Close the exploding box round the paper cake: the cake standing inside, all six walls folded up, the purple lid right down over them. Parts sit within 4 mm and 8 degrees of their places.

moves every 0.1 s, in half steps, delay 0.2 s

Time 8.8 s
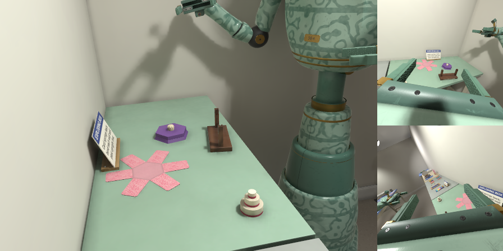C525 R504516525488506401403519514110e571553586 L589543428405508529530507595110e701539454

hold
R500502500e500502509 L500502500
R500510500e497508528 L500510500e503506495
R500520500e497516541 L500520500e505514494
R500530500e496526543 L500532500e505524494
R500540500e497532541 L500540500e503534495
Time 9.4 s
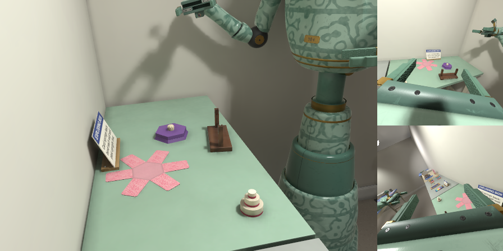C525 R504518525488507401403519513110e571554589 L589544428405508529530507595110e701540454

R500550500e500536540 L500550500e502538496
R500554500e501536537 L500554500e501540498
R500548500e499536529 L500548500e501540498
R502542501e496536521 L500542500e502538496
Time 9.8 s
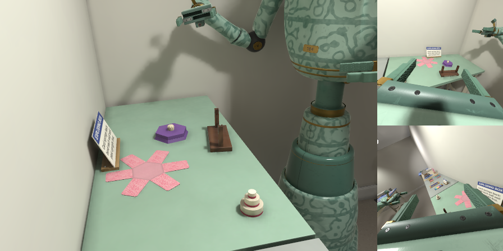C525 R504527525488507401403519514110e570560598 L589554428405508529530507595110e702546453

R502540501e497536519 L500540500e502538496
R500544500e497536519 L502544501e501538498
R500542500e495536518 L502542501e501538498
R500542500e494536515 L500542500e501538498
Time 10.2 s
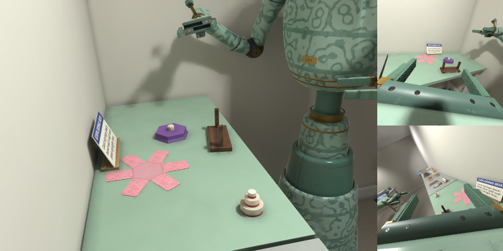C525 R504537525487507401403519514110e570568603 L589563428405508529530507595110e702555452

R500544500e496536516 L500544500e501540498
R501500503 L501502503e499500502
hold
hold
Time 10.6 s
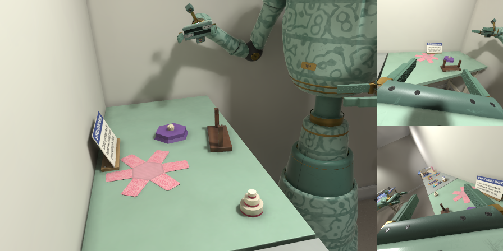C525 R504540525487506401403519514110e569572605 L589566428405507529530508595110e702559452

hold
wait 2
B503503498
B508507495
B514512491
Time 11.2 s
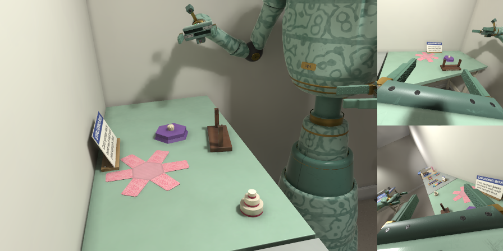C525 R504541525487506401403519514110e570572605 L589567428405508529530507595110e702559452

B518516487
B523519484
B527523482
B530526480
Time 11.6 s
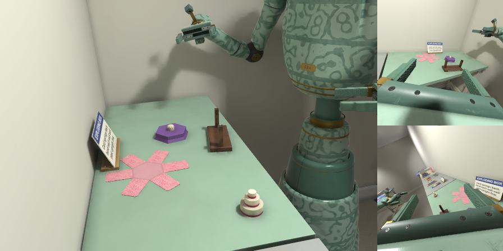C525 R502541522485506401403519516110e569572600 L585567423405508532532507594110e698559444

B533528477
B536530476
B537532475
B538532474
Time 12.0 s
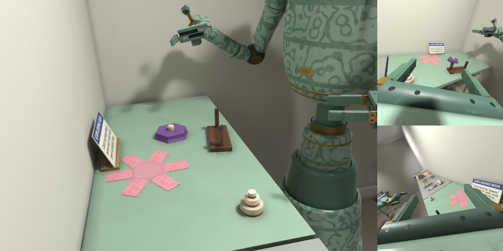C525 R497541514479506402404519522110e569572588 L574567411407508537538507592110e688559425

B538532474
B537531474
B536530475
B534529477
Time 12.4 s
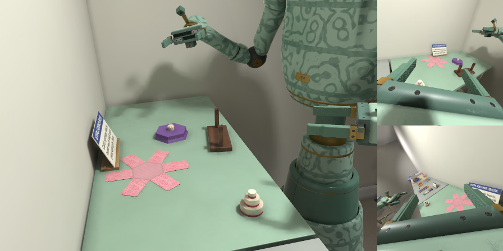C525 R490541505472506404406519529110e566572573 L558567396411508544544507589110e673559402

B531527479
B527524481
L501498503 B524520484
B519516487
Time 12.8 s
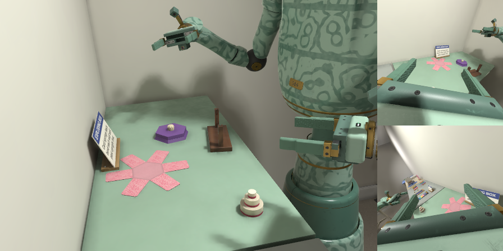C525 R482541496466507406408519535110e564572560 L543567383414508550550507586110e659559381

B514512490
B509508494
hold
hold
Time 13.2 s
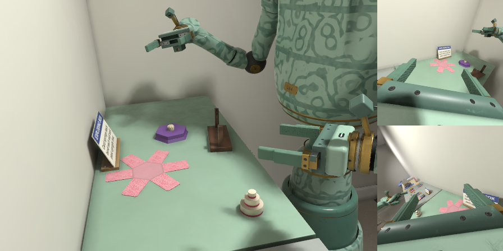C525 R477541492462507408410519539110e561572552 L534567376416508553554507584110e649559370

hold
hold
hold
hold
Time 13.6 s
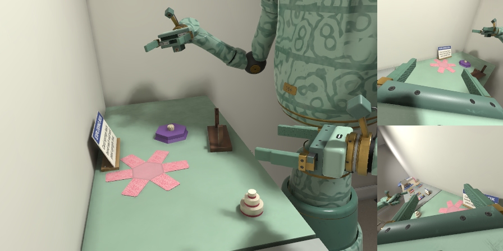C525 R477541492462506408410519539110e561572551 L533567376416508554554507584110e648559368

R500506500e501500516 L500506500e501504498
R500520500e502504535 L500520500e501514494
R500536500e502514544 L500534500e501528494
R500546500e503522542 L500546500e500536496
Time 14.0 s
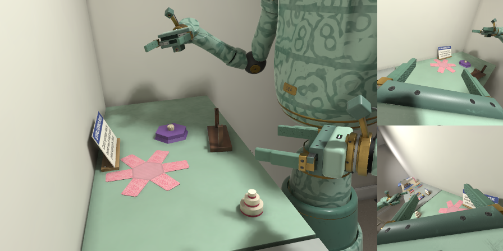C525 R477541491461506408410519539110e561572552 L533568376416508554554507584110e648560368

R500556500e504526536 L500556500e498542499
R500554500e503528529 L500554500e498542499
R500546500e500530522 L500546500e498540499
R501540498e497530519 L500540500e501538498
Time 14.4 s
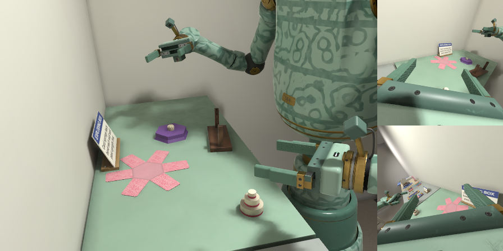C525 R477551491461507408410519539110e562576560 L533577376416508554554507584110e648567368

R501542498e498532517 L500542500e500538500
R500544500e498530517 L500544500e500540500
R500542500e498530517 L500542500e500538500
R502538501e498528517 L502540501e500538500
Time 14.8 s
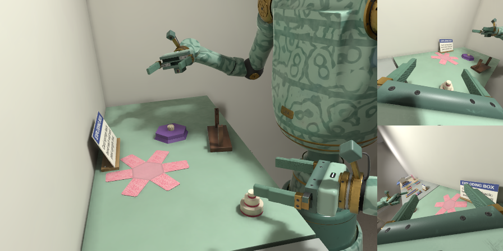C525 R477561491461507408410519539110e562583565 L533587376416508554554507584110e648575367

R502536501e497528519 L502538501e500536500
R502530501e494524521 L502530501e501536498
R502518501e494512521 L500518500e501524498
Re497500514
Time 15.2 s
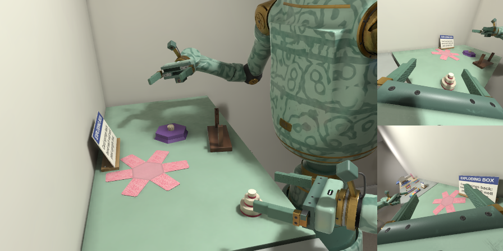C525 R477569491461507408410519539110e562589569 L533596376416508554554507584110e648583367

hold
L502500501
hold
hold
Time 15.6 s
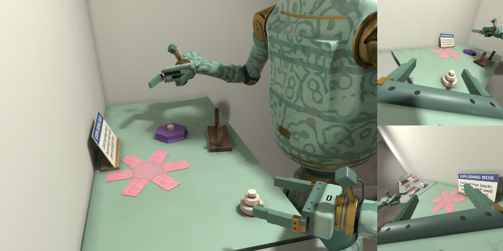C525 R477571492461506408410519539110e561590572 L533598376416508554554507584110e648586367

R501500498
R501496494497498501500
R502488483492498498500e491502495
R501480471484496496500e488504494
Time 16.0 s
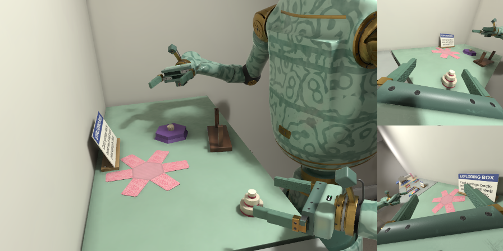C525 R477572492461506408410519539110e561590572 L533598376416508554554507584110e648586367

R505472460479496494500e484508487
R508466450472494493500e480512483
R510456440465492489500e473514477
R511448431461490484500e467516472
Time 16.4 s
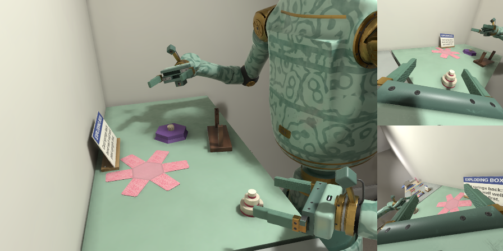C525 R477568486464498407410525535110e558591570 L533598376416508554554507584110e648586367

R511440427456488480500e461516466
R512434423454488476500e454516463
R512432421452486471500e448514457
R509432417453484465500e440510451
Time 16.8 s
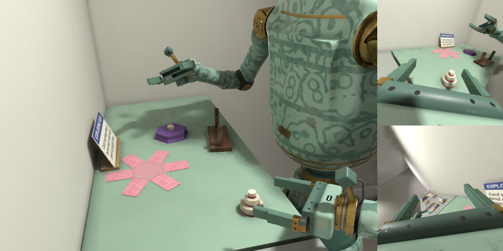C525 R479557472469477408412543519110e551594564 L533598376416508554554507584110e648586367

R506434413457484458500e431504447
R508442405463484454500e425496441
R511458395472482450500
R519480384487480446500
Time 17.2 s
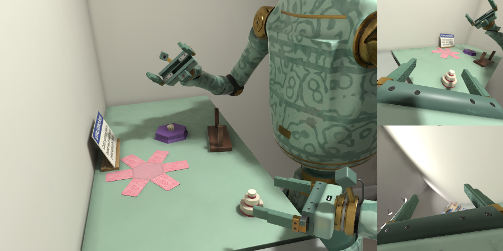C525 R481543455469455416425566492110e539596554 L533598376416508554554507584110e648586367

R530502376501478446500e413464437
R545530373516480447500
R562560375532480451500
R574588387548484459500e417432442
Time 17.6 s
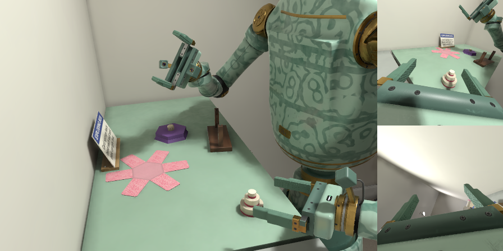C525 R486538431464458417456586475110e522591541 L533598376416508554554507584110e648586367

R575614410560488470500e422422446
R569636441571492480500e427414449
R556648475579498491500e435408451
R533646510583504504500e443402453
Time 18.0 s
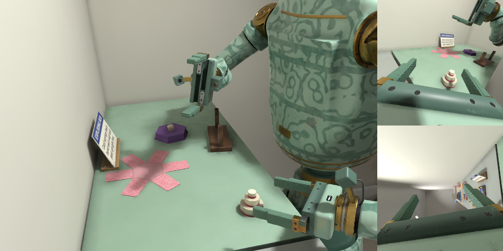C525 R500555408467495406485599500110e507580528 L533598376416508554554507584110e648586367

R506632541584506516500e453400456
R478612565581510526500e462400460
R455584578577512530500e472404463
R440556586570512534500e481408468
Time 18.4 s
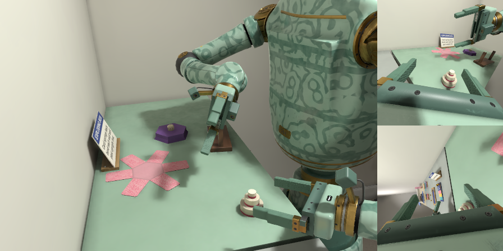C525 R507585408463546419484583554110e495561519 L533598376416508554554507584110e648586367

R434532585563512535500e488416471
R431512582557512534500e492424476
R438498574549512532500e496434478
R447490565540510527500e499448484
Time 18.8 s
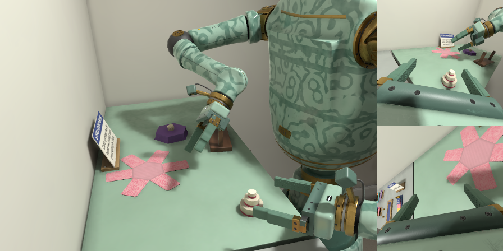C525 R495598425443567452474541587110e491543512 L533598376416508554554507584110e648586367

R456484551532508521500e501456489
R467484537523508516500e501466489
R479488523515506510500e502476487
R490494511509502505500e501490494
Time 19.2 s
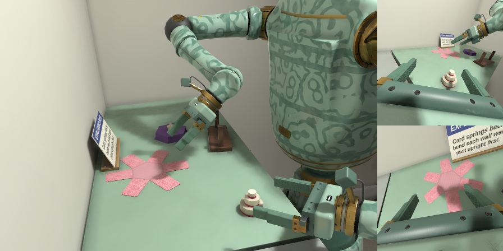C525 R483597439427564476476508597110e490531510 L533598376416508554554507584110e648586367

R498498504
hold
hold
hold
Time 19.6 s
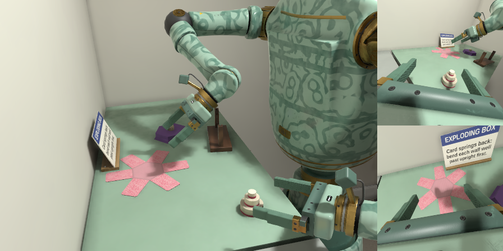C525 R480595443423562483478499598110e491528508 L533598376416508554554507584110e648586367

R486524497498500499460
R470550493499500497460
R458570494500500496460
R456572493500498496460
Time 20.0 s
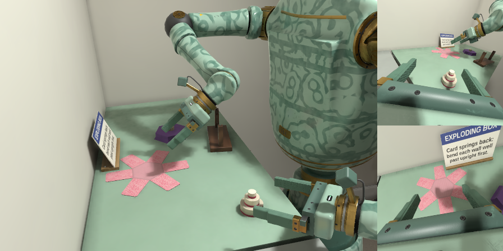C525 R478599442424562483478500598086e490529509 L533598376416508554554507584110e648586367

R471548494499498497460
R490518497500498500467
R500500500500500500500
hold
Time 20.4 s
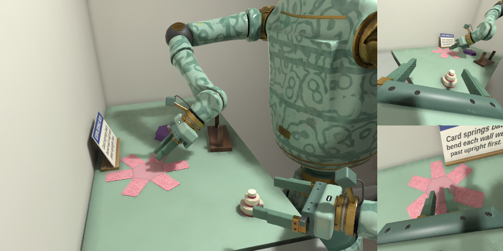C525 R470610441425564483478500597007e490538509 L533598376416508554554507584110e648586367

hold
R500502500
R500518500
R502534501501498498500
R502536501
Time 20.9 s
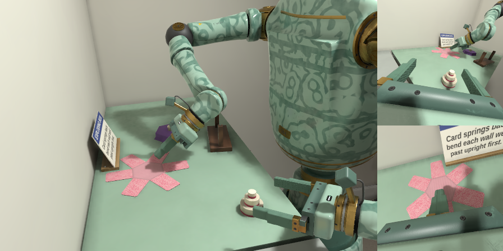C525 R470610441425564483478500598000e491538509 L533598376416508554554507584110e648586367

R500528500
R500520500
R502512501
R502506501
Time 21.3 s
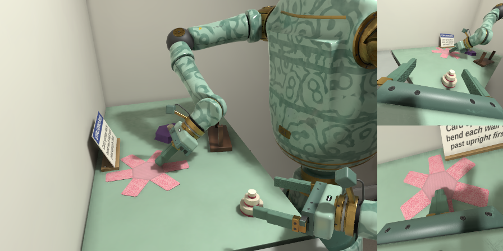C525 R470617441426565482477500597000e491542508 L533598376416508554554507584110e648586367

R500506500
hold
R502508501
R506506496
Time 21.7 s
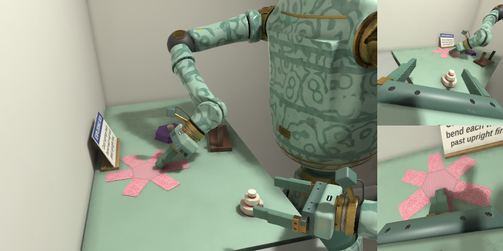C525 R470619441425564482477500597000e491544508 L533598376416508554554507584110e648586367

R514506489
R523504478501498498500
R528504472501496498500
R533504467501496498500
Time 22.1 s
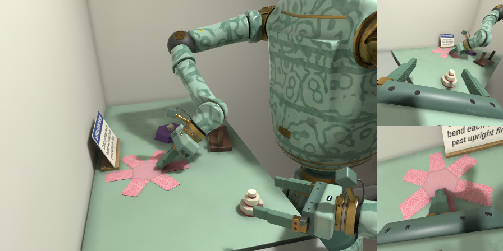C525 R472619439425564482477500597000e492544507 L533598376416508554554507584110e648586367

R536504465501496498500 L500498500
R539504464501496498500
R538502461499494497500
R536502465
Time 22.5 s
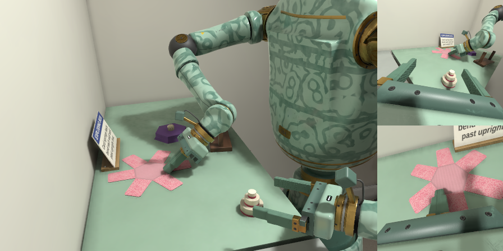C525 R478619433426564480474500597000e493546501 L533598376416508554554507584110e648586367

R529504470500496500500
R522504480
R516504486
hold
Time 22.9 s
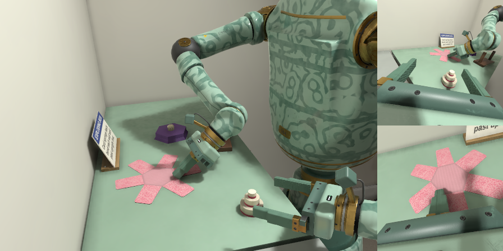C525 R484619426426564478471500596000e495548494 L533598376416508554554507584110e648586367

R505502496
hold
hold
hold
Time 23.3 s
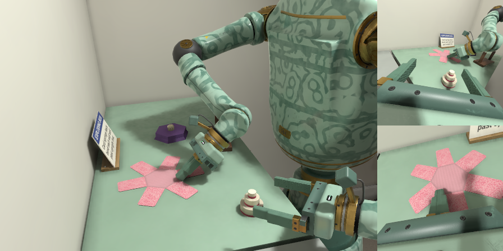C525 R486619424426564478471500596000e496549492 L533598376416508554554507584110e648586367

R502496501 L466500505498494490500
R499488502 L430500509498488481500
R495484506 L409498512498484474500
R492484512 L404498512497484471500e420472410
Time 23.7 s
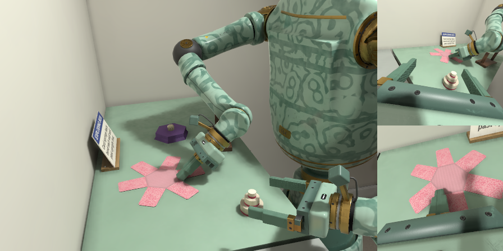C525 R487618424427564478471500596000e496549492 L528598376415512551552505585110e647586365

R488488514 L406496512498484474500e408490435
R487492516 L408496513497484476500e402518472
R487494516 L406496512496482473460e391540498
R487494516 L397496512496480469460
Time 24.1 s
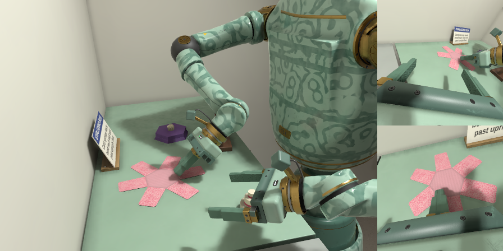C525 R485616426427564478471500596000e495546495 L509598379414528542543497590110e631583350

R487496516 L393498515497478467460
R491496513 L395500520497478467488
R495496511 L407502529495478466500
L417504538495478466500e363476513
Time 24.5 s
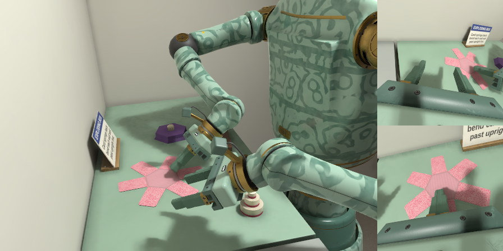C525 R482615429427564478471500596000e493545498 L487598382417547529529492595065e605591351

L427506546495478466500e368428482
R500500500 L439508545495478466500e372396470
L449510543495476466500e378400493
L453514548496476464500e386424529
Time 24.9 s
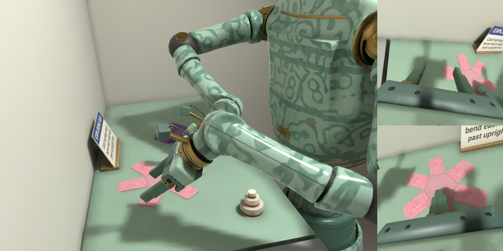C525 R481614430427564478471500596000e493544500 L470599390427566516512489599065e577585352

L456512556498478465500e392434553
L457512557497480467500e397432564
L459512558495480466500e404430577
L459512558495480466500e411430594
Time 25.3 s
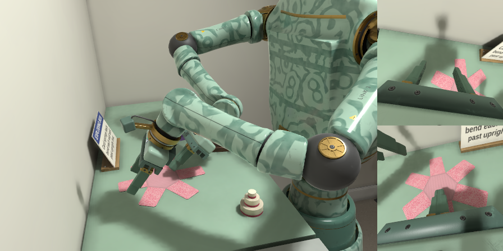C525 R481614430427564478471500596000e493544500 L460602401444583504493491599065e553568356

L460514560496480469500e424436609
L463520560497480471500e438446625
L471528552498484477500e456464626
L482534540499492488500
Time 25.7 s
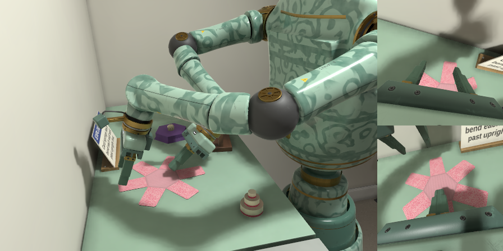C525 R481614430427564478471500596000e493544500 L451605413465594495477497597065e534554375

L492534525
L499522511500500500500
hold
hold
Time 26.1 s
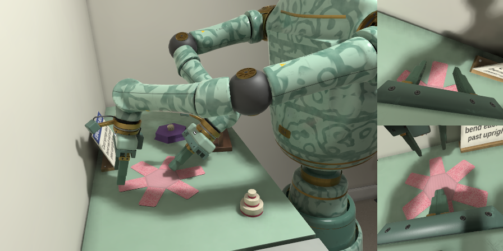C525 R481614430427564478471500596000e493544500 L447612420474596492472500596065e528550395

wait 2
L501500498
R502502501 L498514499
R502504501500502500500 L498530499
R500512500 L497534501
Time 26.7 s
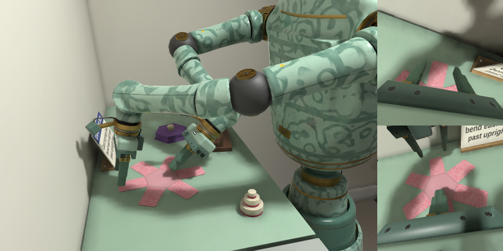C525 R481614430427564478471500596000e493544500 L447612420474596492472500596065e528551396

R498518499 L500530500
R500518500 L502524501
R500514500 L502516501
R498510499 L502512501
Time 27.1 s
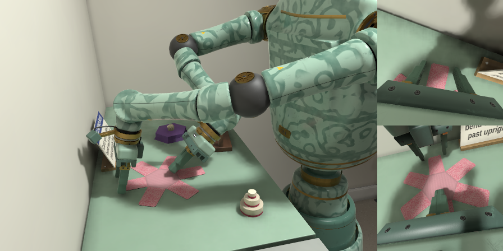C525 R481617430427564478472500596000e494546499 L447619420474596492472500596065e529554400

R496508500 L502510501
R496508500 L500508500
L500506500
hold
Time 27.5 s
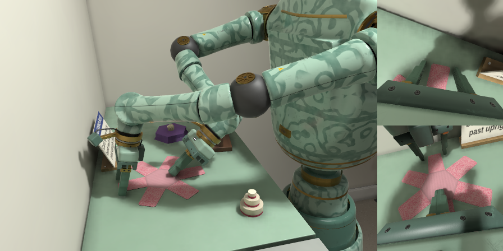C525 R481619430426564478472500596000e494547499 L447619420473596492472500596065e529554400

hold
hold
L500504500500500500478
hold
hold
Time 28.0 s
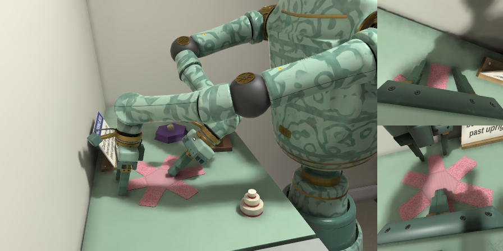C525 R480619430426563478472500596000e494547499 L447619420473596492472500596065e529554400

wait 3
L500498500
L501494498
L501492498
L501494498499500502507
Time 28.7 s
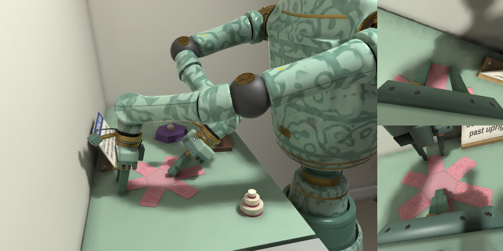C525 R480619430426563478472500596000e494547499 L447619420473596492472500596046e529554400

hold
L500500500500500500500
hold
hold
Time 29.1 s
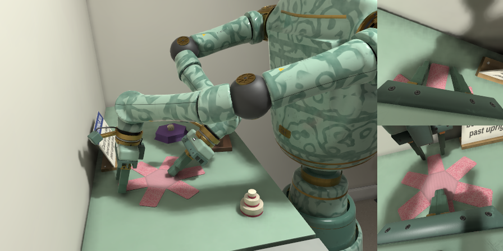C525 R480619430426563478472500596000e494547499 L447618420473596492472500596053e529554398

L500504500
L500510500
L500510500
L500504500
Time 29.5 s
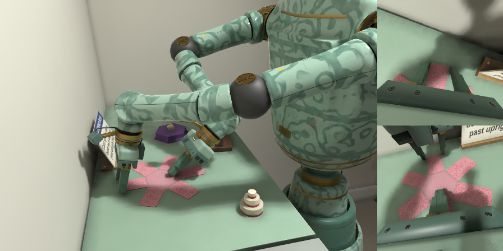C525 R480619430426563478472500596000e494547499 L447619420473596492472500596053e529554399

hold
L500504500500500500491
hold
hold
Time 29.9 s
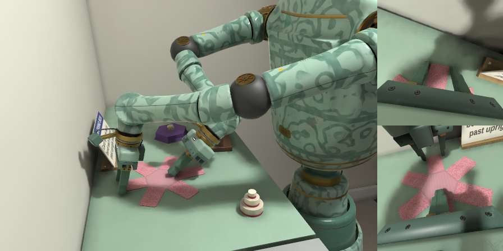C525 R480619430426563478472500596000e494547499 L447619420473596492472500596053e529554399

hold
R502506501
R502498501 L500500500
R507488499 L501498498
R542488488502500492500 L508496488
R580496480505500487500 L518496478
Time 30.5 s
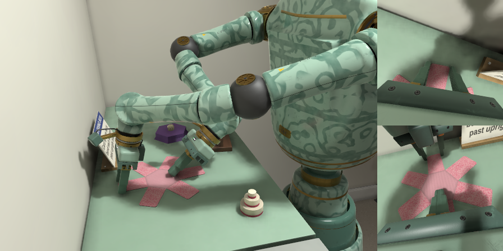C525 R481619430426564478472500596000e494547499 L447619420473596492472500596046e529554399

R577504481505500487500 L524498470
R548508489502500492500 L527500469
R520506497500500496500 L519500481
hold
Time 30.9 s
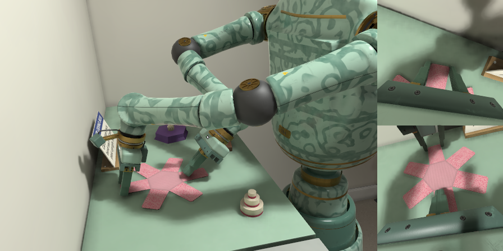C525 R492618427431569480472500596000e496548494 L450619416472596492472500596046e530555391

hold
hold
R500500500502500501500 L501478503501500498500
L505454503
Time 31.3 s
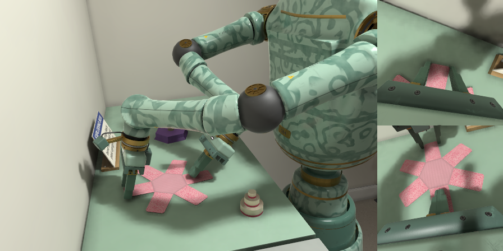C525 R495618427432571480472500596000e496549493 L452619413473596492472500596046e531555385

R502498501 L515430506
R502498501500498500500 L528416507
L545404514
L561402518
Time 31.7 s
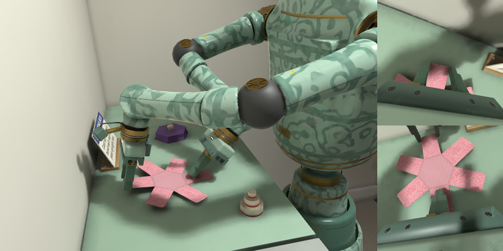C525 R495618427432571480472500596000e496549493 L453611414473596492472500596046e531551382

L576412523
L586426526
L582446524
L569466519
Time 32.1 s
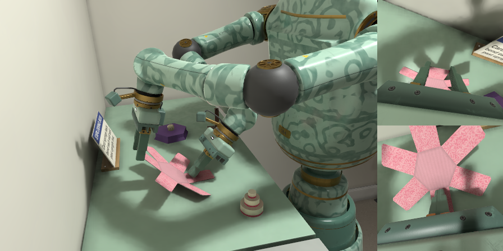C525 R495618427432571480471500596000e496549493 L465592417473596492472500596046e533540372

L545482514
L525492508
hold
L500500500
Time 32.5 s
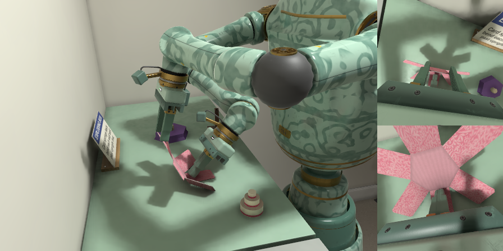C525 R495618427432571480471500596000e496549493 L479584421473596492471500596046e535536366

L475508492
R500500500 L447520484
R492490498 L425540480
R482482495 L417556478
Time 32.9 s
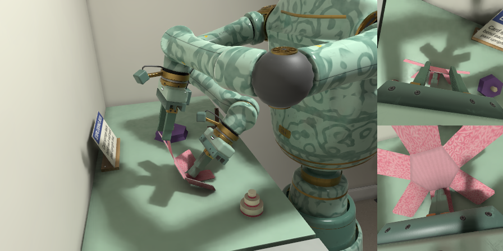C525 R495618427432571480471500596000e496549493 L478584421473596492472500596046e535536367

R474482493 L422572478
R472488493 L432584479
R469494491 L446588483
R469502491 L461586489
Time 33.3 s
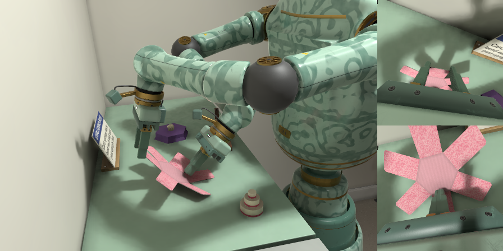C525 R492616426432571480471500596000e495547494 L462595417474596492471500596046e532541374

R475510492 L479570494
R482514495 L492550498
R488514496 L504514502
R490510497 L513484505
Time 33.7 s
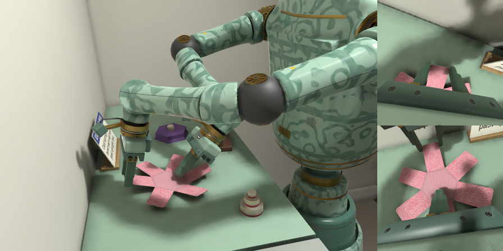C525 R485616424432571480471500596000e495546495 L453612414474596492471500596046e530551383

L522464505
L530462507
R500500500 L536468509
L537474510
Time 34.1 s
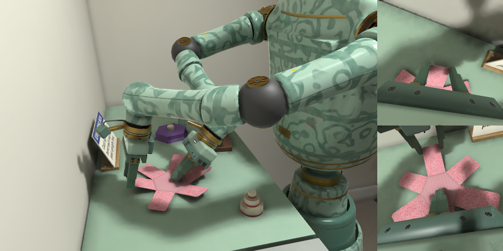C525 R483618423432571480471500596000e495548494 L455611415473596492472500596046e531550380

L533484510
L523490507
L512496504
L502500501
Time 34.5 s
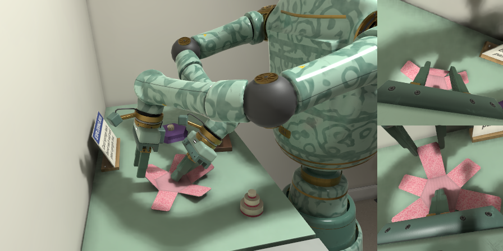C525 R483618423432571480471500596000e495548495 L462605417473596492472500596046e533548374

L482508495
L464516491
L461522489
R502500501 L467524490500500500514
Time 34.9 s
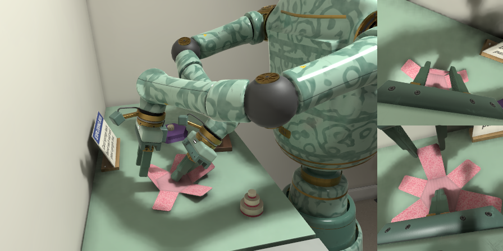C525 R483618423432571480471500596000e495548495 L462606417473596492472500596046e533548375

R510498503499500506500 L479518494
R518494505497500510500 L490510497499500502500
R516494504498500508500 L497502501
L500500500
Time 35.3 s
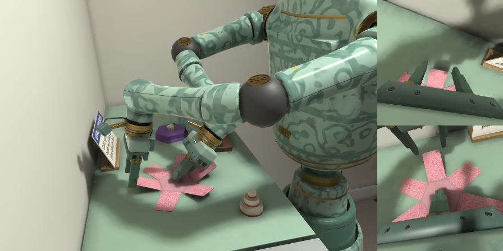C525 R484618423431570480471499596000e495548494 L455611415474596492472500596060e531550381

R502500501
hold
hold
hold
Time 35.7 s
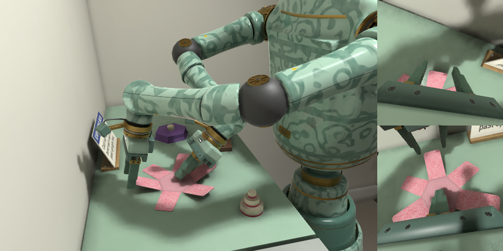C525 R486618424429567479471499596000e496549494 L455611415473596492472500596060e531550381

hold
R507500504499500502500 L493514496503498490500
R515502506 L485528494506496480500
R517504506496498503500 L485530494506496480500
R517504506 L490522497505498487460
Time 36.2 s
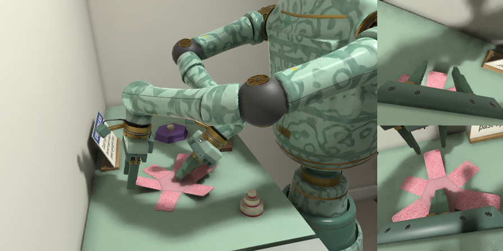C525 R486618424429567479471499596000e496549494 L454612414476597493471500596060e530550383

R520504506498498504500 L496512498502500492460
R520504506 L503504499501500498460
R512504504499498502500 L508500502500500500476
L516500504
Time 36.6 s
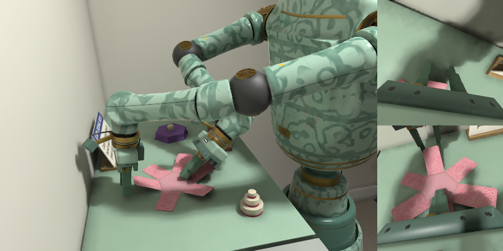C525 R490619425428565477470501595000e496551494 L452617413487599496470500595024e528551396

L520490506500500496500
L521476506503500490500
L529464510506500485500
L540460514506500483500
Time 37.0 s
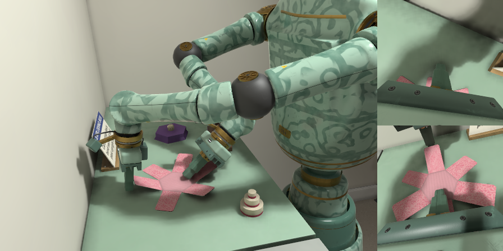C525 R491619425427564475469501595000e496551494 L455617414488599496470500595000e529551392

L551462515505500487500
L556468518503500490500
L558480518
L558488518
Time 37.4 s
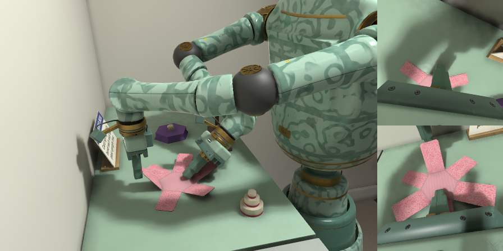C525 R491619425427564475469501595000e496551494 L462609417498600499470500595000e529547386

L551492515e512508463
L543494513e511510474
L540496514
L545498514
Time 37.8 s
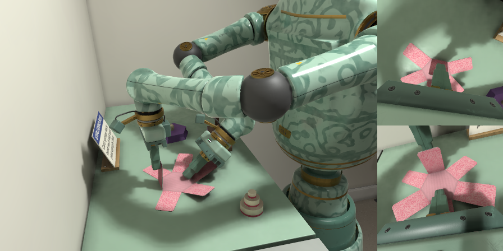C525 R491619425427564475469501595000e496551494 L474606420500600500470500595000e532547377

L549508514
R504500502 L548522516
R519486507503500495500e497486496 L538532513
R537468512504500493500 L529536510
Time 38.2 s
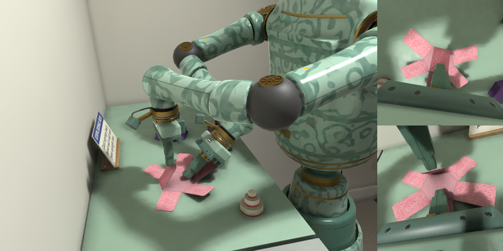C525 R491619425427564475469501595000e496551494 L483606423500600500470500595000e534549372

R543458513504500493500 L520538506
R538460513502500492500 L516536504
R535462511502500492500 L510530503
R531464509503500495500 L504522502
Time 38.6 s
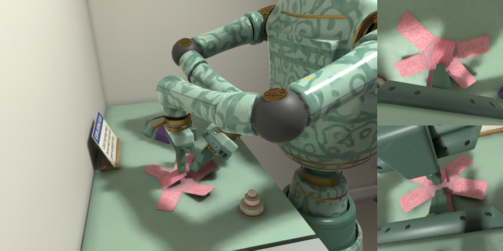C525 R497613428430567477469500595000e496548494 L489614425500600500470500595000e536554370

R523468507 L502512501
R512470504
R504472502499502502500
R502474501
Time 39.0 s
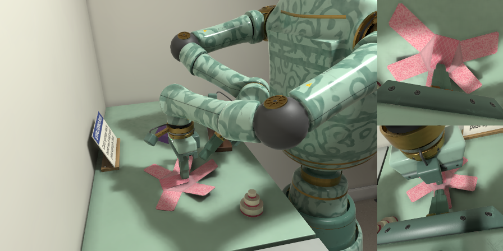C525 R503606430432570477469500595000e495543493 L490618425500600500470500595000e537557370

R500478500499500502500
R498486499499500502500 L500498500
R498488499 L498486499
R498488499501500503500 L493468496
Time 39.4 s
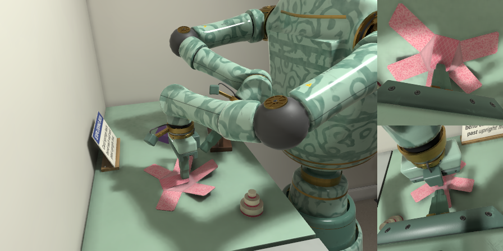C525 R504601430432569477469501595000e495539493 L490618425500600500470500595000e537557370

L485452494
R500496500499500502500 L477448493
L466450492
L459454488
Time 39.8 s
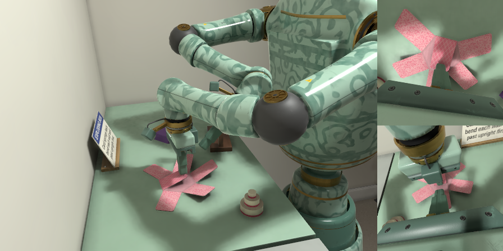C525 R503599430431568477469500595000e495538492 L489613425500600500470500595000e536553370

L453464487
L453474487
L459480488
L471480490
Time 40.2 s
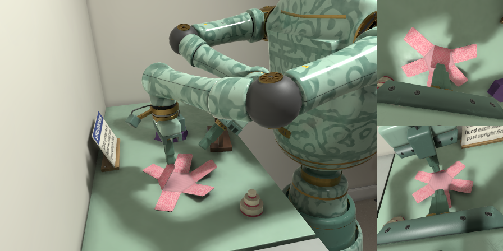C525 R503599430430568477469501595000e494538492 L480604422500600500470500595000e533546373

L487480495
L500480500
L504484502
hold
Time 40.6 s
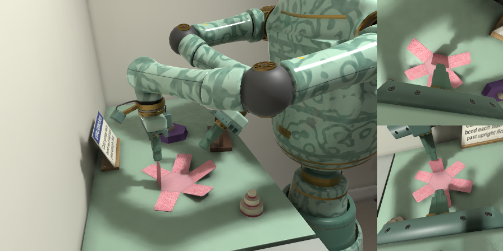C525 R503599430430568477469501595000e494538492 L474600420501600500470500595000e531543376

hold
hold
R498502508503490495500 L504500493500488500500
R494504512507478490500 L506500485497476501500
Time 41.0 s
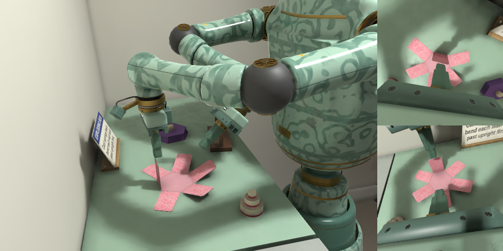C525 R503599430430568477469501595000e494538492 L474598420500600500470500595000e531542375

R491506518509470487500 L506498480497466501500
R489506521510466485500 L505498478497462501540
R491506522510464485500 L506498476499460502540
R489506521508464484500 L507498477499460502540e509514482
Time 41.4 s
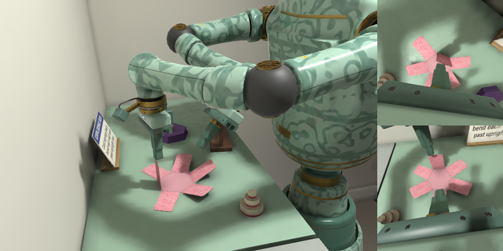C525 R502600433440574471455498589000e492538501 L475598417500600499453501588000e532542373

R487508520506464488500 L508498475497460501529
R485510520505462491500 L507498477497462501500
R482512518500460496500 L506498476497462501500
R479514514494460499500 L507500477497460501500
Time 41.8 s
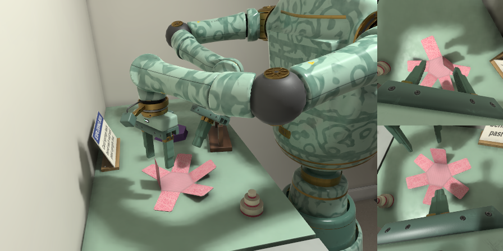C525 R499602437457582462433499574000e490538518 L476597412499600498429501571066e534544369

R478518511489462503500 L507502474497460501500
R478518509485464508500 L507504474496460503500
R477518506482464509500 L507510472496462503500
R478518504479466510500 L507518470495464502500e510504485
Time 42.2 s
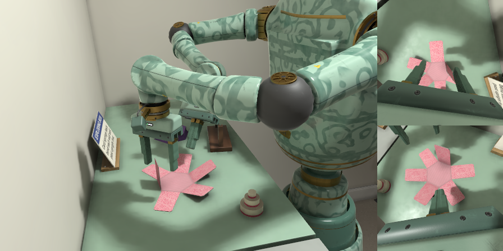C525 R495605440469580448415502553000e491540533 L478598407499600496412501548066e536545366

R480518503481468511500 L503538468492470503500e507508490
R483516503482472509500 L500556469489478503500
R486512502485478508500 L500560473489488503500
R489508503488484505500 L499550479492496503500e502514501
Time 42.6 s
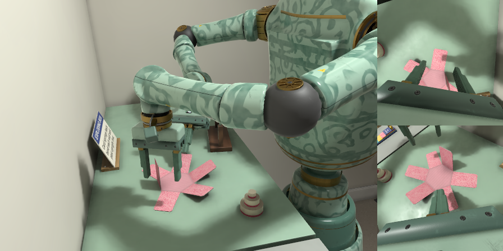C525 R490609440478570432405501531000e495544544 L478604401498600491403501525066e538547363

R496504503494490504500 L498528490e499502502
hold
hold
L503500499
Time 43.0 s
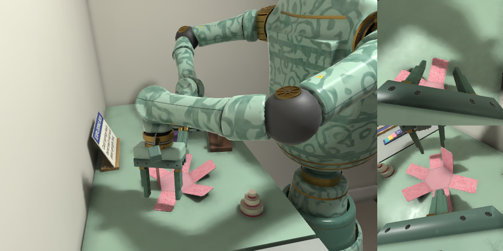C525 R488611441484564425402500521000e496545548 L478612397497599486402500522066e539550363

hold
hold
hold
R503498499
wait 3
R500504500 L500506500
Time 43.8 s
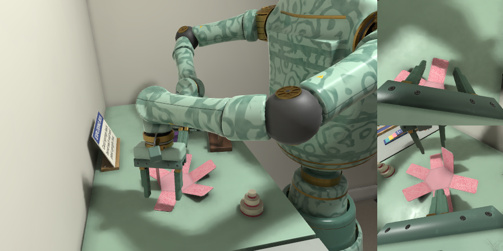C525 R488611441484564425402500521000e497545548 L478612397497599487402500522066e539550363

R500516500 L498522499
R499522497 L498532499499500502500
R499524497 L500532500
R499520497 L500524500
R500516500 L501518498
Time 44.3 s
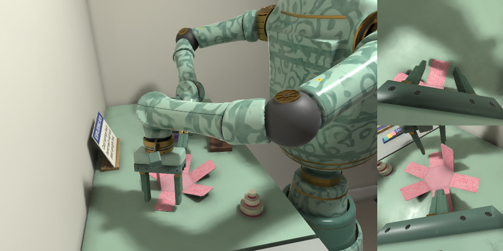C525 R488614440484564425402500521000e497547547 L478616397497599486402500522066e539553364

R502514501 L500510500
R502512501 L501510498
R500510500 L501508498
R498510499501500498500 L501506498
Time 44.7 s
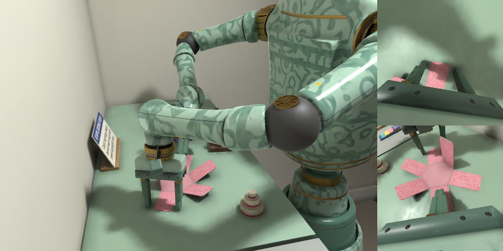C525 R488618440484564425402500521000e497550547 L478620397496599486402499522065e539555365

R498508499
L502504501
R500506500
hold
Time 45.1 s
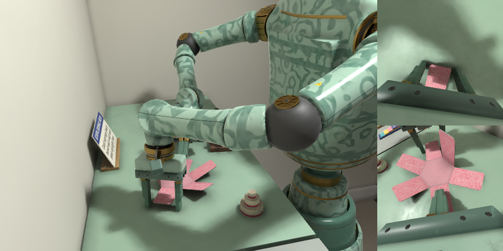C525 R488619440484564425402500521000e497551546 L478620397496599486402499522065e539555365

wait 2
L500498500
L500494500500500500500
L500492500
hold
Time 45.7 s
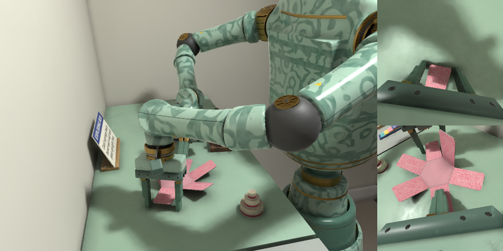C525 R488619440484564425402500521000e497551546 L478620397496599486402499522066e539555365

hold
L500498500500500500478
hold
L500500500
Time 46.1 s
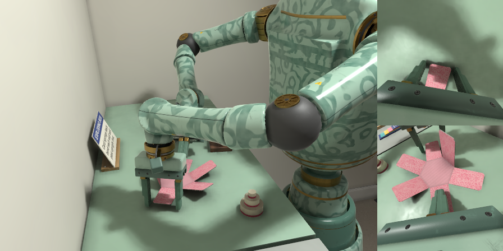C525 R488619440484564425402500521000e497551546 L478619397496599486402499522066e539554364

hold
R500504500
R497498487505500498500 L501494503
R494492472508500497500 L504488506
R491490452510500498500 L503480511501500498500
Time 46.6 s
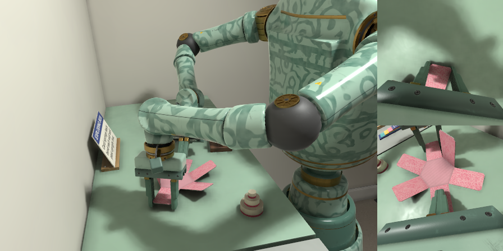C525 R488619440484564425402500521000e497551546 L477619397496599486402499522046e539554364

R490492445510500498500 L504474513
R492498455507500499500 L506468523
R495504470505500498500 L508466533
R497506483 L511470544
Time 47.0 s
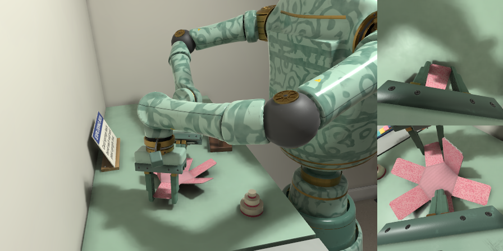C525 R486618431485569429402500521000e493546535 L478615399497599486402500522046e539552365

L509478539
R501504498 L506488523
L504496506
L497508483
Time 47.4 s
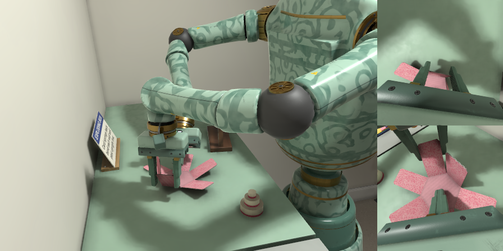C525 R485618427485571431402500521000e491544529 L480609406497599486402500522046e537549367

L492520462
L491526460
R501498503 L493526470500500500514
R503496511495500502500 L497518483
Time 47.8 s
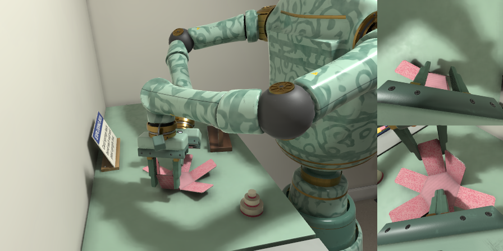C525 R485619427485571431402500521000e491545529 L479611404497599487402500522046e537550366

R503494520489500503500 L499510493
R503494515
hold
R500498500
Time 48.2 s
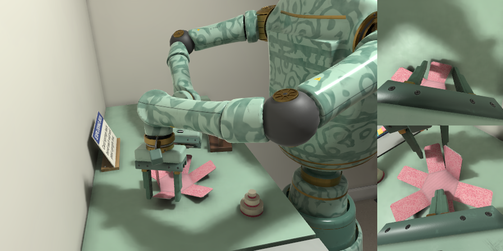C525 R485618429485568428402500521000e492547533 L478615399497599487402500522060e538552365

R500500500
hold
hold
hold
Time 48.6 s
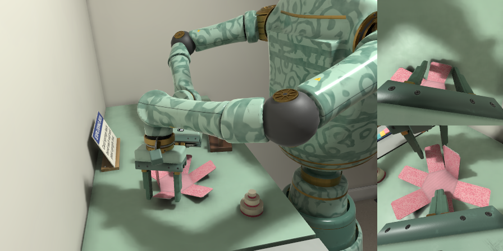C525 R485618430485567428402500521000e493548534 L478615399497599487402500522060e538552365

L502498501
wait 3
R500502500497500501500 L497506476
R500504500497502501500 L491514452
R502506501497502501500 L490514450
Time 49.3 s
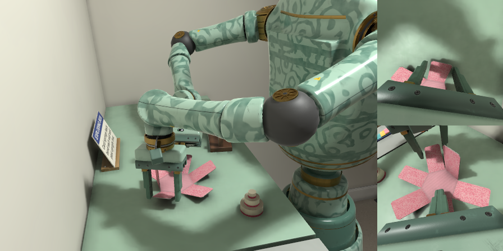C525 R486618430485567428402500521000e493548534 L478615399497599487402500522060e538552365

R502504501497502501500 L491510461499500502460
R500504500496500500500 L497504480497500501460
R500504500496500500500 L500500496498502499460
L502500510500500500476
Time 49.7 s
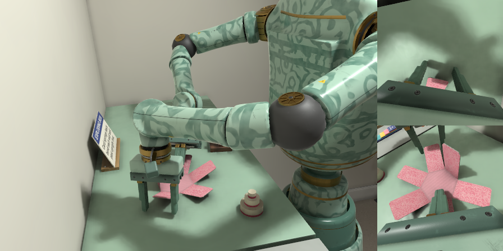C525 R485619430483566426402500522000e494551535 L476618390497599487402500522055e540553362

L504500518
L505490521504500500500
L505476521510502498500
L506464528515500497500
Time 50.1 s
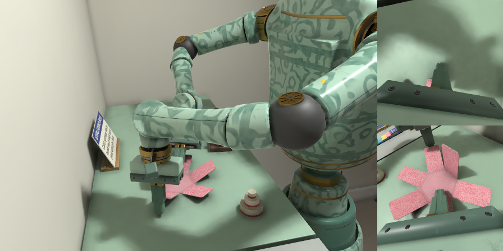C525 R485619429483564425402500522000e494552536 L476618391497599486402500522000e540553363

L509458540518500496500
L512458551515500497500
L515466559508500497500
L515478562504500497500
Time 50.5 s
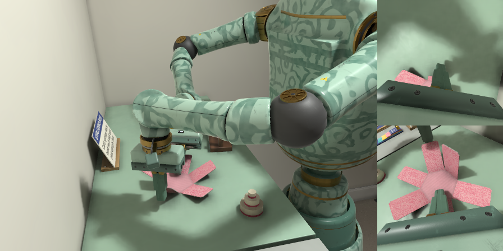C525 R485619429483564425402500522000e494552536 L478612397499600495403500522000e540551362

L514488561
L512492551
L510494541
L511494539
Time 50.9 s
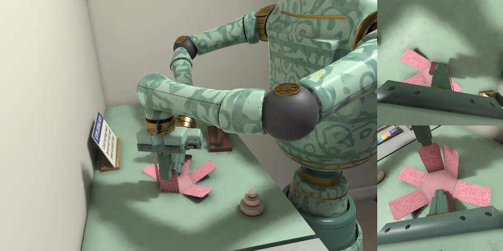C525 R485619429483564425402500522000e494552536 L480606410500600499403500522000e538550365

L511498544
L511510548
R503502504 L511522548
R506486519505500498500 L509532539
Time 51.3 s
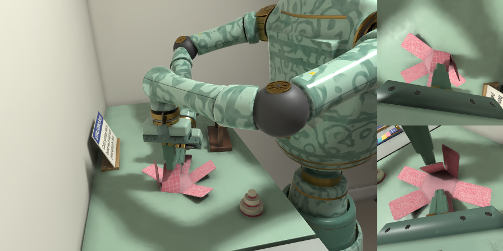C525 R485619429483564425402500522000e494552536 L483606419500600499402500522000e535550369

R510470537508500497500 L508538529
R512460542510500498500 L506538519
R512460538507500499500 L506536514
R509462534507500499500 L503530508
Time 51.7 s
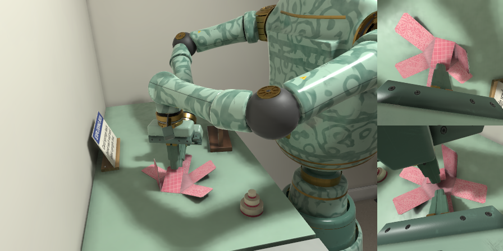C525 R486616433484566427402500522000e494548539 L484612427500600499403500522000e534554374

R508464533508500497500 L502522505
R507466522 L502510501
R503470511500500500500
R503474504497498501500
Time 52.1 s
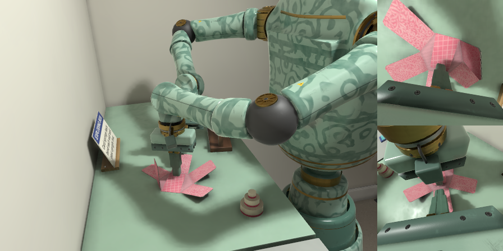C525 R488608441484570430403500523000e494537544 L485618429500600500403500522000e535558377

R500474500
R500478500497500501500 L500502500
R501484498 L500500500
R501488498497500501500 L499486497
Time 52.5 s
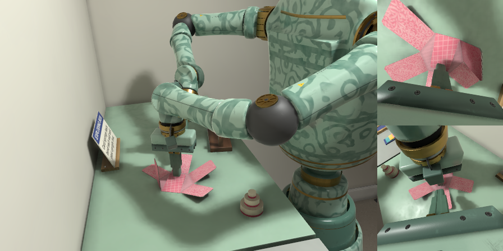C525 R488603443484570430402500522000e495533546 L485618429500600500403500522000e535558377

R499488497 L499468493
L497454483
R503496499 L495448475
L492448467
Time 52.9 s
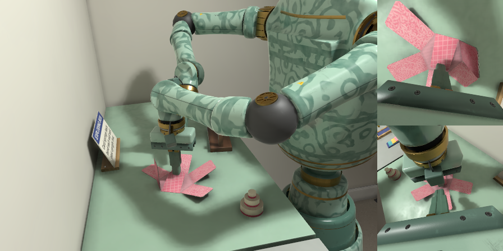C525 R488600442484568429402500522000e495531547 L485615428500600500403500522000e534556376

L491454460
L489464452
L490474450
L491480457
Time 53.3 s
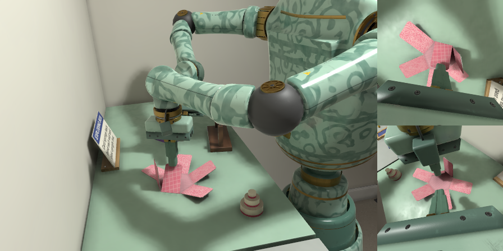C525 R488599442484568429402500522000e495531547 L483605422500600500403500522000e535550371

L493482470
L497480487
L501478498
L501484503
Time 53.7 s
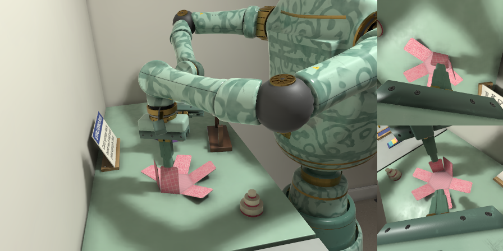C525 R488599442484568429402500522000e495531547 L481601413500600500403500522000e536546366

hold
L502500501
hold
L502500501500502500535
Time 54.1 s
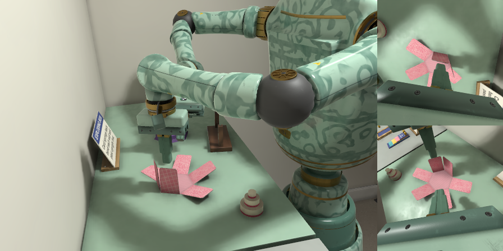C525 R488599442484568429402500522000e495531547 L481598413500600500403500522000e536544366

R502504505505500498500e499494497 L497500501500512500500e500506504
R504510513513500496500e497480489 L494500504500522500500
R504516518521500495500 L491502504500530500500
R505518521522500496500 L490502506500536500500
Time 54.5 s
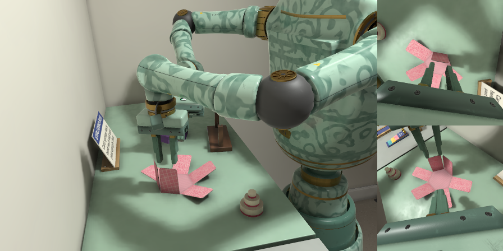C525 R488600443484570431402500522000e495531547 L481598413500600500404500528035e536545366

R504518522522500496500 L488502505502538501500
R505518525523500494500e496468473 L491502504502538501500
R506516523523498494500e497480480 L491502504500538500500
R506516523523498494500e497492487 L491504504500536500500
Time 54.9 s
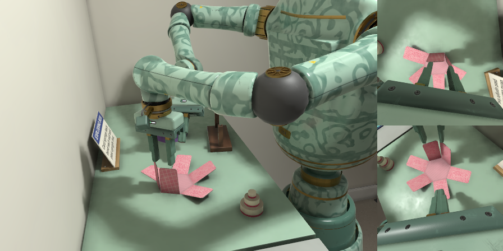C525 R489604447487581442402500522000e494524542 L478599414500600500414500551035e535544368

R507516522522500496500e497498489 L494508504500522500500
R506514519521500495500e496496482 L497514501
R505512516516500495500e497498485 L500514500
R503508513513498497500e498500495 L501510498
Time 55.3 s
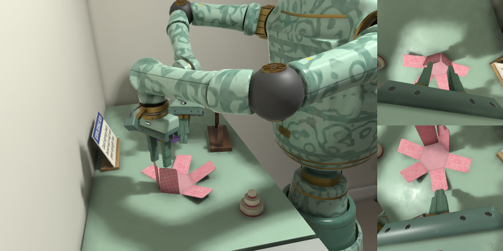C525 R490607452490589456402500522000e493521539 L477600415500600500426501568035e534543370

L502506501
L504506502500500500500
hold
hold
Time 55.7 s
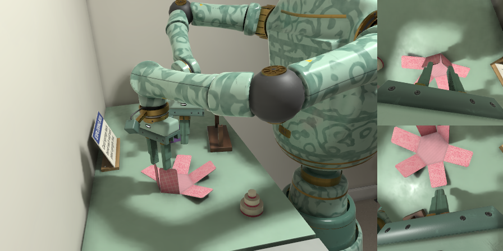C525 R491609454492592463402500521000e493521537 L477601415500600500426500567035e534544370

L502506501500500500500
hold
R500510500
R502532501500502500500
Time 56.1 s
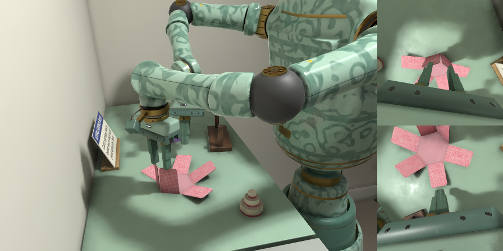C525 R491609454492592463402500521000e493521537 L477601415499600500426500568035e534544370

R502546501503502499500
R499546502
R498536495500502500500
R498520486
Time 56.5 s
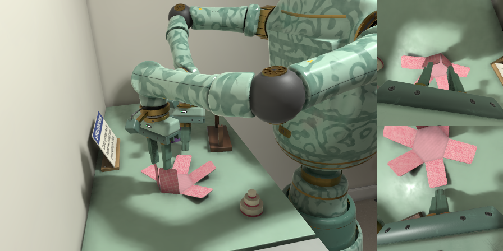C525 R491616454492593464402500522000e492525536 L477601415499600500427500568035e534544370

R497502480497500501500
R495490484495500502500
R495482484487500503500
R493474474481500506500
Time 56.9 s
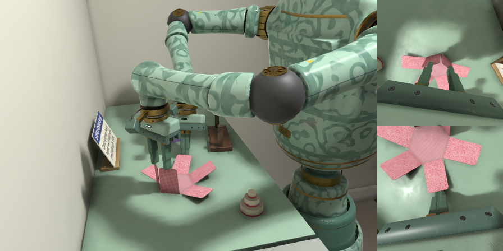C525 R490619452492592463403500522000e491529533 L477601415499600500427500568035e534544370

R491470461477500506500
R489472452475500505500
R486476448474500507500
R486478452474500507500
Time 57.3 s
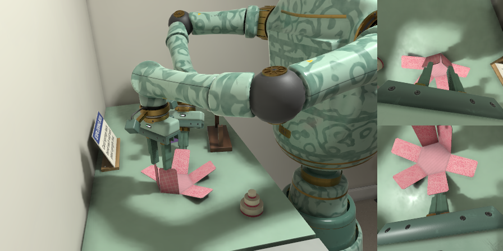C525 R489614445489586450403500522000e492530536 L477601415499600500427500568035e534544370

R489482456472502506500
R488492453472500506500
R488506453477500506500
R489516456484500505500
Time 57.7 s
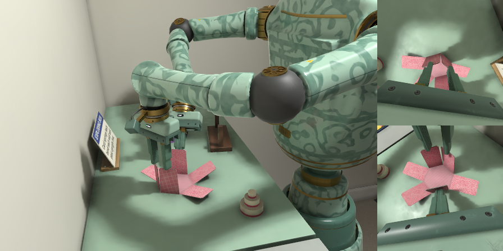C525 R486610435485575435403500523000e492537536 L477601415499600500427500568035e534544370

R491524464487502503500
R493526474489500503500
R497524485492500503500
R499520488
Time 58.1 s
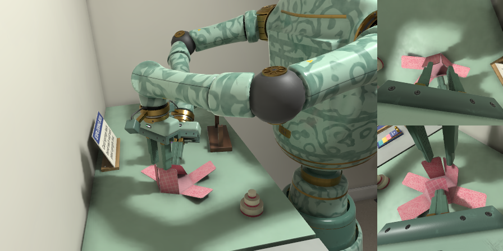C525 R484614426484566427403501523000e493548534 L477601415499600500427500568035e534544370

R499518493
R499514497
R498508499
hold
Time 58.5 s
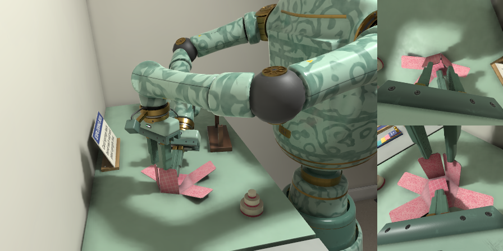C525 R484618424483564425403500522000e494553532 L477601415499600500427500568035e534544370

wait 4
R500498500
R501490503
R504482506
R503476511503500499500
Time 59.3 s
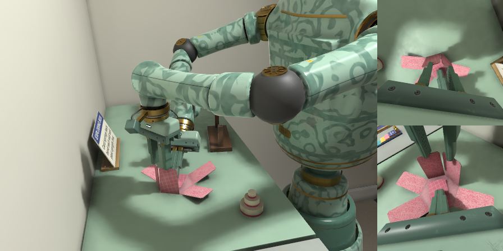C525 R484618424483564425403500522000e494554532 L477601415499600500427500568035e534544370

R504472518504500500500
R507470526507500499500
R509474534508500497500
R510482541508500497500
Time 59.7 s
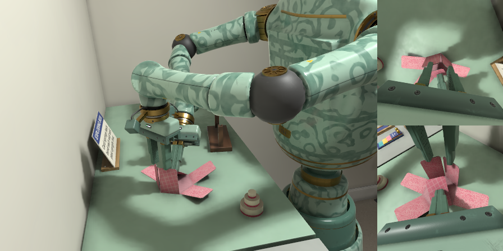C525 R484614426483565426403500522000e493550534 L477601415499600500427500568035e534544370

R510490541506500496500
R508494538505500498500
R508496533505500498500
R507496530504500500500
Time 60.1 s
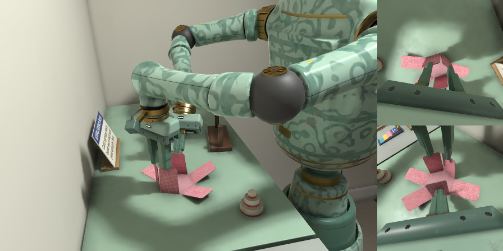C525 R486610434484569430403500523000e493543540 L477601415499600500427500568035e534544370

R508498524504498500500
hold
R502498501501500498500
hold
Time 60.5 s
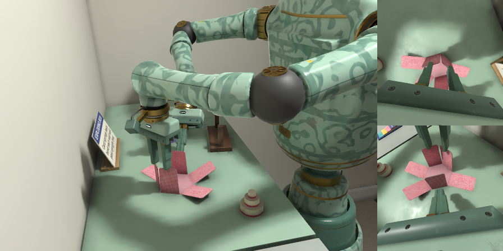C525 R488609441484572432403500522000e495540544 L477601415499600500427500568035e534544370

hold
R503496508510500498500
R506492519522500496500
R515490523530504493500
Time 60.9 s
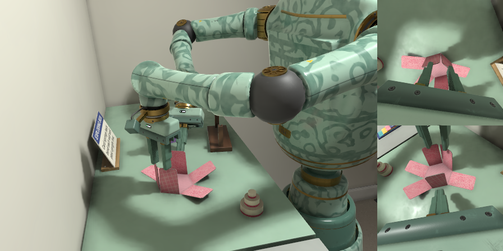C525 R488609441485572433403500522000e494539544 L477601415499600500427500568035e534544370

R522492523532510490500
R531494518526522489500
R539496511521530490500
R543498504514534494500
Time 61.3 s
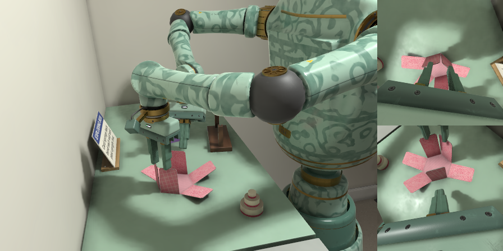C525 R490607445486584447403500526000e493528539 L477601415499600500427500568035e534544370

R543498500512536495500
R540498496509538496500
R538498492507538495500
R536500487506538496500
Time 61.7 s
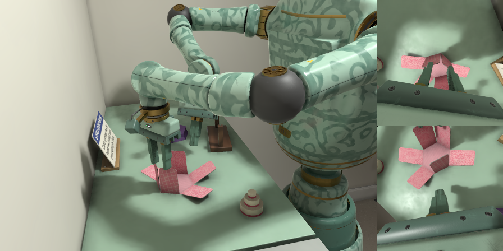C525 R499607447480590461412501548000e491525531 L477601415499600500427500568035e534544370

R535502484506538496500
R532504478504538497500
R528504472502538496500
R526504466501538498500
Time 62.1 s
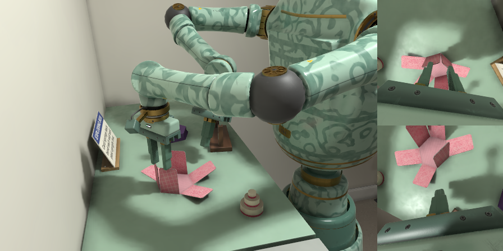C525 R506607445473592472428500570000e490524517 L477601415499600500427500568035e534544370

R523504464501538498500
R522504466500536500500
R519504467500534500500
R515502474500526500500
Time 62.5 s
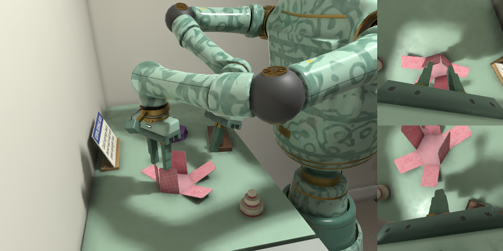C525 R511608438468593481450500587000e492523501 L477601415499600500427500568035e534544370

R512502481501518498500
R507500490501510498500
R502500496500504500500
hold
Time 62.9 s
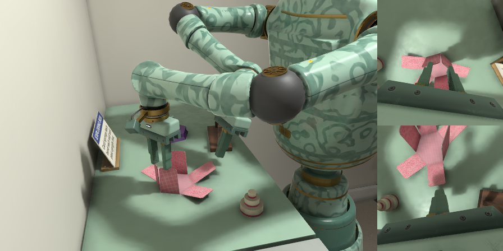C525 R515608433465593488468500595000e496522490 L477601415499600500427500568035e534544370

hold
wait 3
R499500502
hold
hold
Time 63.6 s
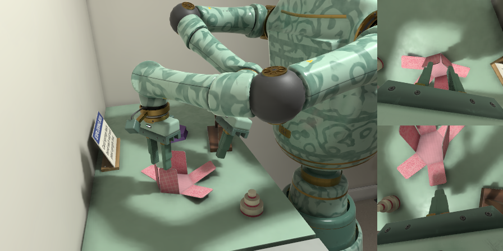C525 R515609432464593489470500595000e496522489 L477601415499600500427500568035e534544370

R500500500
hold
R496510498
R491530495e496532500
R489546495
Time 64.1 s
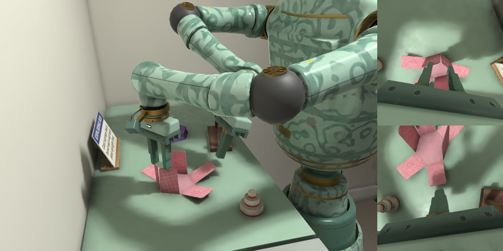C525 R515609432464593488470500595000e496522489 L477601415499600500427500568035e534544370

R489548495
R488534494
R482518495 L503504499
R479502494499502502500
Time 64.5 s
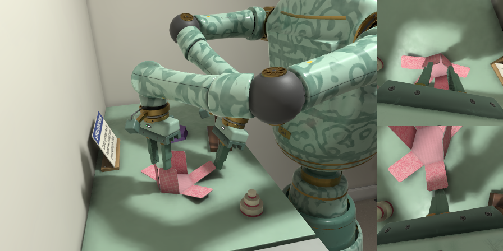C525 R513618431465593489470500595000e496530489 L477601415499600500427500568035e534544370

R482490495499500506500
R481480493496500512500
R475472492494500515500
R467468490494500521500
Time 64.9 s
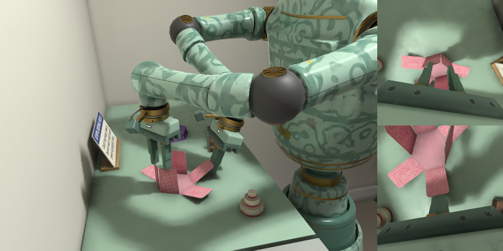C525 R509618430462592488470500595000e495531489 L477601415499600500427500568035e534544370

R463470488492500525500
R462476487491500527500
R459482488493500528500
R459488488493500528500
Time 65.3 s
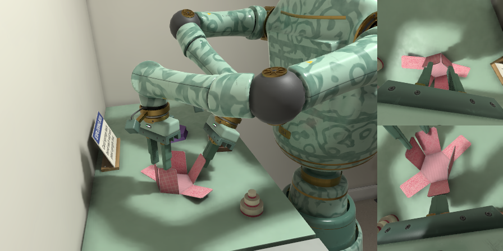C525 R502611428448584483470501595000e496527488 L477601415499600500427500568035e534544370

R457494487493500528500
R456506489493502523500
R457518487494502517500
R465524489496500512500
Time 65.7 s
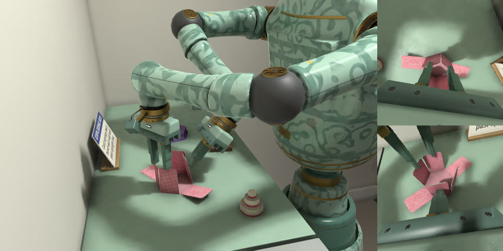C525 R493610425433571479470500595000e497527486 L477601415499600500427500568035e534544370

R474526493497500510500
R484524496
R490522497498500504500e500530504
R495516497e497532510
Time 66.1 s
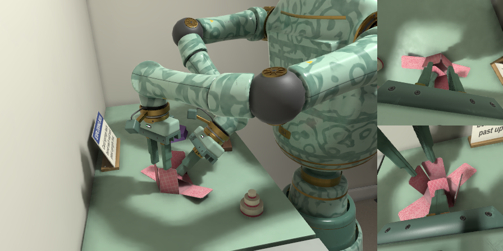C525 R486615423427565477470500595000e498532484 L477601415499600500427500568035e534544370

R497512501e496528512
R499508502e497518510
Re499510506
R500502500
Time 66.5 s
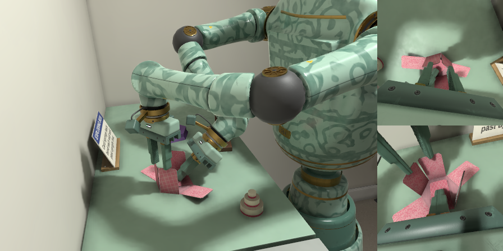C525 R485618422427564477470500595000e497538485 L477601415499600500427500568035e534544370

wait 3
R500498500
R502490501
R506480501501500498500
R512476504
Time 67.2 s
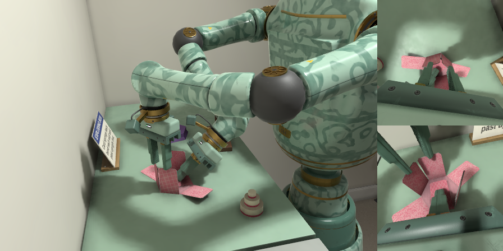C525 R485618422427564477470500595000e497539486 L477601415499600500427500568035e534544370

R518474505502500496500
R526470507503500495500
R535474511502500492500
R542482515502500492500
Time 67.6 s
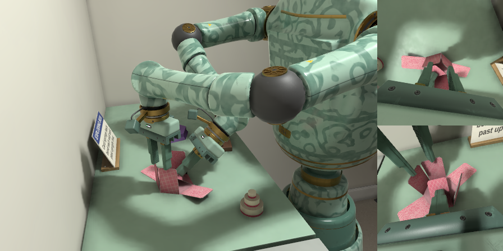C525 R487613423428565477470500595000e497536487 L477601415499600500427500568035e534544370

R543488513504500493500
R537492510503500495500
R532496507502500496500
R531498509502500496500
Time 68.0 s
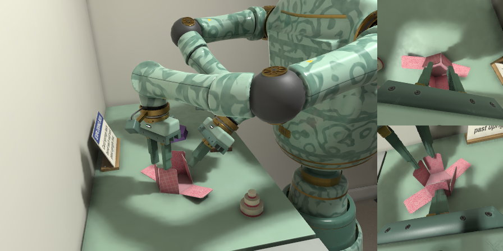C525 R495609426431569478470500595000e497532487 L477601415499600500427500568035e534544370

R525498508500500496500
hold
hold
hold
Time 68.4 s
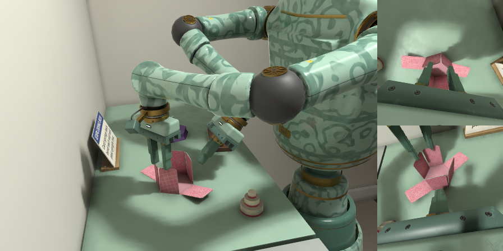C525 R501609428433572479470500595000e497531486 L477601415499600500427500568035e534544370

R495492511502508496500 L505488496499508502500
R486484522503514490500 L507474490497516505500
R481476533502520487500 L509472482496526507500
R478476538501522485500 L513482480495532509500
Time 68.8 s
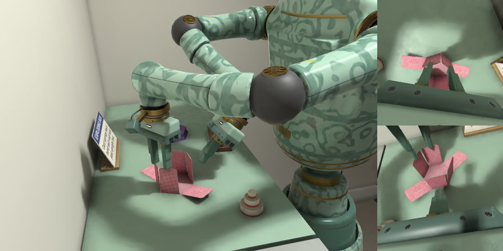C525 R501608428434573480472500596000e497530486 L477601415499600500428500569035e534543369

R478476538501524485500 L514492478495536511500
R476476537501524485540 L514496478494538512465
R477476536501524485540 L513496480496538512500
R475478535501522485540 L513496480496536512500
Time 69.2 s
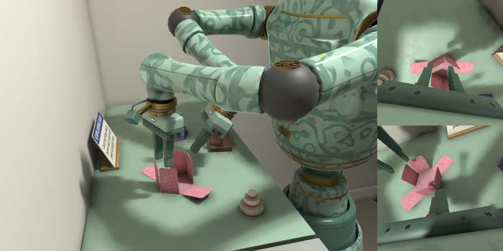C525 R496603436440579491487502599000e494525494 L479597410492600497445498583035e537540363

R474480529501522485525 L515498480496536512500
R474484525499524484500 L514500482495536513500
R473490518499524484500 L514502487497536514500
R471494512498522486500 L516502490499536515500
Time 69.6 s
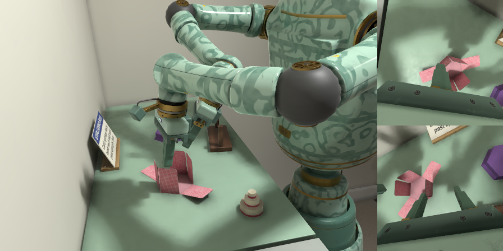C525 R491599443448585500504502600065e493520502 L482596406482598497469497595000e542539356

R470498507497522485500 L517502493501536516500
R470500502495524484500 L518504496503536517500
R469502500494524486500 L519506498503534517500
R468504497494522486500 L520506501504534518500
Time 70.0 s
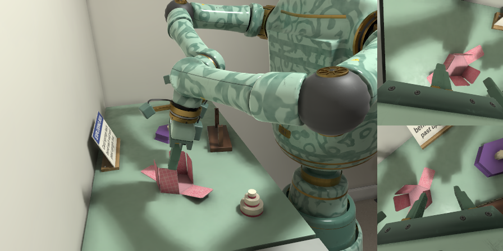C525 R485598445459591507520502598065e492520507 L485597404471596502496497600000e548540348

R468506493494522486500 L521506504506534519500
R466506492492522485500 L521508506506534519500
R469508491492522485500 L521508506506534519500
R468508493493522487500 L522510509508534520500
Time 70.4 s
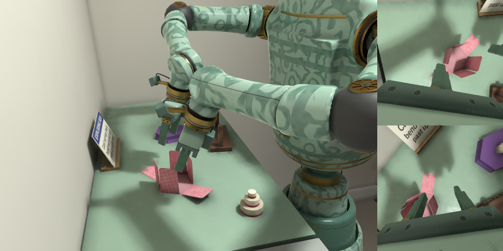C525 R478598445471595509537502593065e491523508 L489598404461591513521496598000e557543342

R467508490493522487500 L522510509508532520500
R467508490494522486500 L521510511510532521500
R467514490494524486500 L521512511510532521500
R467520490495524488500 L519518512510530521500
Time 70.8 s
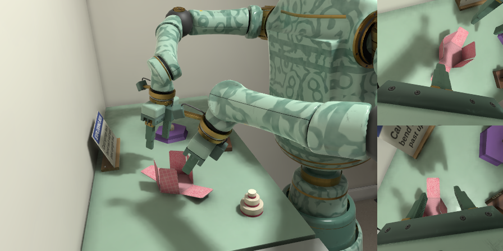C525 R471600443482598508552502585065e491527508 L493600405453584527545496589000e566548336

R475534492498518495500 L514524512511526522500
R484548492502512501500 L509530514513520522500
R494548495504506505500 L501534512514512521500
R499538497504502505500 L496532512512504515500
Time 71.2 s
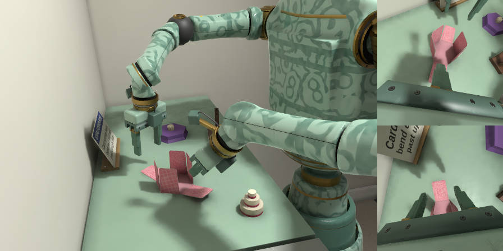C525 R465605440492599507565500576065e491532503 L497604408449574543564499577000e575552333

R503520499 L496520507
R502508501501500503500
hold
hold
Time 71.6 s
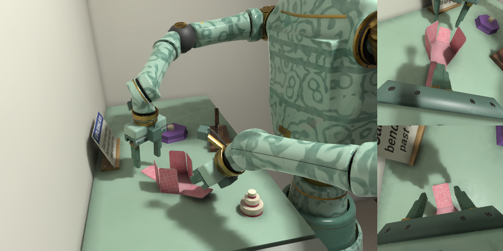C525 R464613439490599510567499574065e492537500 L496610410444565551567500574000e579558334

hold
hold
R501508503 L500504500502500501500
R500526504498502499500 L496516498502502501500
R500536504 L496524500
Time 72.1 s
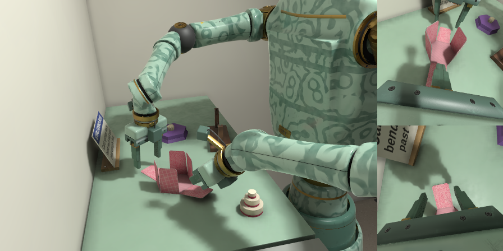C525 R464613439489599510567500574065e492537500 L496610410443565551567500574000e579558334

R498534504 L495522502
R499528502 L499520502
R500522500 L502518501
R502518501 L502516501
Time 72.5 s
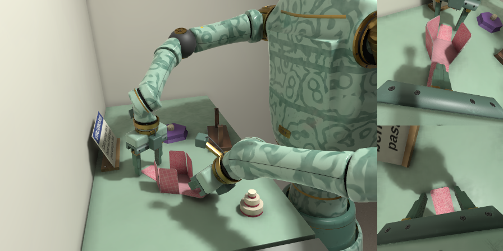C525 R464620440490599509568500574065e493541500 L495615410444564552568500573000e578560335

L500514500
R502514501 L498512499
R502512501 L498508499
R502510501 L498508499
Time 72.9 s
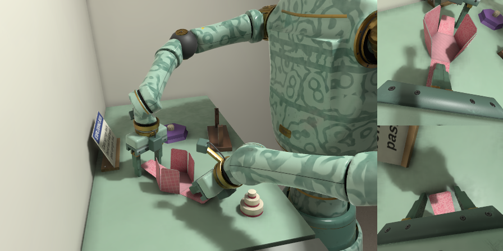C525 R463620440490599509568500574065e493542499 L496618410444564552568500573000e578562335

R502508501
hold
hold
R502500501
R502494501
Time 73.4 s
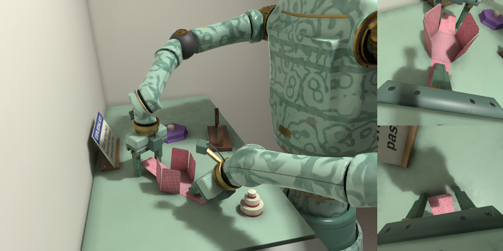C525 R463620440490599509568500574065e493542499 L495618410443563553568500573000e578562336

R500492500
hold
hold
R500500500500500500479
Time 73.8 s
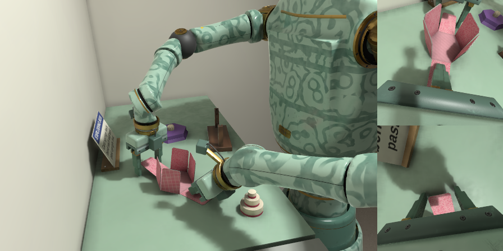C525 R464620440490599509568500574065e493542500 L495618410443563553568500573000e578562335

hold
hold
hold
L501506503
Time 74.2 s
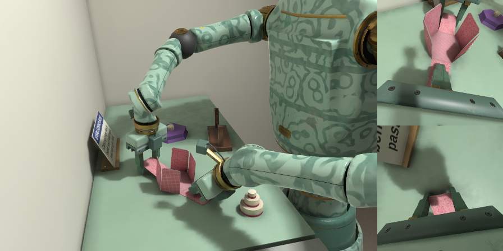C525 R464620440490599509568500574046e493542500 L495618410443563553568500573000e578562335

R504496497 L490500511496500495500
R508492493 L478494520495500493500
R513484489 L466490532493500492500
R514476489 L460490538492500494500
R519472485 L467498533494500495500
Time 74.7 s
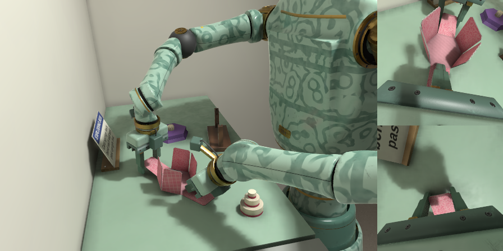C525 R464619439490599509568500574046e493541500 L492618413445566551568500573000e575562337

R523472481 L479504523
R526476475 L489506512499500497500
R524480476 L495506504
R516488486
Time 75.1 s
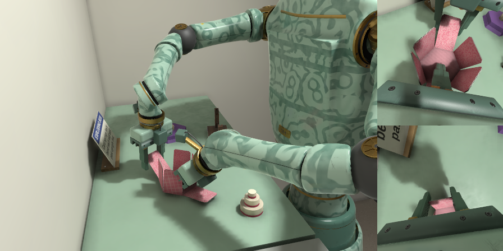C525 R469613436490599509568500574047e493538498 L486617419448570549568500573000e566563342

R505498498
R486510513
R473520527
R470526527
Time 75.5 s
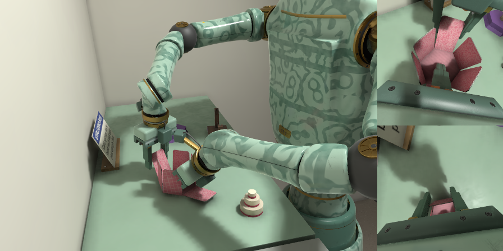C525 R471612434490599509568500574046e493537496 L485617419448570549568500573000e565563343

R476526524500500500514 L500500500
R488520514 L508496493504500505500
R495510506 L514492487507500508500
L514494489505500507500
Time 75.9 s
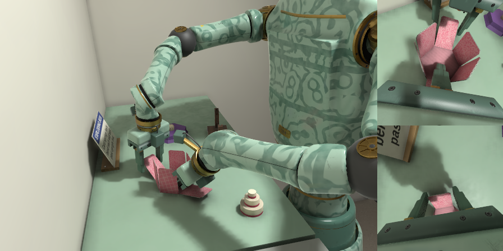C525 R465617439490599509567500574060e493540499 L485618419448570549568500573000e565563343

hold
hold
hold
L500500500
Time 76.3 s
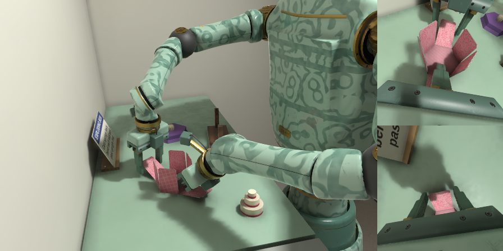C525 R465618439490599509568500574060e493541499 L487617417445566551568500573000e569564341

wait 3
R486502515 L502500501
R471504530 L503502499502500501500
R467504533 L503504499
R476502524499500502460 L503506499502498501500
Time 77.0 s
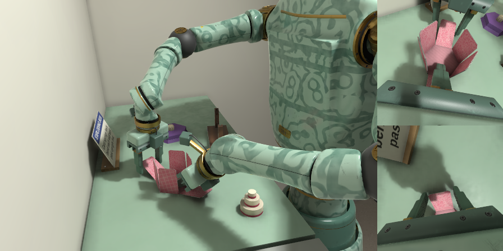C525 R464618440490599509567500574060e493541500 L487617417445566551568500573000e569564341

R489500512501500503460 L503504499503498504500
R499500502500500500460 L503504499
R508500493500500500472
R513500489
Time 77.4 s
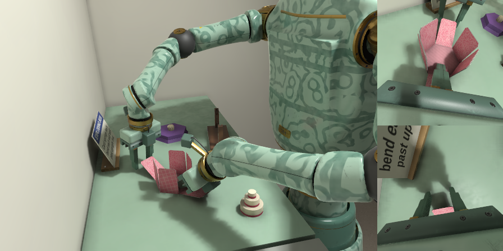C525 R459619445489599509568500574028e492542503 L488618417444565552568500574000e570565341

R516488486497500496500
R514476485495500493500
R522464480490500488500e496478507
R530458473487500486500
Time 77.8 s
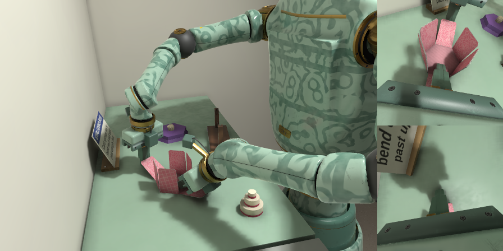C525 R461618443490599509568500574000e492542503 L488618417443564552568500574000e571566341

R539458464489500490500
R544464458495500493500
R547478457497500496500
R546488458
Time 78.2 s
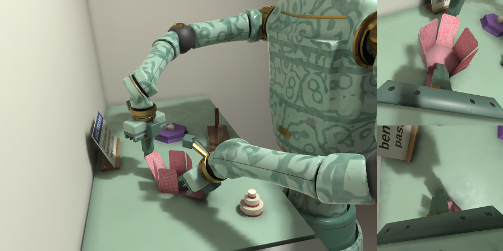C525 R467610438498600501568500574000e491538503 L488618417443564552568500574000e571566341

R538492466 L502504501
R532492469
R532494472
R533498470
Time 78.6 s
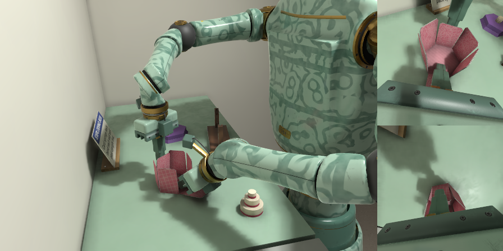C525 R476607429499600500568500574000e493536498 L488618417443564552568500574000e571566341

R537510467
R535522466 L504502497
R531532471 L515486488497500496500
R522538480 L528468476495500493500
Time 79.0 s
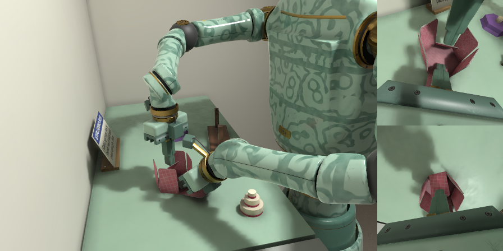C525 R483607423499600500568500574000e494536493 L488618417443564552568500574000e571566341

R515538488 L532458472495500493500e517454471
R511536492 L530460473494502495500e517456475
R506530496 L528462476494502495500e520462479
R504522497 L524462479496500495500
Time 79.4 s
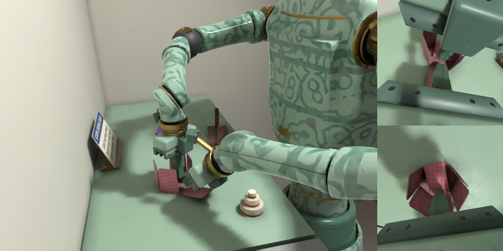C525 R488614418500600500568500574000e497540488 L492613413446567550567500574000e574560336

R503512499 L516466486
L508472493
L501474498502502501500
L500474500
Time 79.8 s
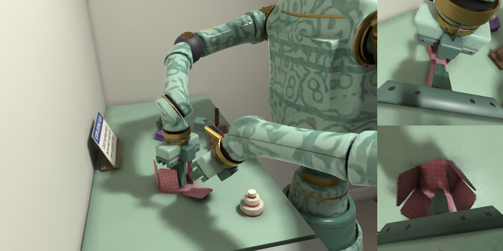C525 R488619417499600500568500574000e498543486 L497605408448570548568500574000e578554333

L502478501502500501500
R502500501 L500484500
R498486504 L497488501501500503500
R495470506 L497488501503500504500
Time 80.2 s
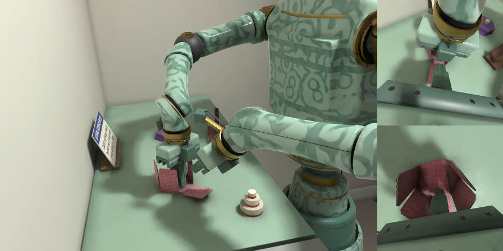C525 R488619417499600500567500574000e498543486 L498600408447570549568500573000e579552332

R488452510e490464511
R484446519 L501496503
R476448526
R469456529
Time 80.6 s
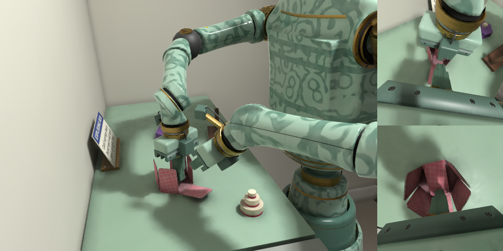C525 R487614418499600500568500574000e496539488 L497598408446568550568500574000e579551331

R464466535
R464474535
R469478529
R478480520
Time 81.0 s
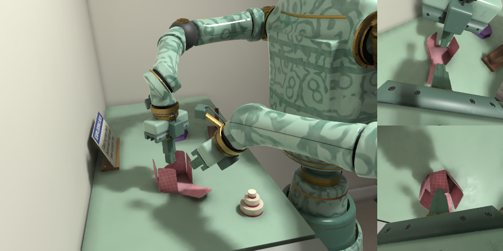C525 R481605424500600500568500574000e494534494 L497598408446568550568500573000e579552331

R490480511
R499480502
R503486499
hold
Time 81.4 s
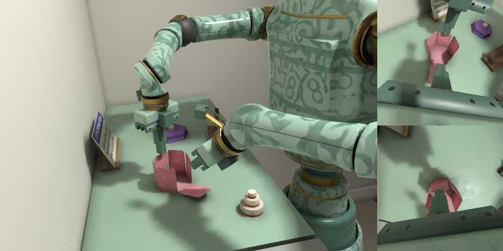C525 R476600429500600500568500574000e492531498 L497598408446568550568500573000e579552331

hold
hold
R499500497500490500535 L505504494494500495500
R496500494500476500500 L512510490490500488500
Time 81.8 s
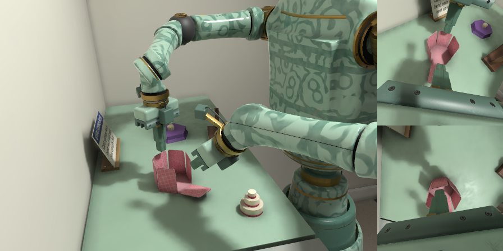C525 R476599429500600500568500574000e492530498 L497598408446568550568500573000e579552331

R493502492500468500500 L516516486486502484500
R493502492500464500500 L517518484484502483500
R493502492500462500500 L517518484483502485500
R491502491498462499500 L515516483484500483500
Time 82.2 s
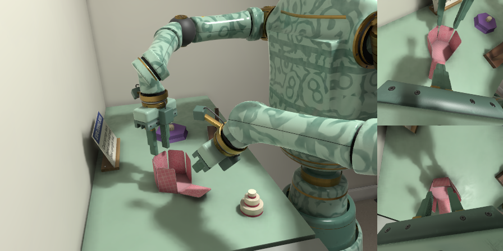C525 R475599427500600500557500582035e493532497 L499600406451575546568499573000e578550331

R491502491498462499500 L518518482482500482500
R493504492499466502500 L516516481482502482500
R496508495499478502500 L517516484484502483500
R498514499 L515514488485500486500
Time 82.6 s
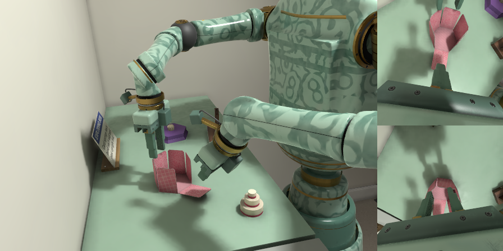C525 R474599425501600500532500595035e494535495 L502604403461585536568500573000e575547332

R500514500 L513512489488500489500
R502510501 L509508491491500491500e487486503
hold
R502504501
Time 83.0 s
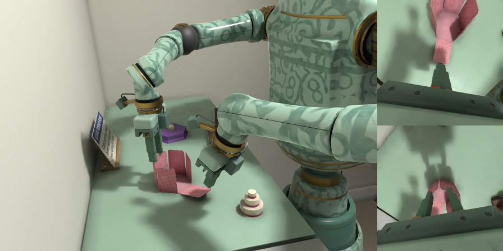C525 R473602425500600500522500597035e494538494 L505607400471592527569500573000e571545333

hold
hold
L502520501
L501542503
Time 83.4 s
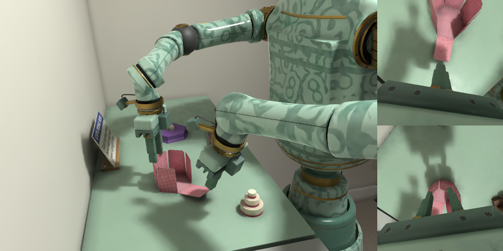C525 R473602425500600500522500597035e494538494 L506608399473593526569500573000e570544333

L501550503
L501542503
L494528508
L488512514
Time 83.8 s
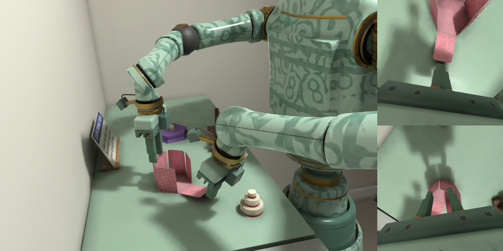C525 R473602425500600500523500597035e494538494 L506616400473593526569500573000e570548334

L486496513503500504500
L487486511507500508500
L484476514511500513500
L476472524515500514500
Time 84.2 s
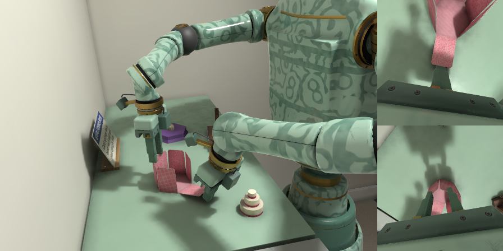C525 R473602425500600500523500597035e494538494 L504618402472592527569500572000e568550336

L467472533516500517500
L460476538518500518500
L463476537519500521500
L467480535519500521500
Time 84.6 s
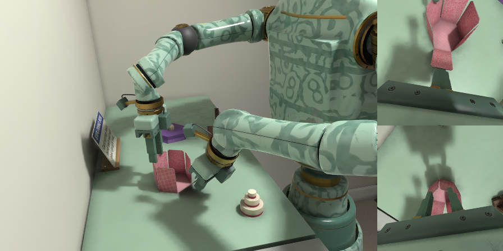C525 R473602425500600500523500597035e494538494 L498612407462585536569500572000e569551336

L465486534519500521500
L464498535519500519500
L467512535515500514500
L469522529510500512500
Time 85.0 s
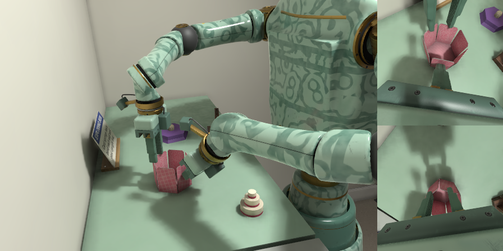C525 R473602425500600500523500597035e494538494 L491609414451573547569500572000e568556338

L477526522507500508500
L486524515506498505500
L491522509504498505500
L495520506
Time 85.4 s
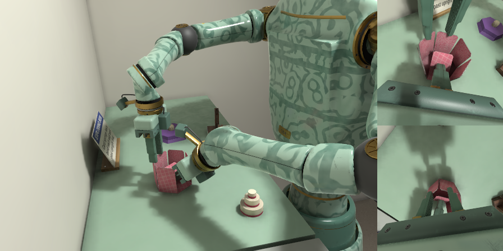C525 R473602425500600500523500597035e494538494 L485613420446566552569500572000e566563342

L495514504e495502506
L499510502
L500504500
hold
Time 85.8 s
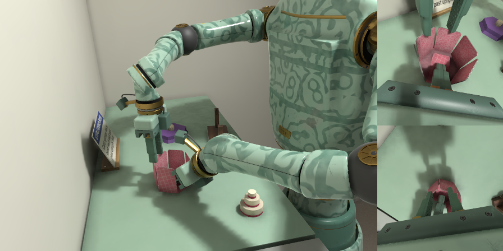C525 R473602425500600500522500597035e494538494 L483617421444564553569500573000e566566344

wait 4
L503494499
L504486497
L507478495498500499500
L512476490497500496500
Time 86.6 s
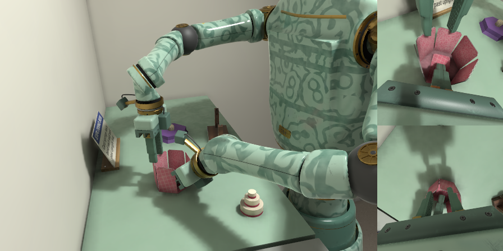C525 R473602425500600500522500597035e494538494 L484617421444564553569500573000e566566344

L517472484496500495500
L521472477496500495500
L529478474496502495500
L532484469495502493500
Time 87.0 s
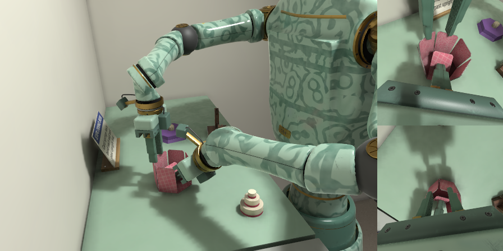C525 R473602425500600500522500597035e494538494 L486612419445566551569500573000e567562341

L531492471
L526494475496500495500
L524496479
L521496481497500496500
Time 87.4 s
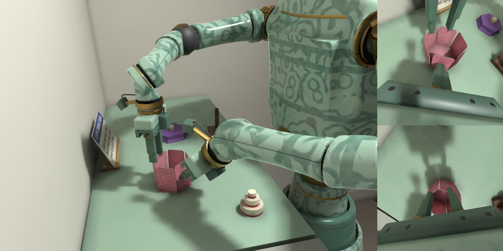C525 R473602425500600500522500597035e494538494 L492609413448570550569500572000e572558336

L514500487
hold
hold
hold
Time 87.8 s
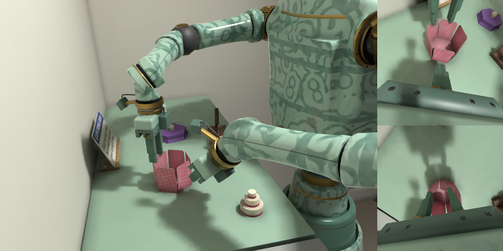C525 R473602425500600500522500597035e494538494 L496608409450572548569500572000e576556334

hold
L500498500
hold
hold
L500500500
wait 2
R501472503502502501500 L508490493498500499500
R503446511503502504500e495456511 L516480486
R507448535507508513500 L524472479498502499500
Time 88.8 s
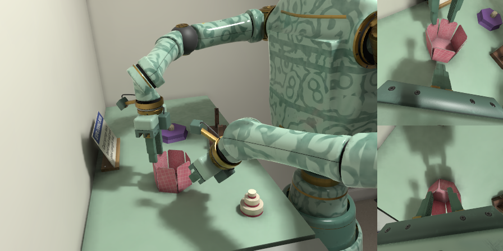C525 R473602425500600500523500597035e494538494 L496608409450572548569500572000e576555334

R511474562513514522513 L529470479496504498540
R512494573516518526500 L533474479496504495500
R511504575516518526500 L536478478496504495500
R511508575518518527500 L539484477496504495500
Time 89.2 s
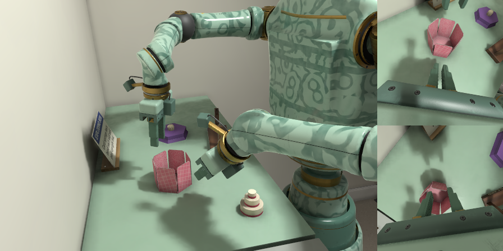C525 R474594433489599506530497595035e492529500 L501602405451573547570501571024e580551331

R513510576518518527500 L540484478496504495500
R514510577518518527500 L542486479496504495500
R514510577518518527500 L542488479494504495500
R514508574518518527500 L542488479494504495500
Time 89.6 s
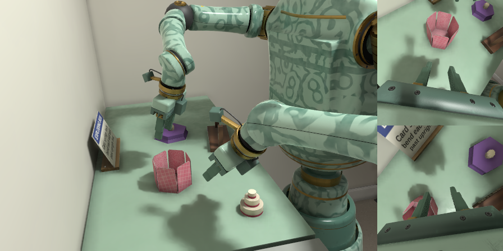C525 R476596449472594520542494590048e491522507 L510599400455577546572500569040e588547328

R514508574518518527500 L542488479494506495500
R515508575518518527500 L542488479496506495500
R514508577518518527500 L544488480496504495500
R514508577518518530500 L542486479494504495500
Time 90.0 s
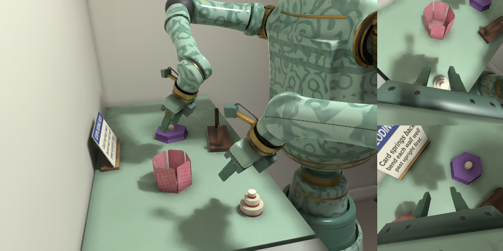C525 R479597465457584534555494584048e492516508 L518597395459580544574501567040e595543326

R515506575517518529500 L541486481495504493500
R515506571516518526500e507490472 L539488482496504494500
R514504565515518523500e503510477 L536490482496504495500
R511506553513514518500e499514484 L530492486495504497500e527484500
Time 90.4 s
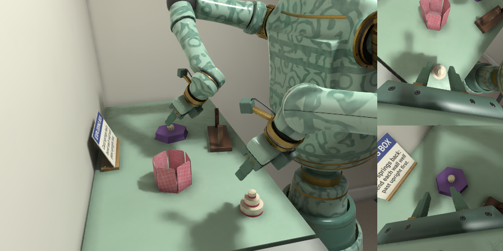C525 R482599480447569549566497575048e494511504 L527594391464583542576500565040e604539325

R509504539511510514500e497512492 L522494489497504496500
R505500521 L512494495
hold
hold
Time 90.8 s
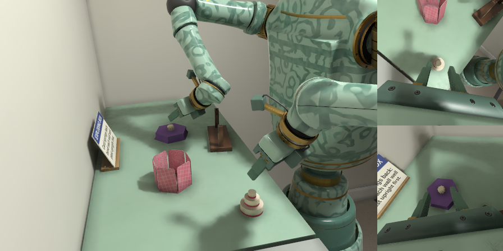C525 R484600490443558559572500569048e494513501 L533592388467585541578500563040e610536325

hold
L495516504
L492532507
L487542511
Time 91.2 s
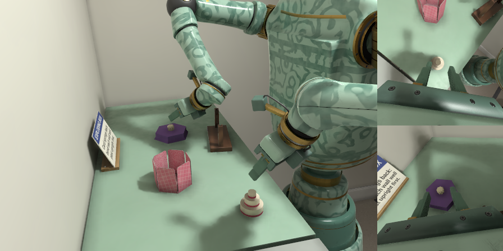C525 R484600490443558559572500569048e494513501 L533593388467585541578500563040e611536325

L486546511
L487546511
L490542511497498501500
L493532510
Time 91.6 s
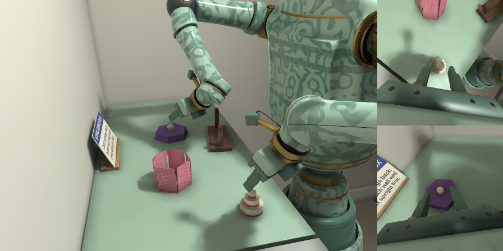C525 R484600490444558559572500569048e494513501 L530602390467585542578500563040e606539325

L496524507
L498514504500500500500
hold
hold
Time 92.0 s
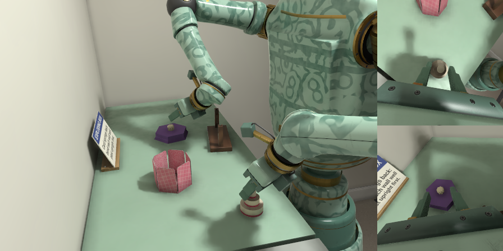C525 R484600490443558559572500569048e494513501 L528609392467585540578500563040e601543326

L502498501500500500497
hold
L500500500500500500497
hold
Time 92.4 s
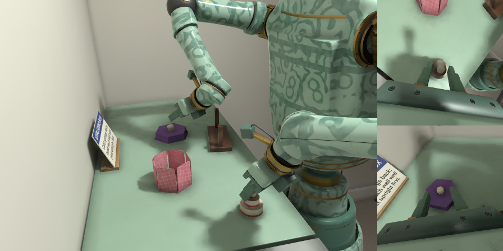C525 R484600490444558559572500569048e494513501 L528609392467585540578500563037e601543326

L502500501500500500497
L502498501
L502498501500500500497
hold
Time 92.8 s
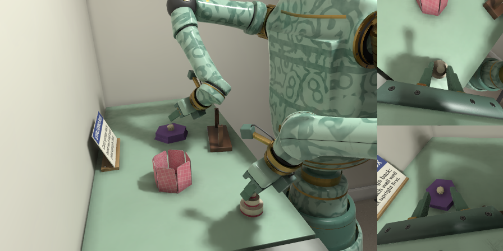C525 R484600490444558559572500569048e494513501 L528609392467585541578500563031e601543326

L500500500500500500497
hold
L500500500500500500497
hold
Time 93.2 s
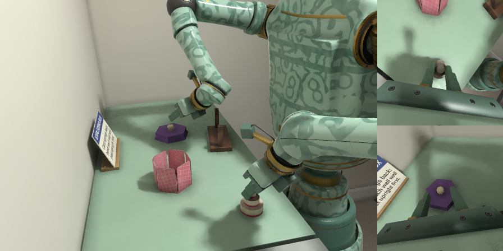C525 R484600490444558559572500569048e494513501 L528609392467585540578500563025e601543326

L502498501500500500497
hold
L500498500500500500497
hold
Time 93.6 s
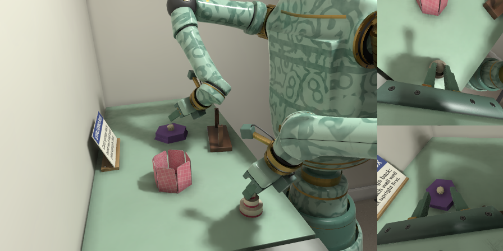C525 R484600490444558559572500569048e494513501 L528609392467585541578500563019e601543326

L500500500500500500497
hold
hold
L498468504500498500500
L488438510500496500500
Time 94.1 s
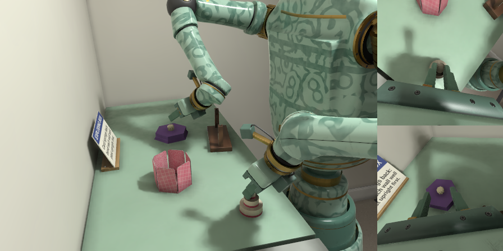C525 R484600490444558559572500569048e494513501 L528609392467585541578500563017e601543326

L465424525500488500500
L442428538500482500500
L427436546500476500500
L422446552500474500500
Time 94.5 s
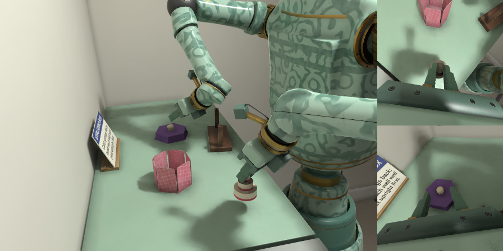C525 R484600490443558559572500569048e494513501 L524597395465585539574500568017e598541326

L418458555499472502500
L414470557499470502500e389496542
L412484558499470502500e389494553
L412496558499470502500
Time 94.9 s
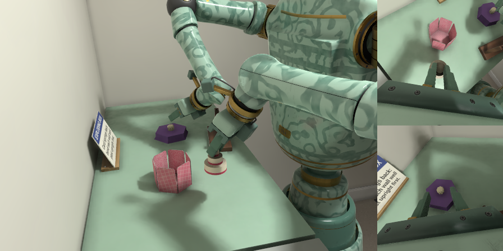C525 R484600490444558559572500569048e494513501 L507586406458585531559500581017e577541330

L416502554499472502500
L425502549499474502500
L440502539500478500500
L456502529500484500500
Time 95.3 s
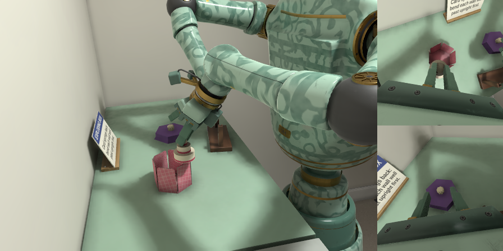C525 R484600490444558559572500569048e494513501 L489585417452585521541500591017e555540342

R502498501 L477502515499492502500
hold
hold
hold
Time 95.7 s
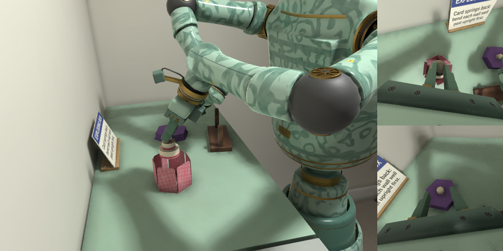C525 R484600491444558559572500569048e494513501 L481586423450585516532501595017e546541351

hold
hold
L504514502
L504530505
L504542505
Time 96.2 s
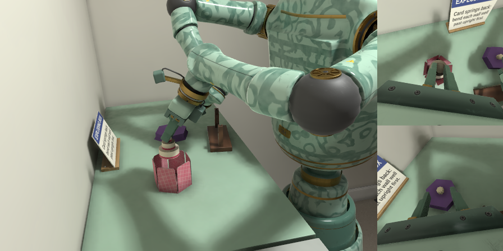C525 R484600491444558559572500569048e494513501 L481586423450585517532501595017e546541351

L501548503
L502550501
L502550501
L502546501
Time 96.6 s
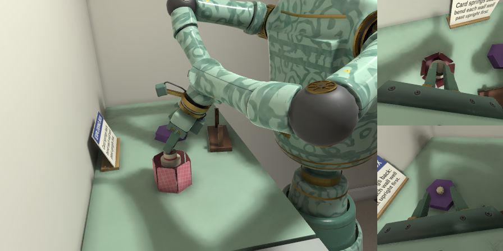C525 R484600490444558559572500569048e494513501 L481595423450585517532501595017e546545352

L502542501
L502534501
L502524501
L502512501
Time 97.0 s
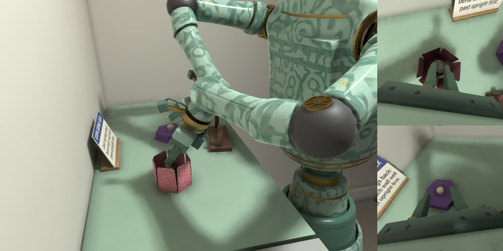C525 R484600490444558559572500569048e494513501 L481605423450585517532501595017e547551353

hold
hold
R493510505e492520516 L501502498
R485522512e485542528 L501506498
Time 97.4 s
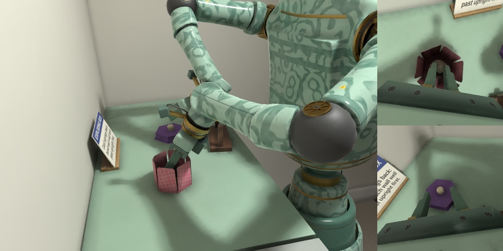C525 R484600490444558559572500569048e494513501 L481607423450585517532501595017e547554353

R479532519e483554543 L500506500
R478534520502500501500e485556542 L500502500500500500510
R478534520e490552537
R483534516e493548532
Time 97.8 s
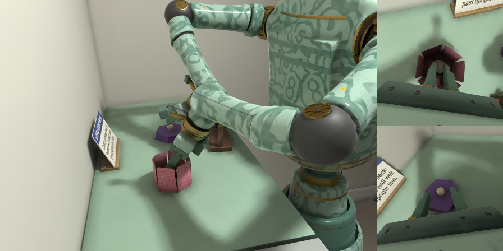C525 R480604493444558559572500569048e492520506 L481608423450585517532501595019e548554353

R486526513e495538531 L500496500
R492520512499500502497e497530523 L502488501
R497510505e499516511 L502462501
R500504500500500500497 L504438497
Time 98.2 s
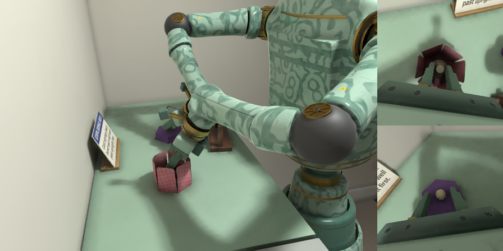C525 R477611496444557560572499569048e490530513 L481608423450585517532501595027e548554353

L510430485506508505500
R502500501500500500497 L519440472510518512500
L527458460512524515500
R503498499500498500497 L532474456513526518533e580498436
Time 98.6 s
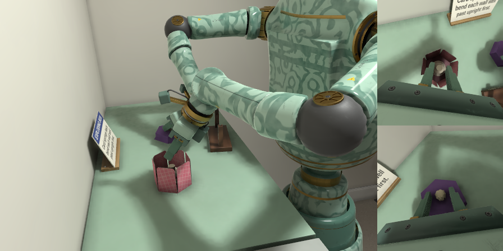C525 R476612497444557560572500569039e490532515 L483596421448583521536499593027e549549350

L534482455513526518500
R500498500500500500497 L534482457513528518500
L534482457516528517500
R500498500500500500497 L533484454516528517500
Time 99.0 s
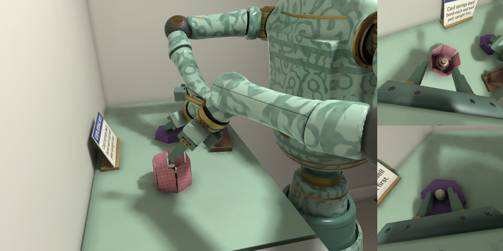C525 R477612497443557559572500570033e490532515 L489591412444574537553497585060e565548337

L534482455514526516500
R502500501500500500497 L534480457513526518500
L533482458514526516500
R502500501500500500497 L529484461512524515500
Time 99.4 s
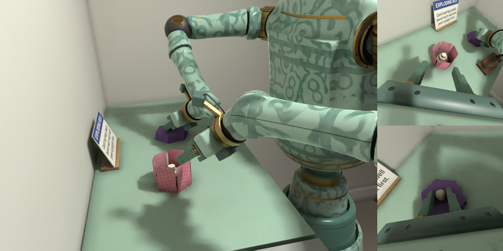C525 R477612496443557559572500569027e490532515 L496587403445562555569497572060e583547329

L524486470511518513500
R500498500500500500497 L520490479508514511500
L512494490
hold
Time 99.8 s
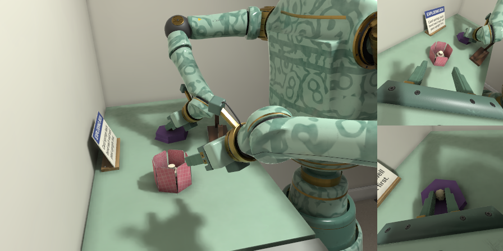C525 R477612497443557559572500569023e490532515 L502584395448551568579499561060e595546327

hold
hold
R501468494500496500500
R499440484500490500500
R499432463499478502500
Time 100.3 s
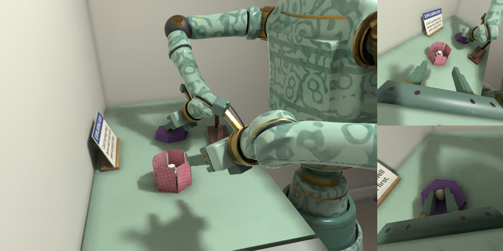C525 R477612496443557559572500569023e490532515 L503584394449550570581500559060e597546326

R501444446500468500500
R502456436500464500500e502484492
R500462435500462500500e503490490
R500466435499462502500e501496494
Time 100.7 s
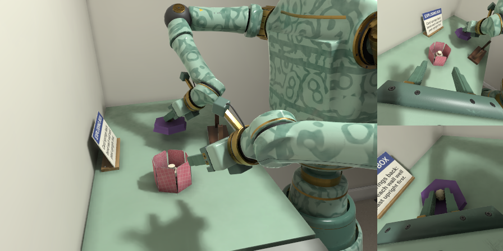C525 R477600489435557550561500579023e490523514 L503584394449550570581500559060e597546326

R500468435499460502500
R501474433500460500500
R502480434500462500500
R502484434500462500500
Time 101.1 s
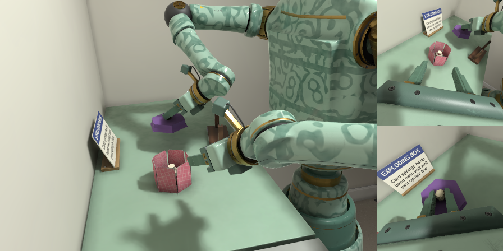C525 R477593475424557531537500593023e491522513 L503584394449550570581500559060e597546326

R502488434499460502500
R504492435499460502500
R504496435498460499500
R505498433498460499500
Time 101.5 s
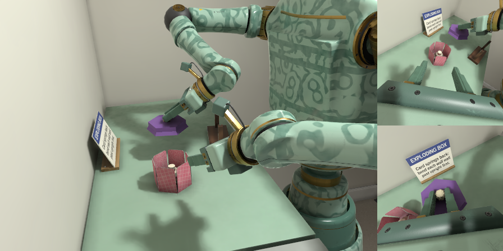C525 R477589461418557509510499599023e490525513 L503584394449550570581500559060e597546326

R505500433499460502500
R507502434499460502500
R508500432498460499500
R510500433498460499500
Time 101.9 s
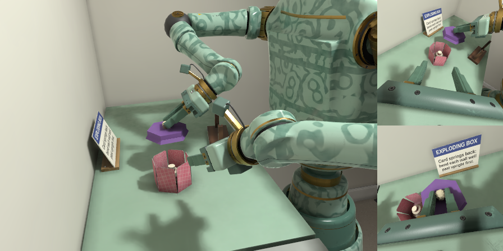C525 R478589447419557486482499598023e490530514 L503584394449550570581500559060e597546326

R509502435500462500500
R509502439500464500500
R509500444498466499500
R508500454498470499500
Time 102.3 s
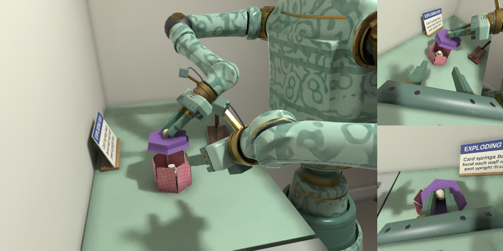C525 R480589433426557464456499590023e490531513 L503584394449550570581500559060e597546326

R506500467498478499500
R505500482500488500500
R503500495
hold
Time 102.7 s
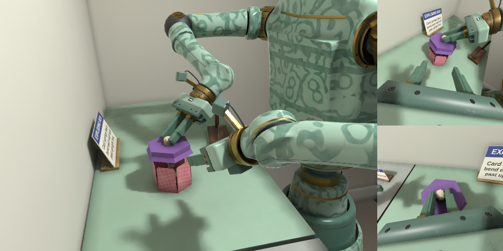C525 R481589424435557450438500579023e490530513 L503584394449550570581500559060e597546326

hold
hold
R501504498498504499500
R502508496498506499500
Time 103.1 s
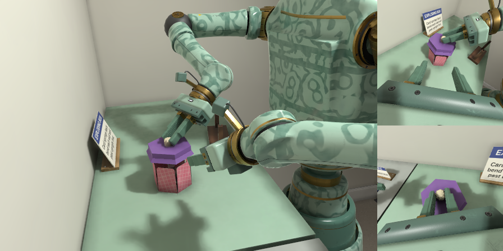C525 R482590423436557449437499578023e490530513 L503584394449550570581500559060e597546326

R504514497500504500500
R502516501
R500516500500502500500
R500516500
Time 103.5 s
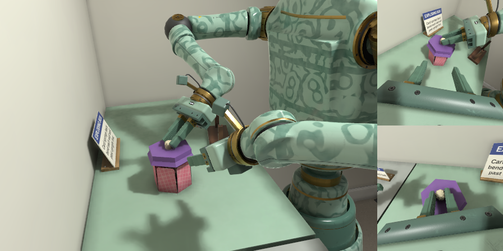C525 R482592422435557450439500579023e490532511 L503584394449550570581500559060e597546326

R502516501
R502516501
R500516500
R500518500
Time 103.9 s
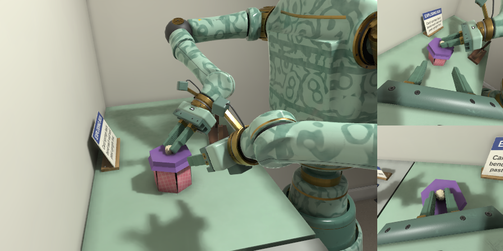C525 R482595422435557451440500580023e490535510 L503584394449550570581500559060e597546326

R502514501
R502508501
hold
R500502500
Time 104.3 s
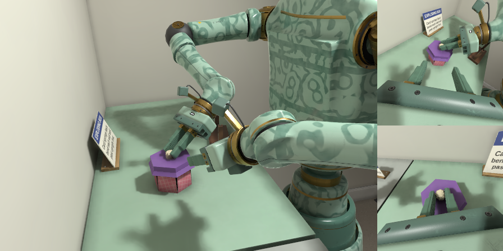C525 R482599422435557450440500580023e490537510 L503584394449550570581500559060e597546326

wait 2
R500502500500500500521
R500500500
R500498500498500499500
R504492502
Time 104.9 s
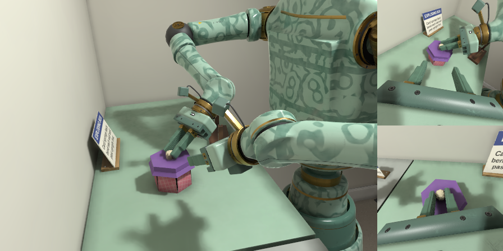C525 R482599422435557450440500580031e490538510 L503584394449550570581500559060e597546326

R513476509
R523458516500500500526e498468508
R533442524
R539436529
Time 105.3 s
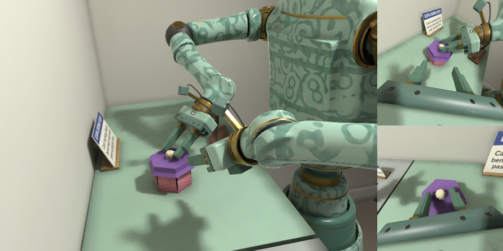C525 R483597423435557450440501580044e490537511 L503584394449550570581500559060e597546326

R540436532
R537444528
R529454522
R521466515
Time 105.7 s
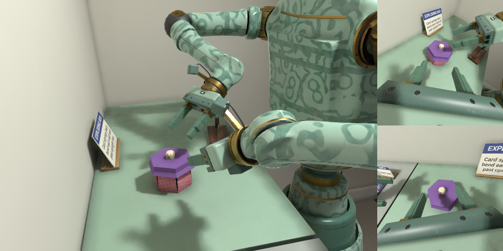C525 R490585428435557450439501580070e490528514 L503584394449550570581500559060e597546326

R513480509
hold
hold
R500500500
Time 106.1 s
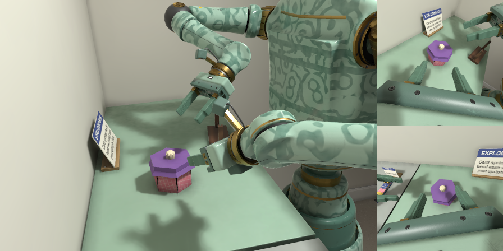C525 R495577432435557450440501580070e490523515 L503584394449550570581500559060e597546326

hold
hold
hold
hold
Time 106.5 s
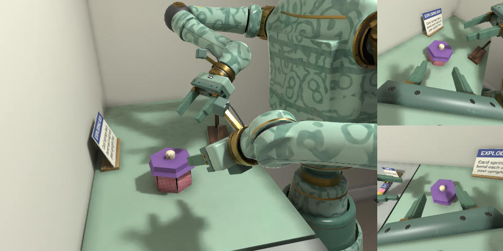C525 R495577432435557450440501580070e490523515 L503584394449550570581500559060e597546326

hold
hold
hold
hold
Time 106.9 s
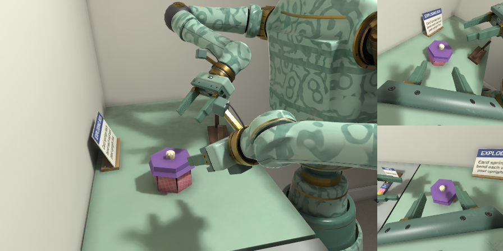C525 R495577432435557450440501580070e490523515 L503584394449550570581500559060e597546326

done
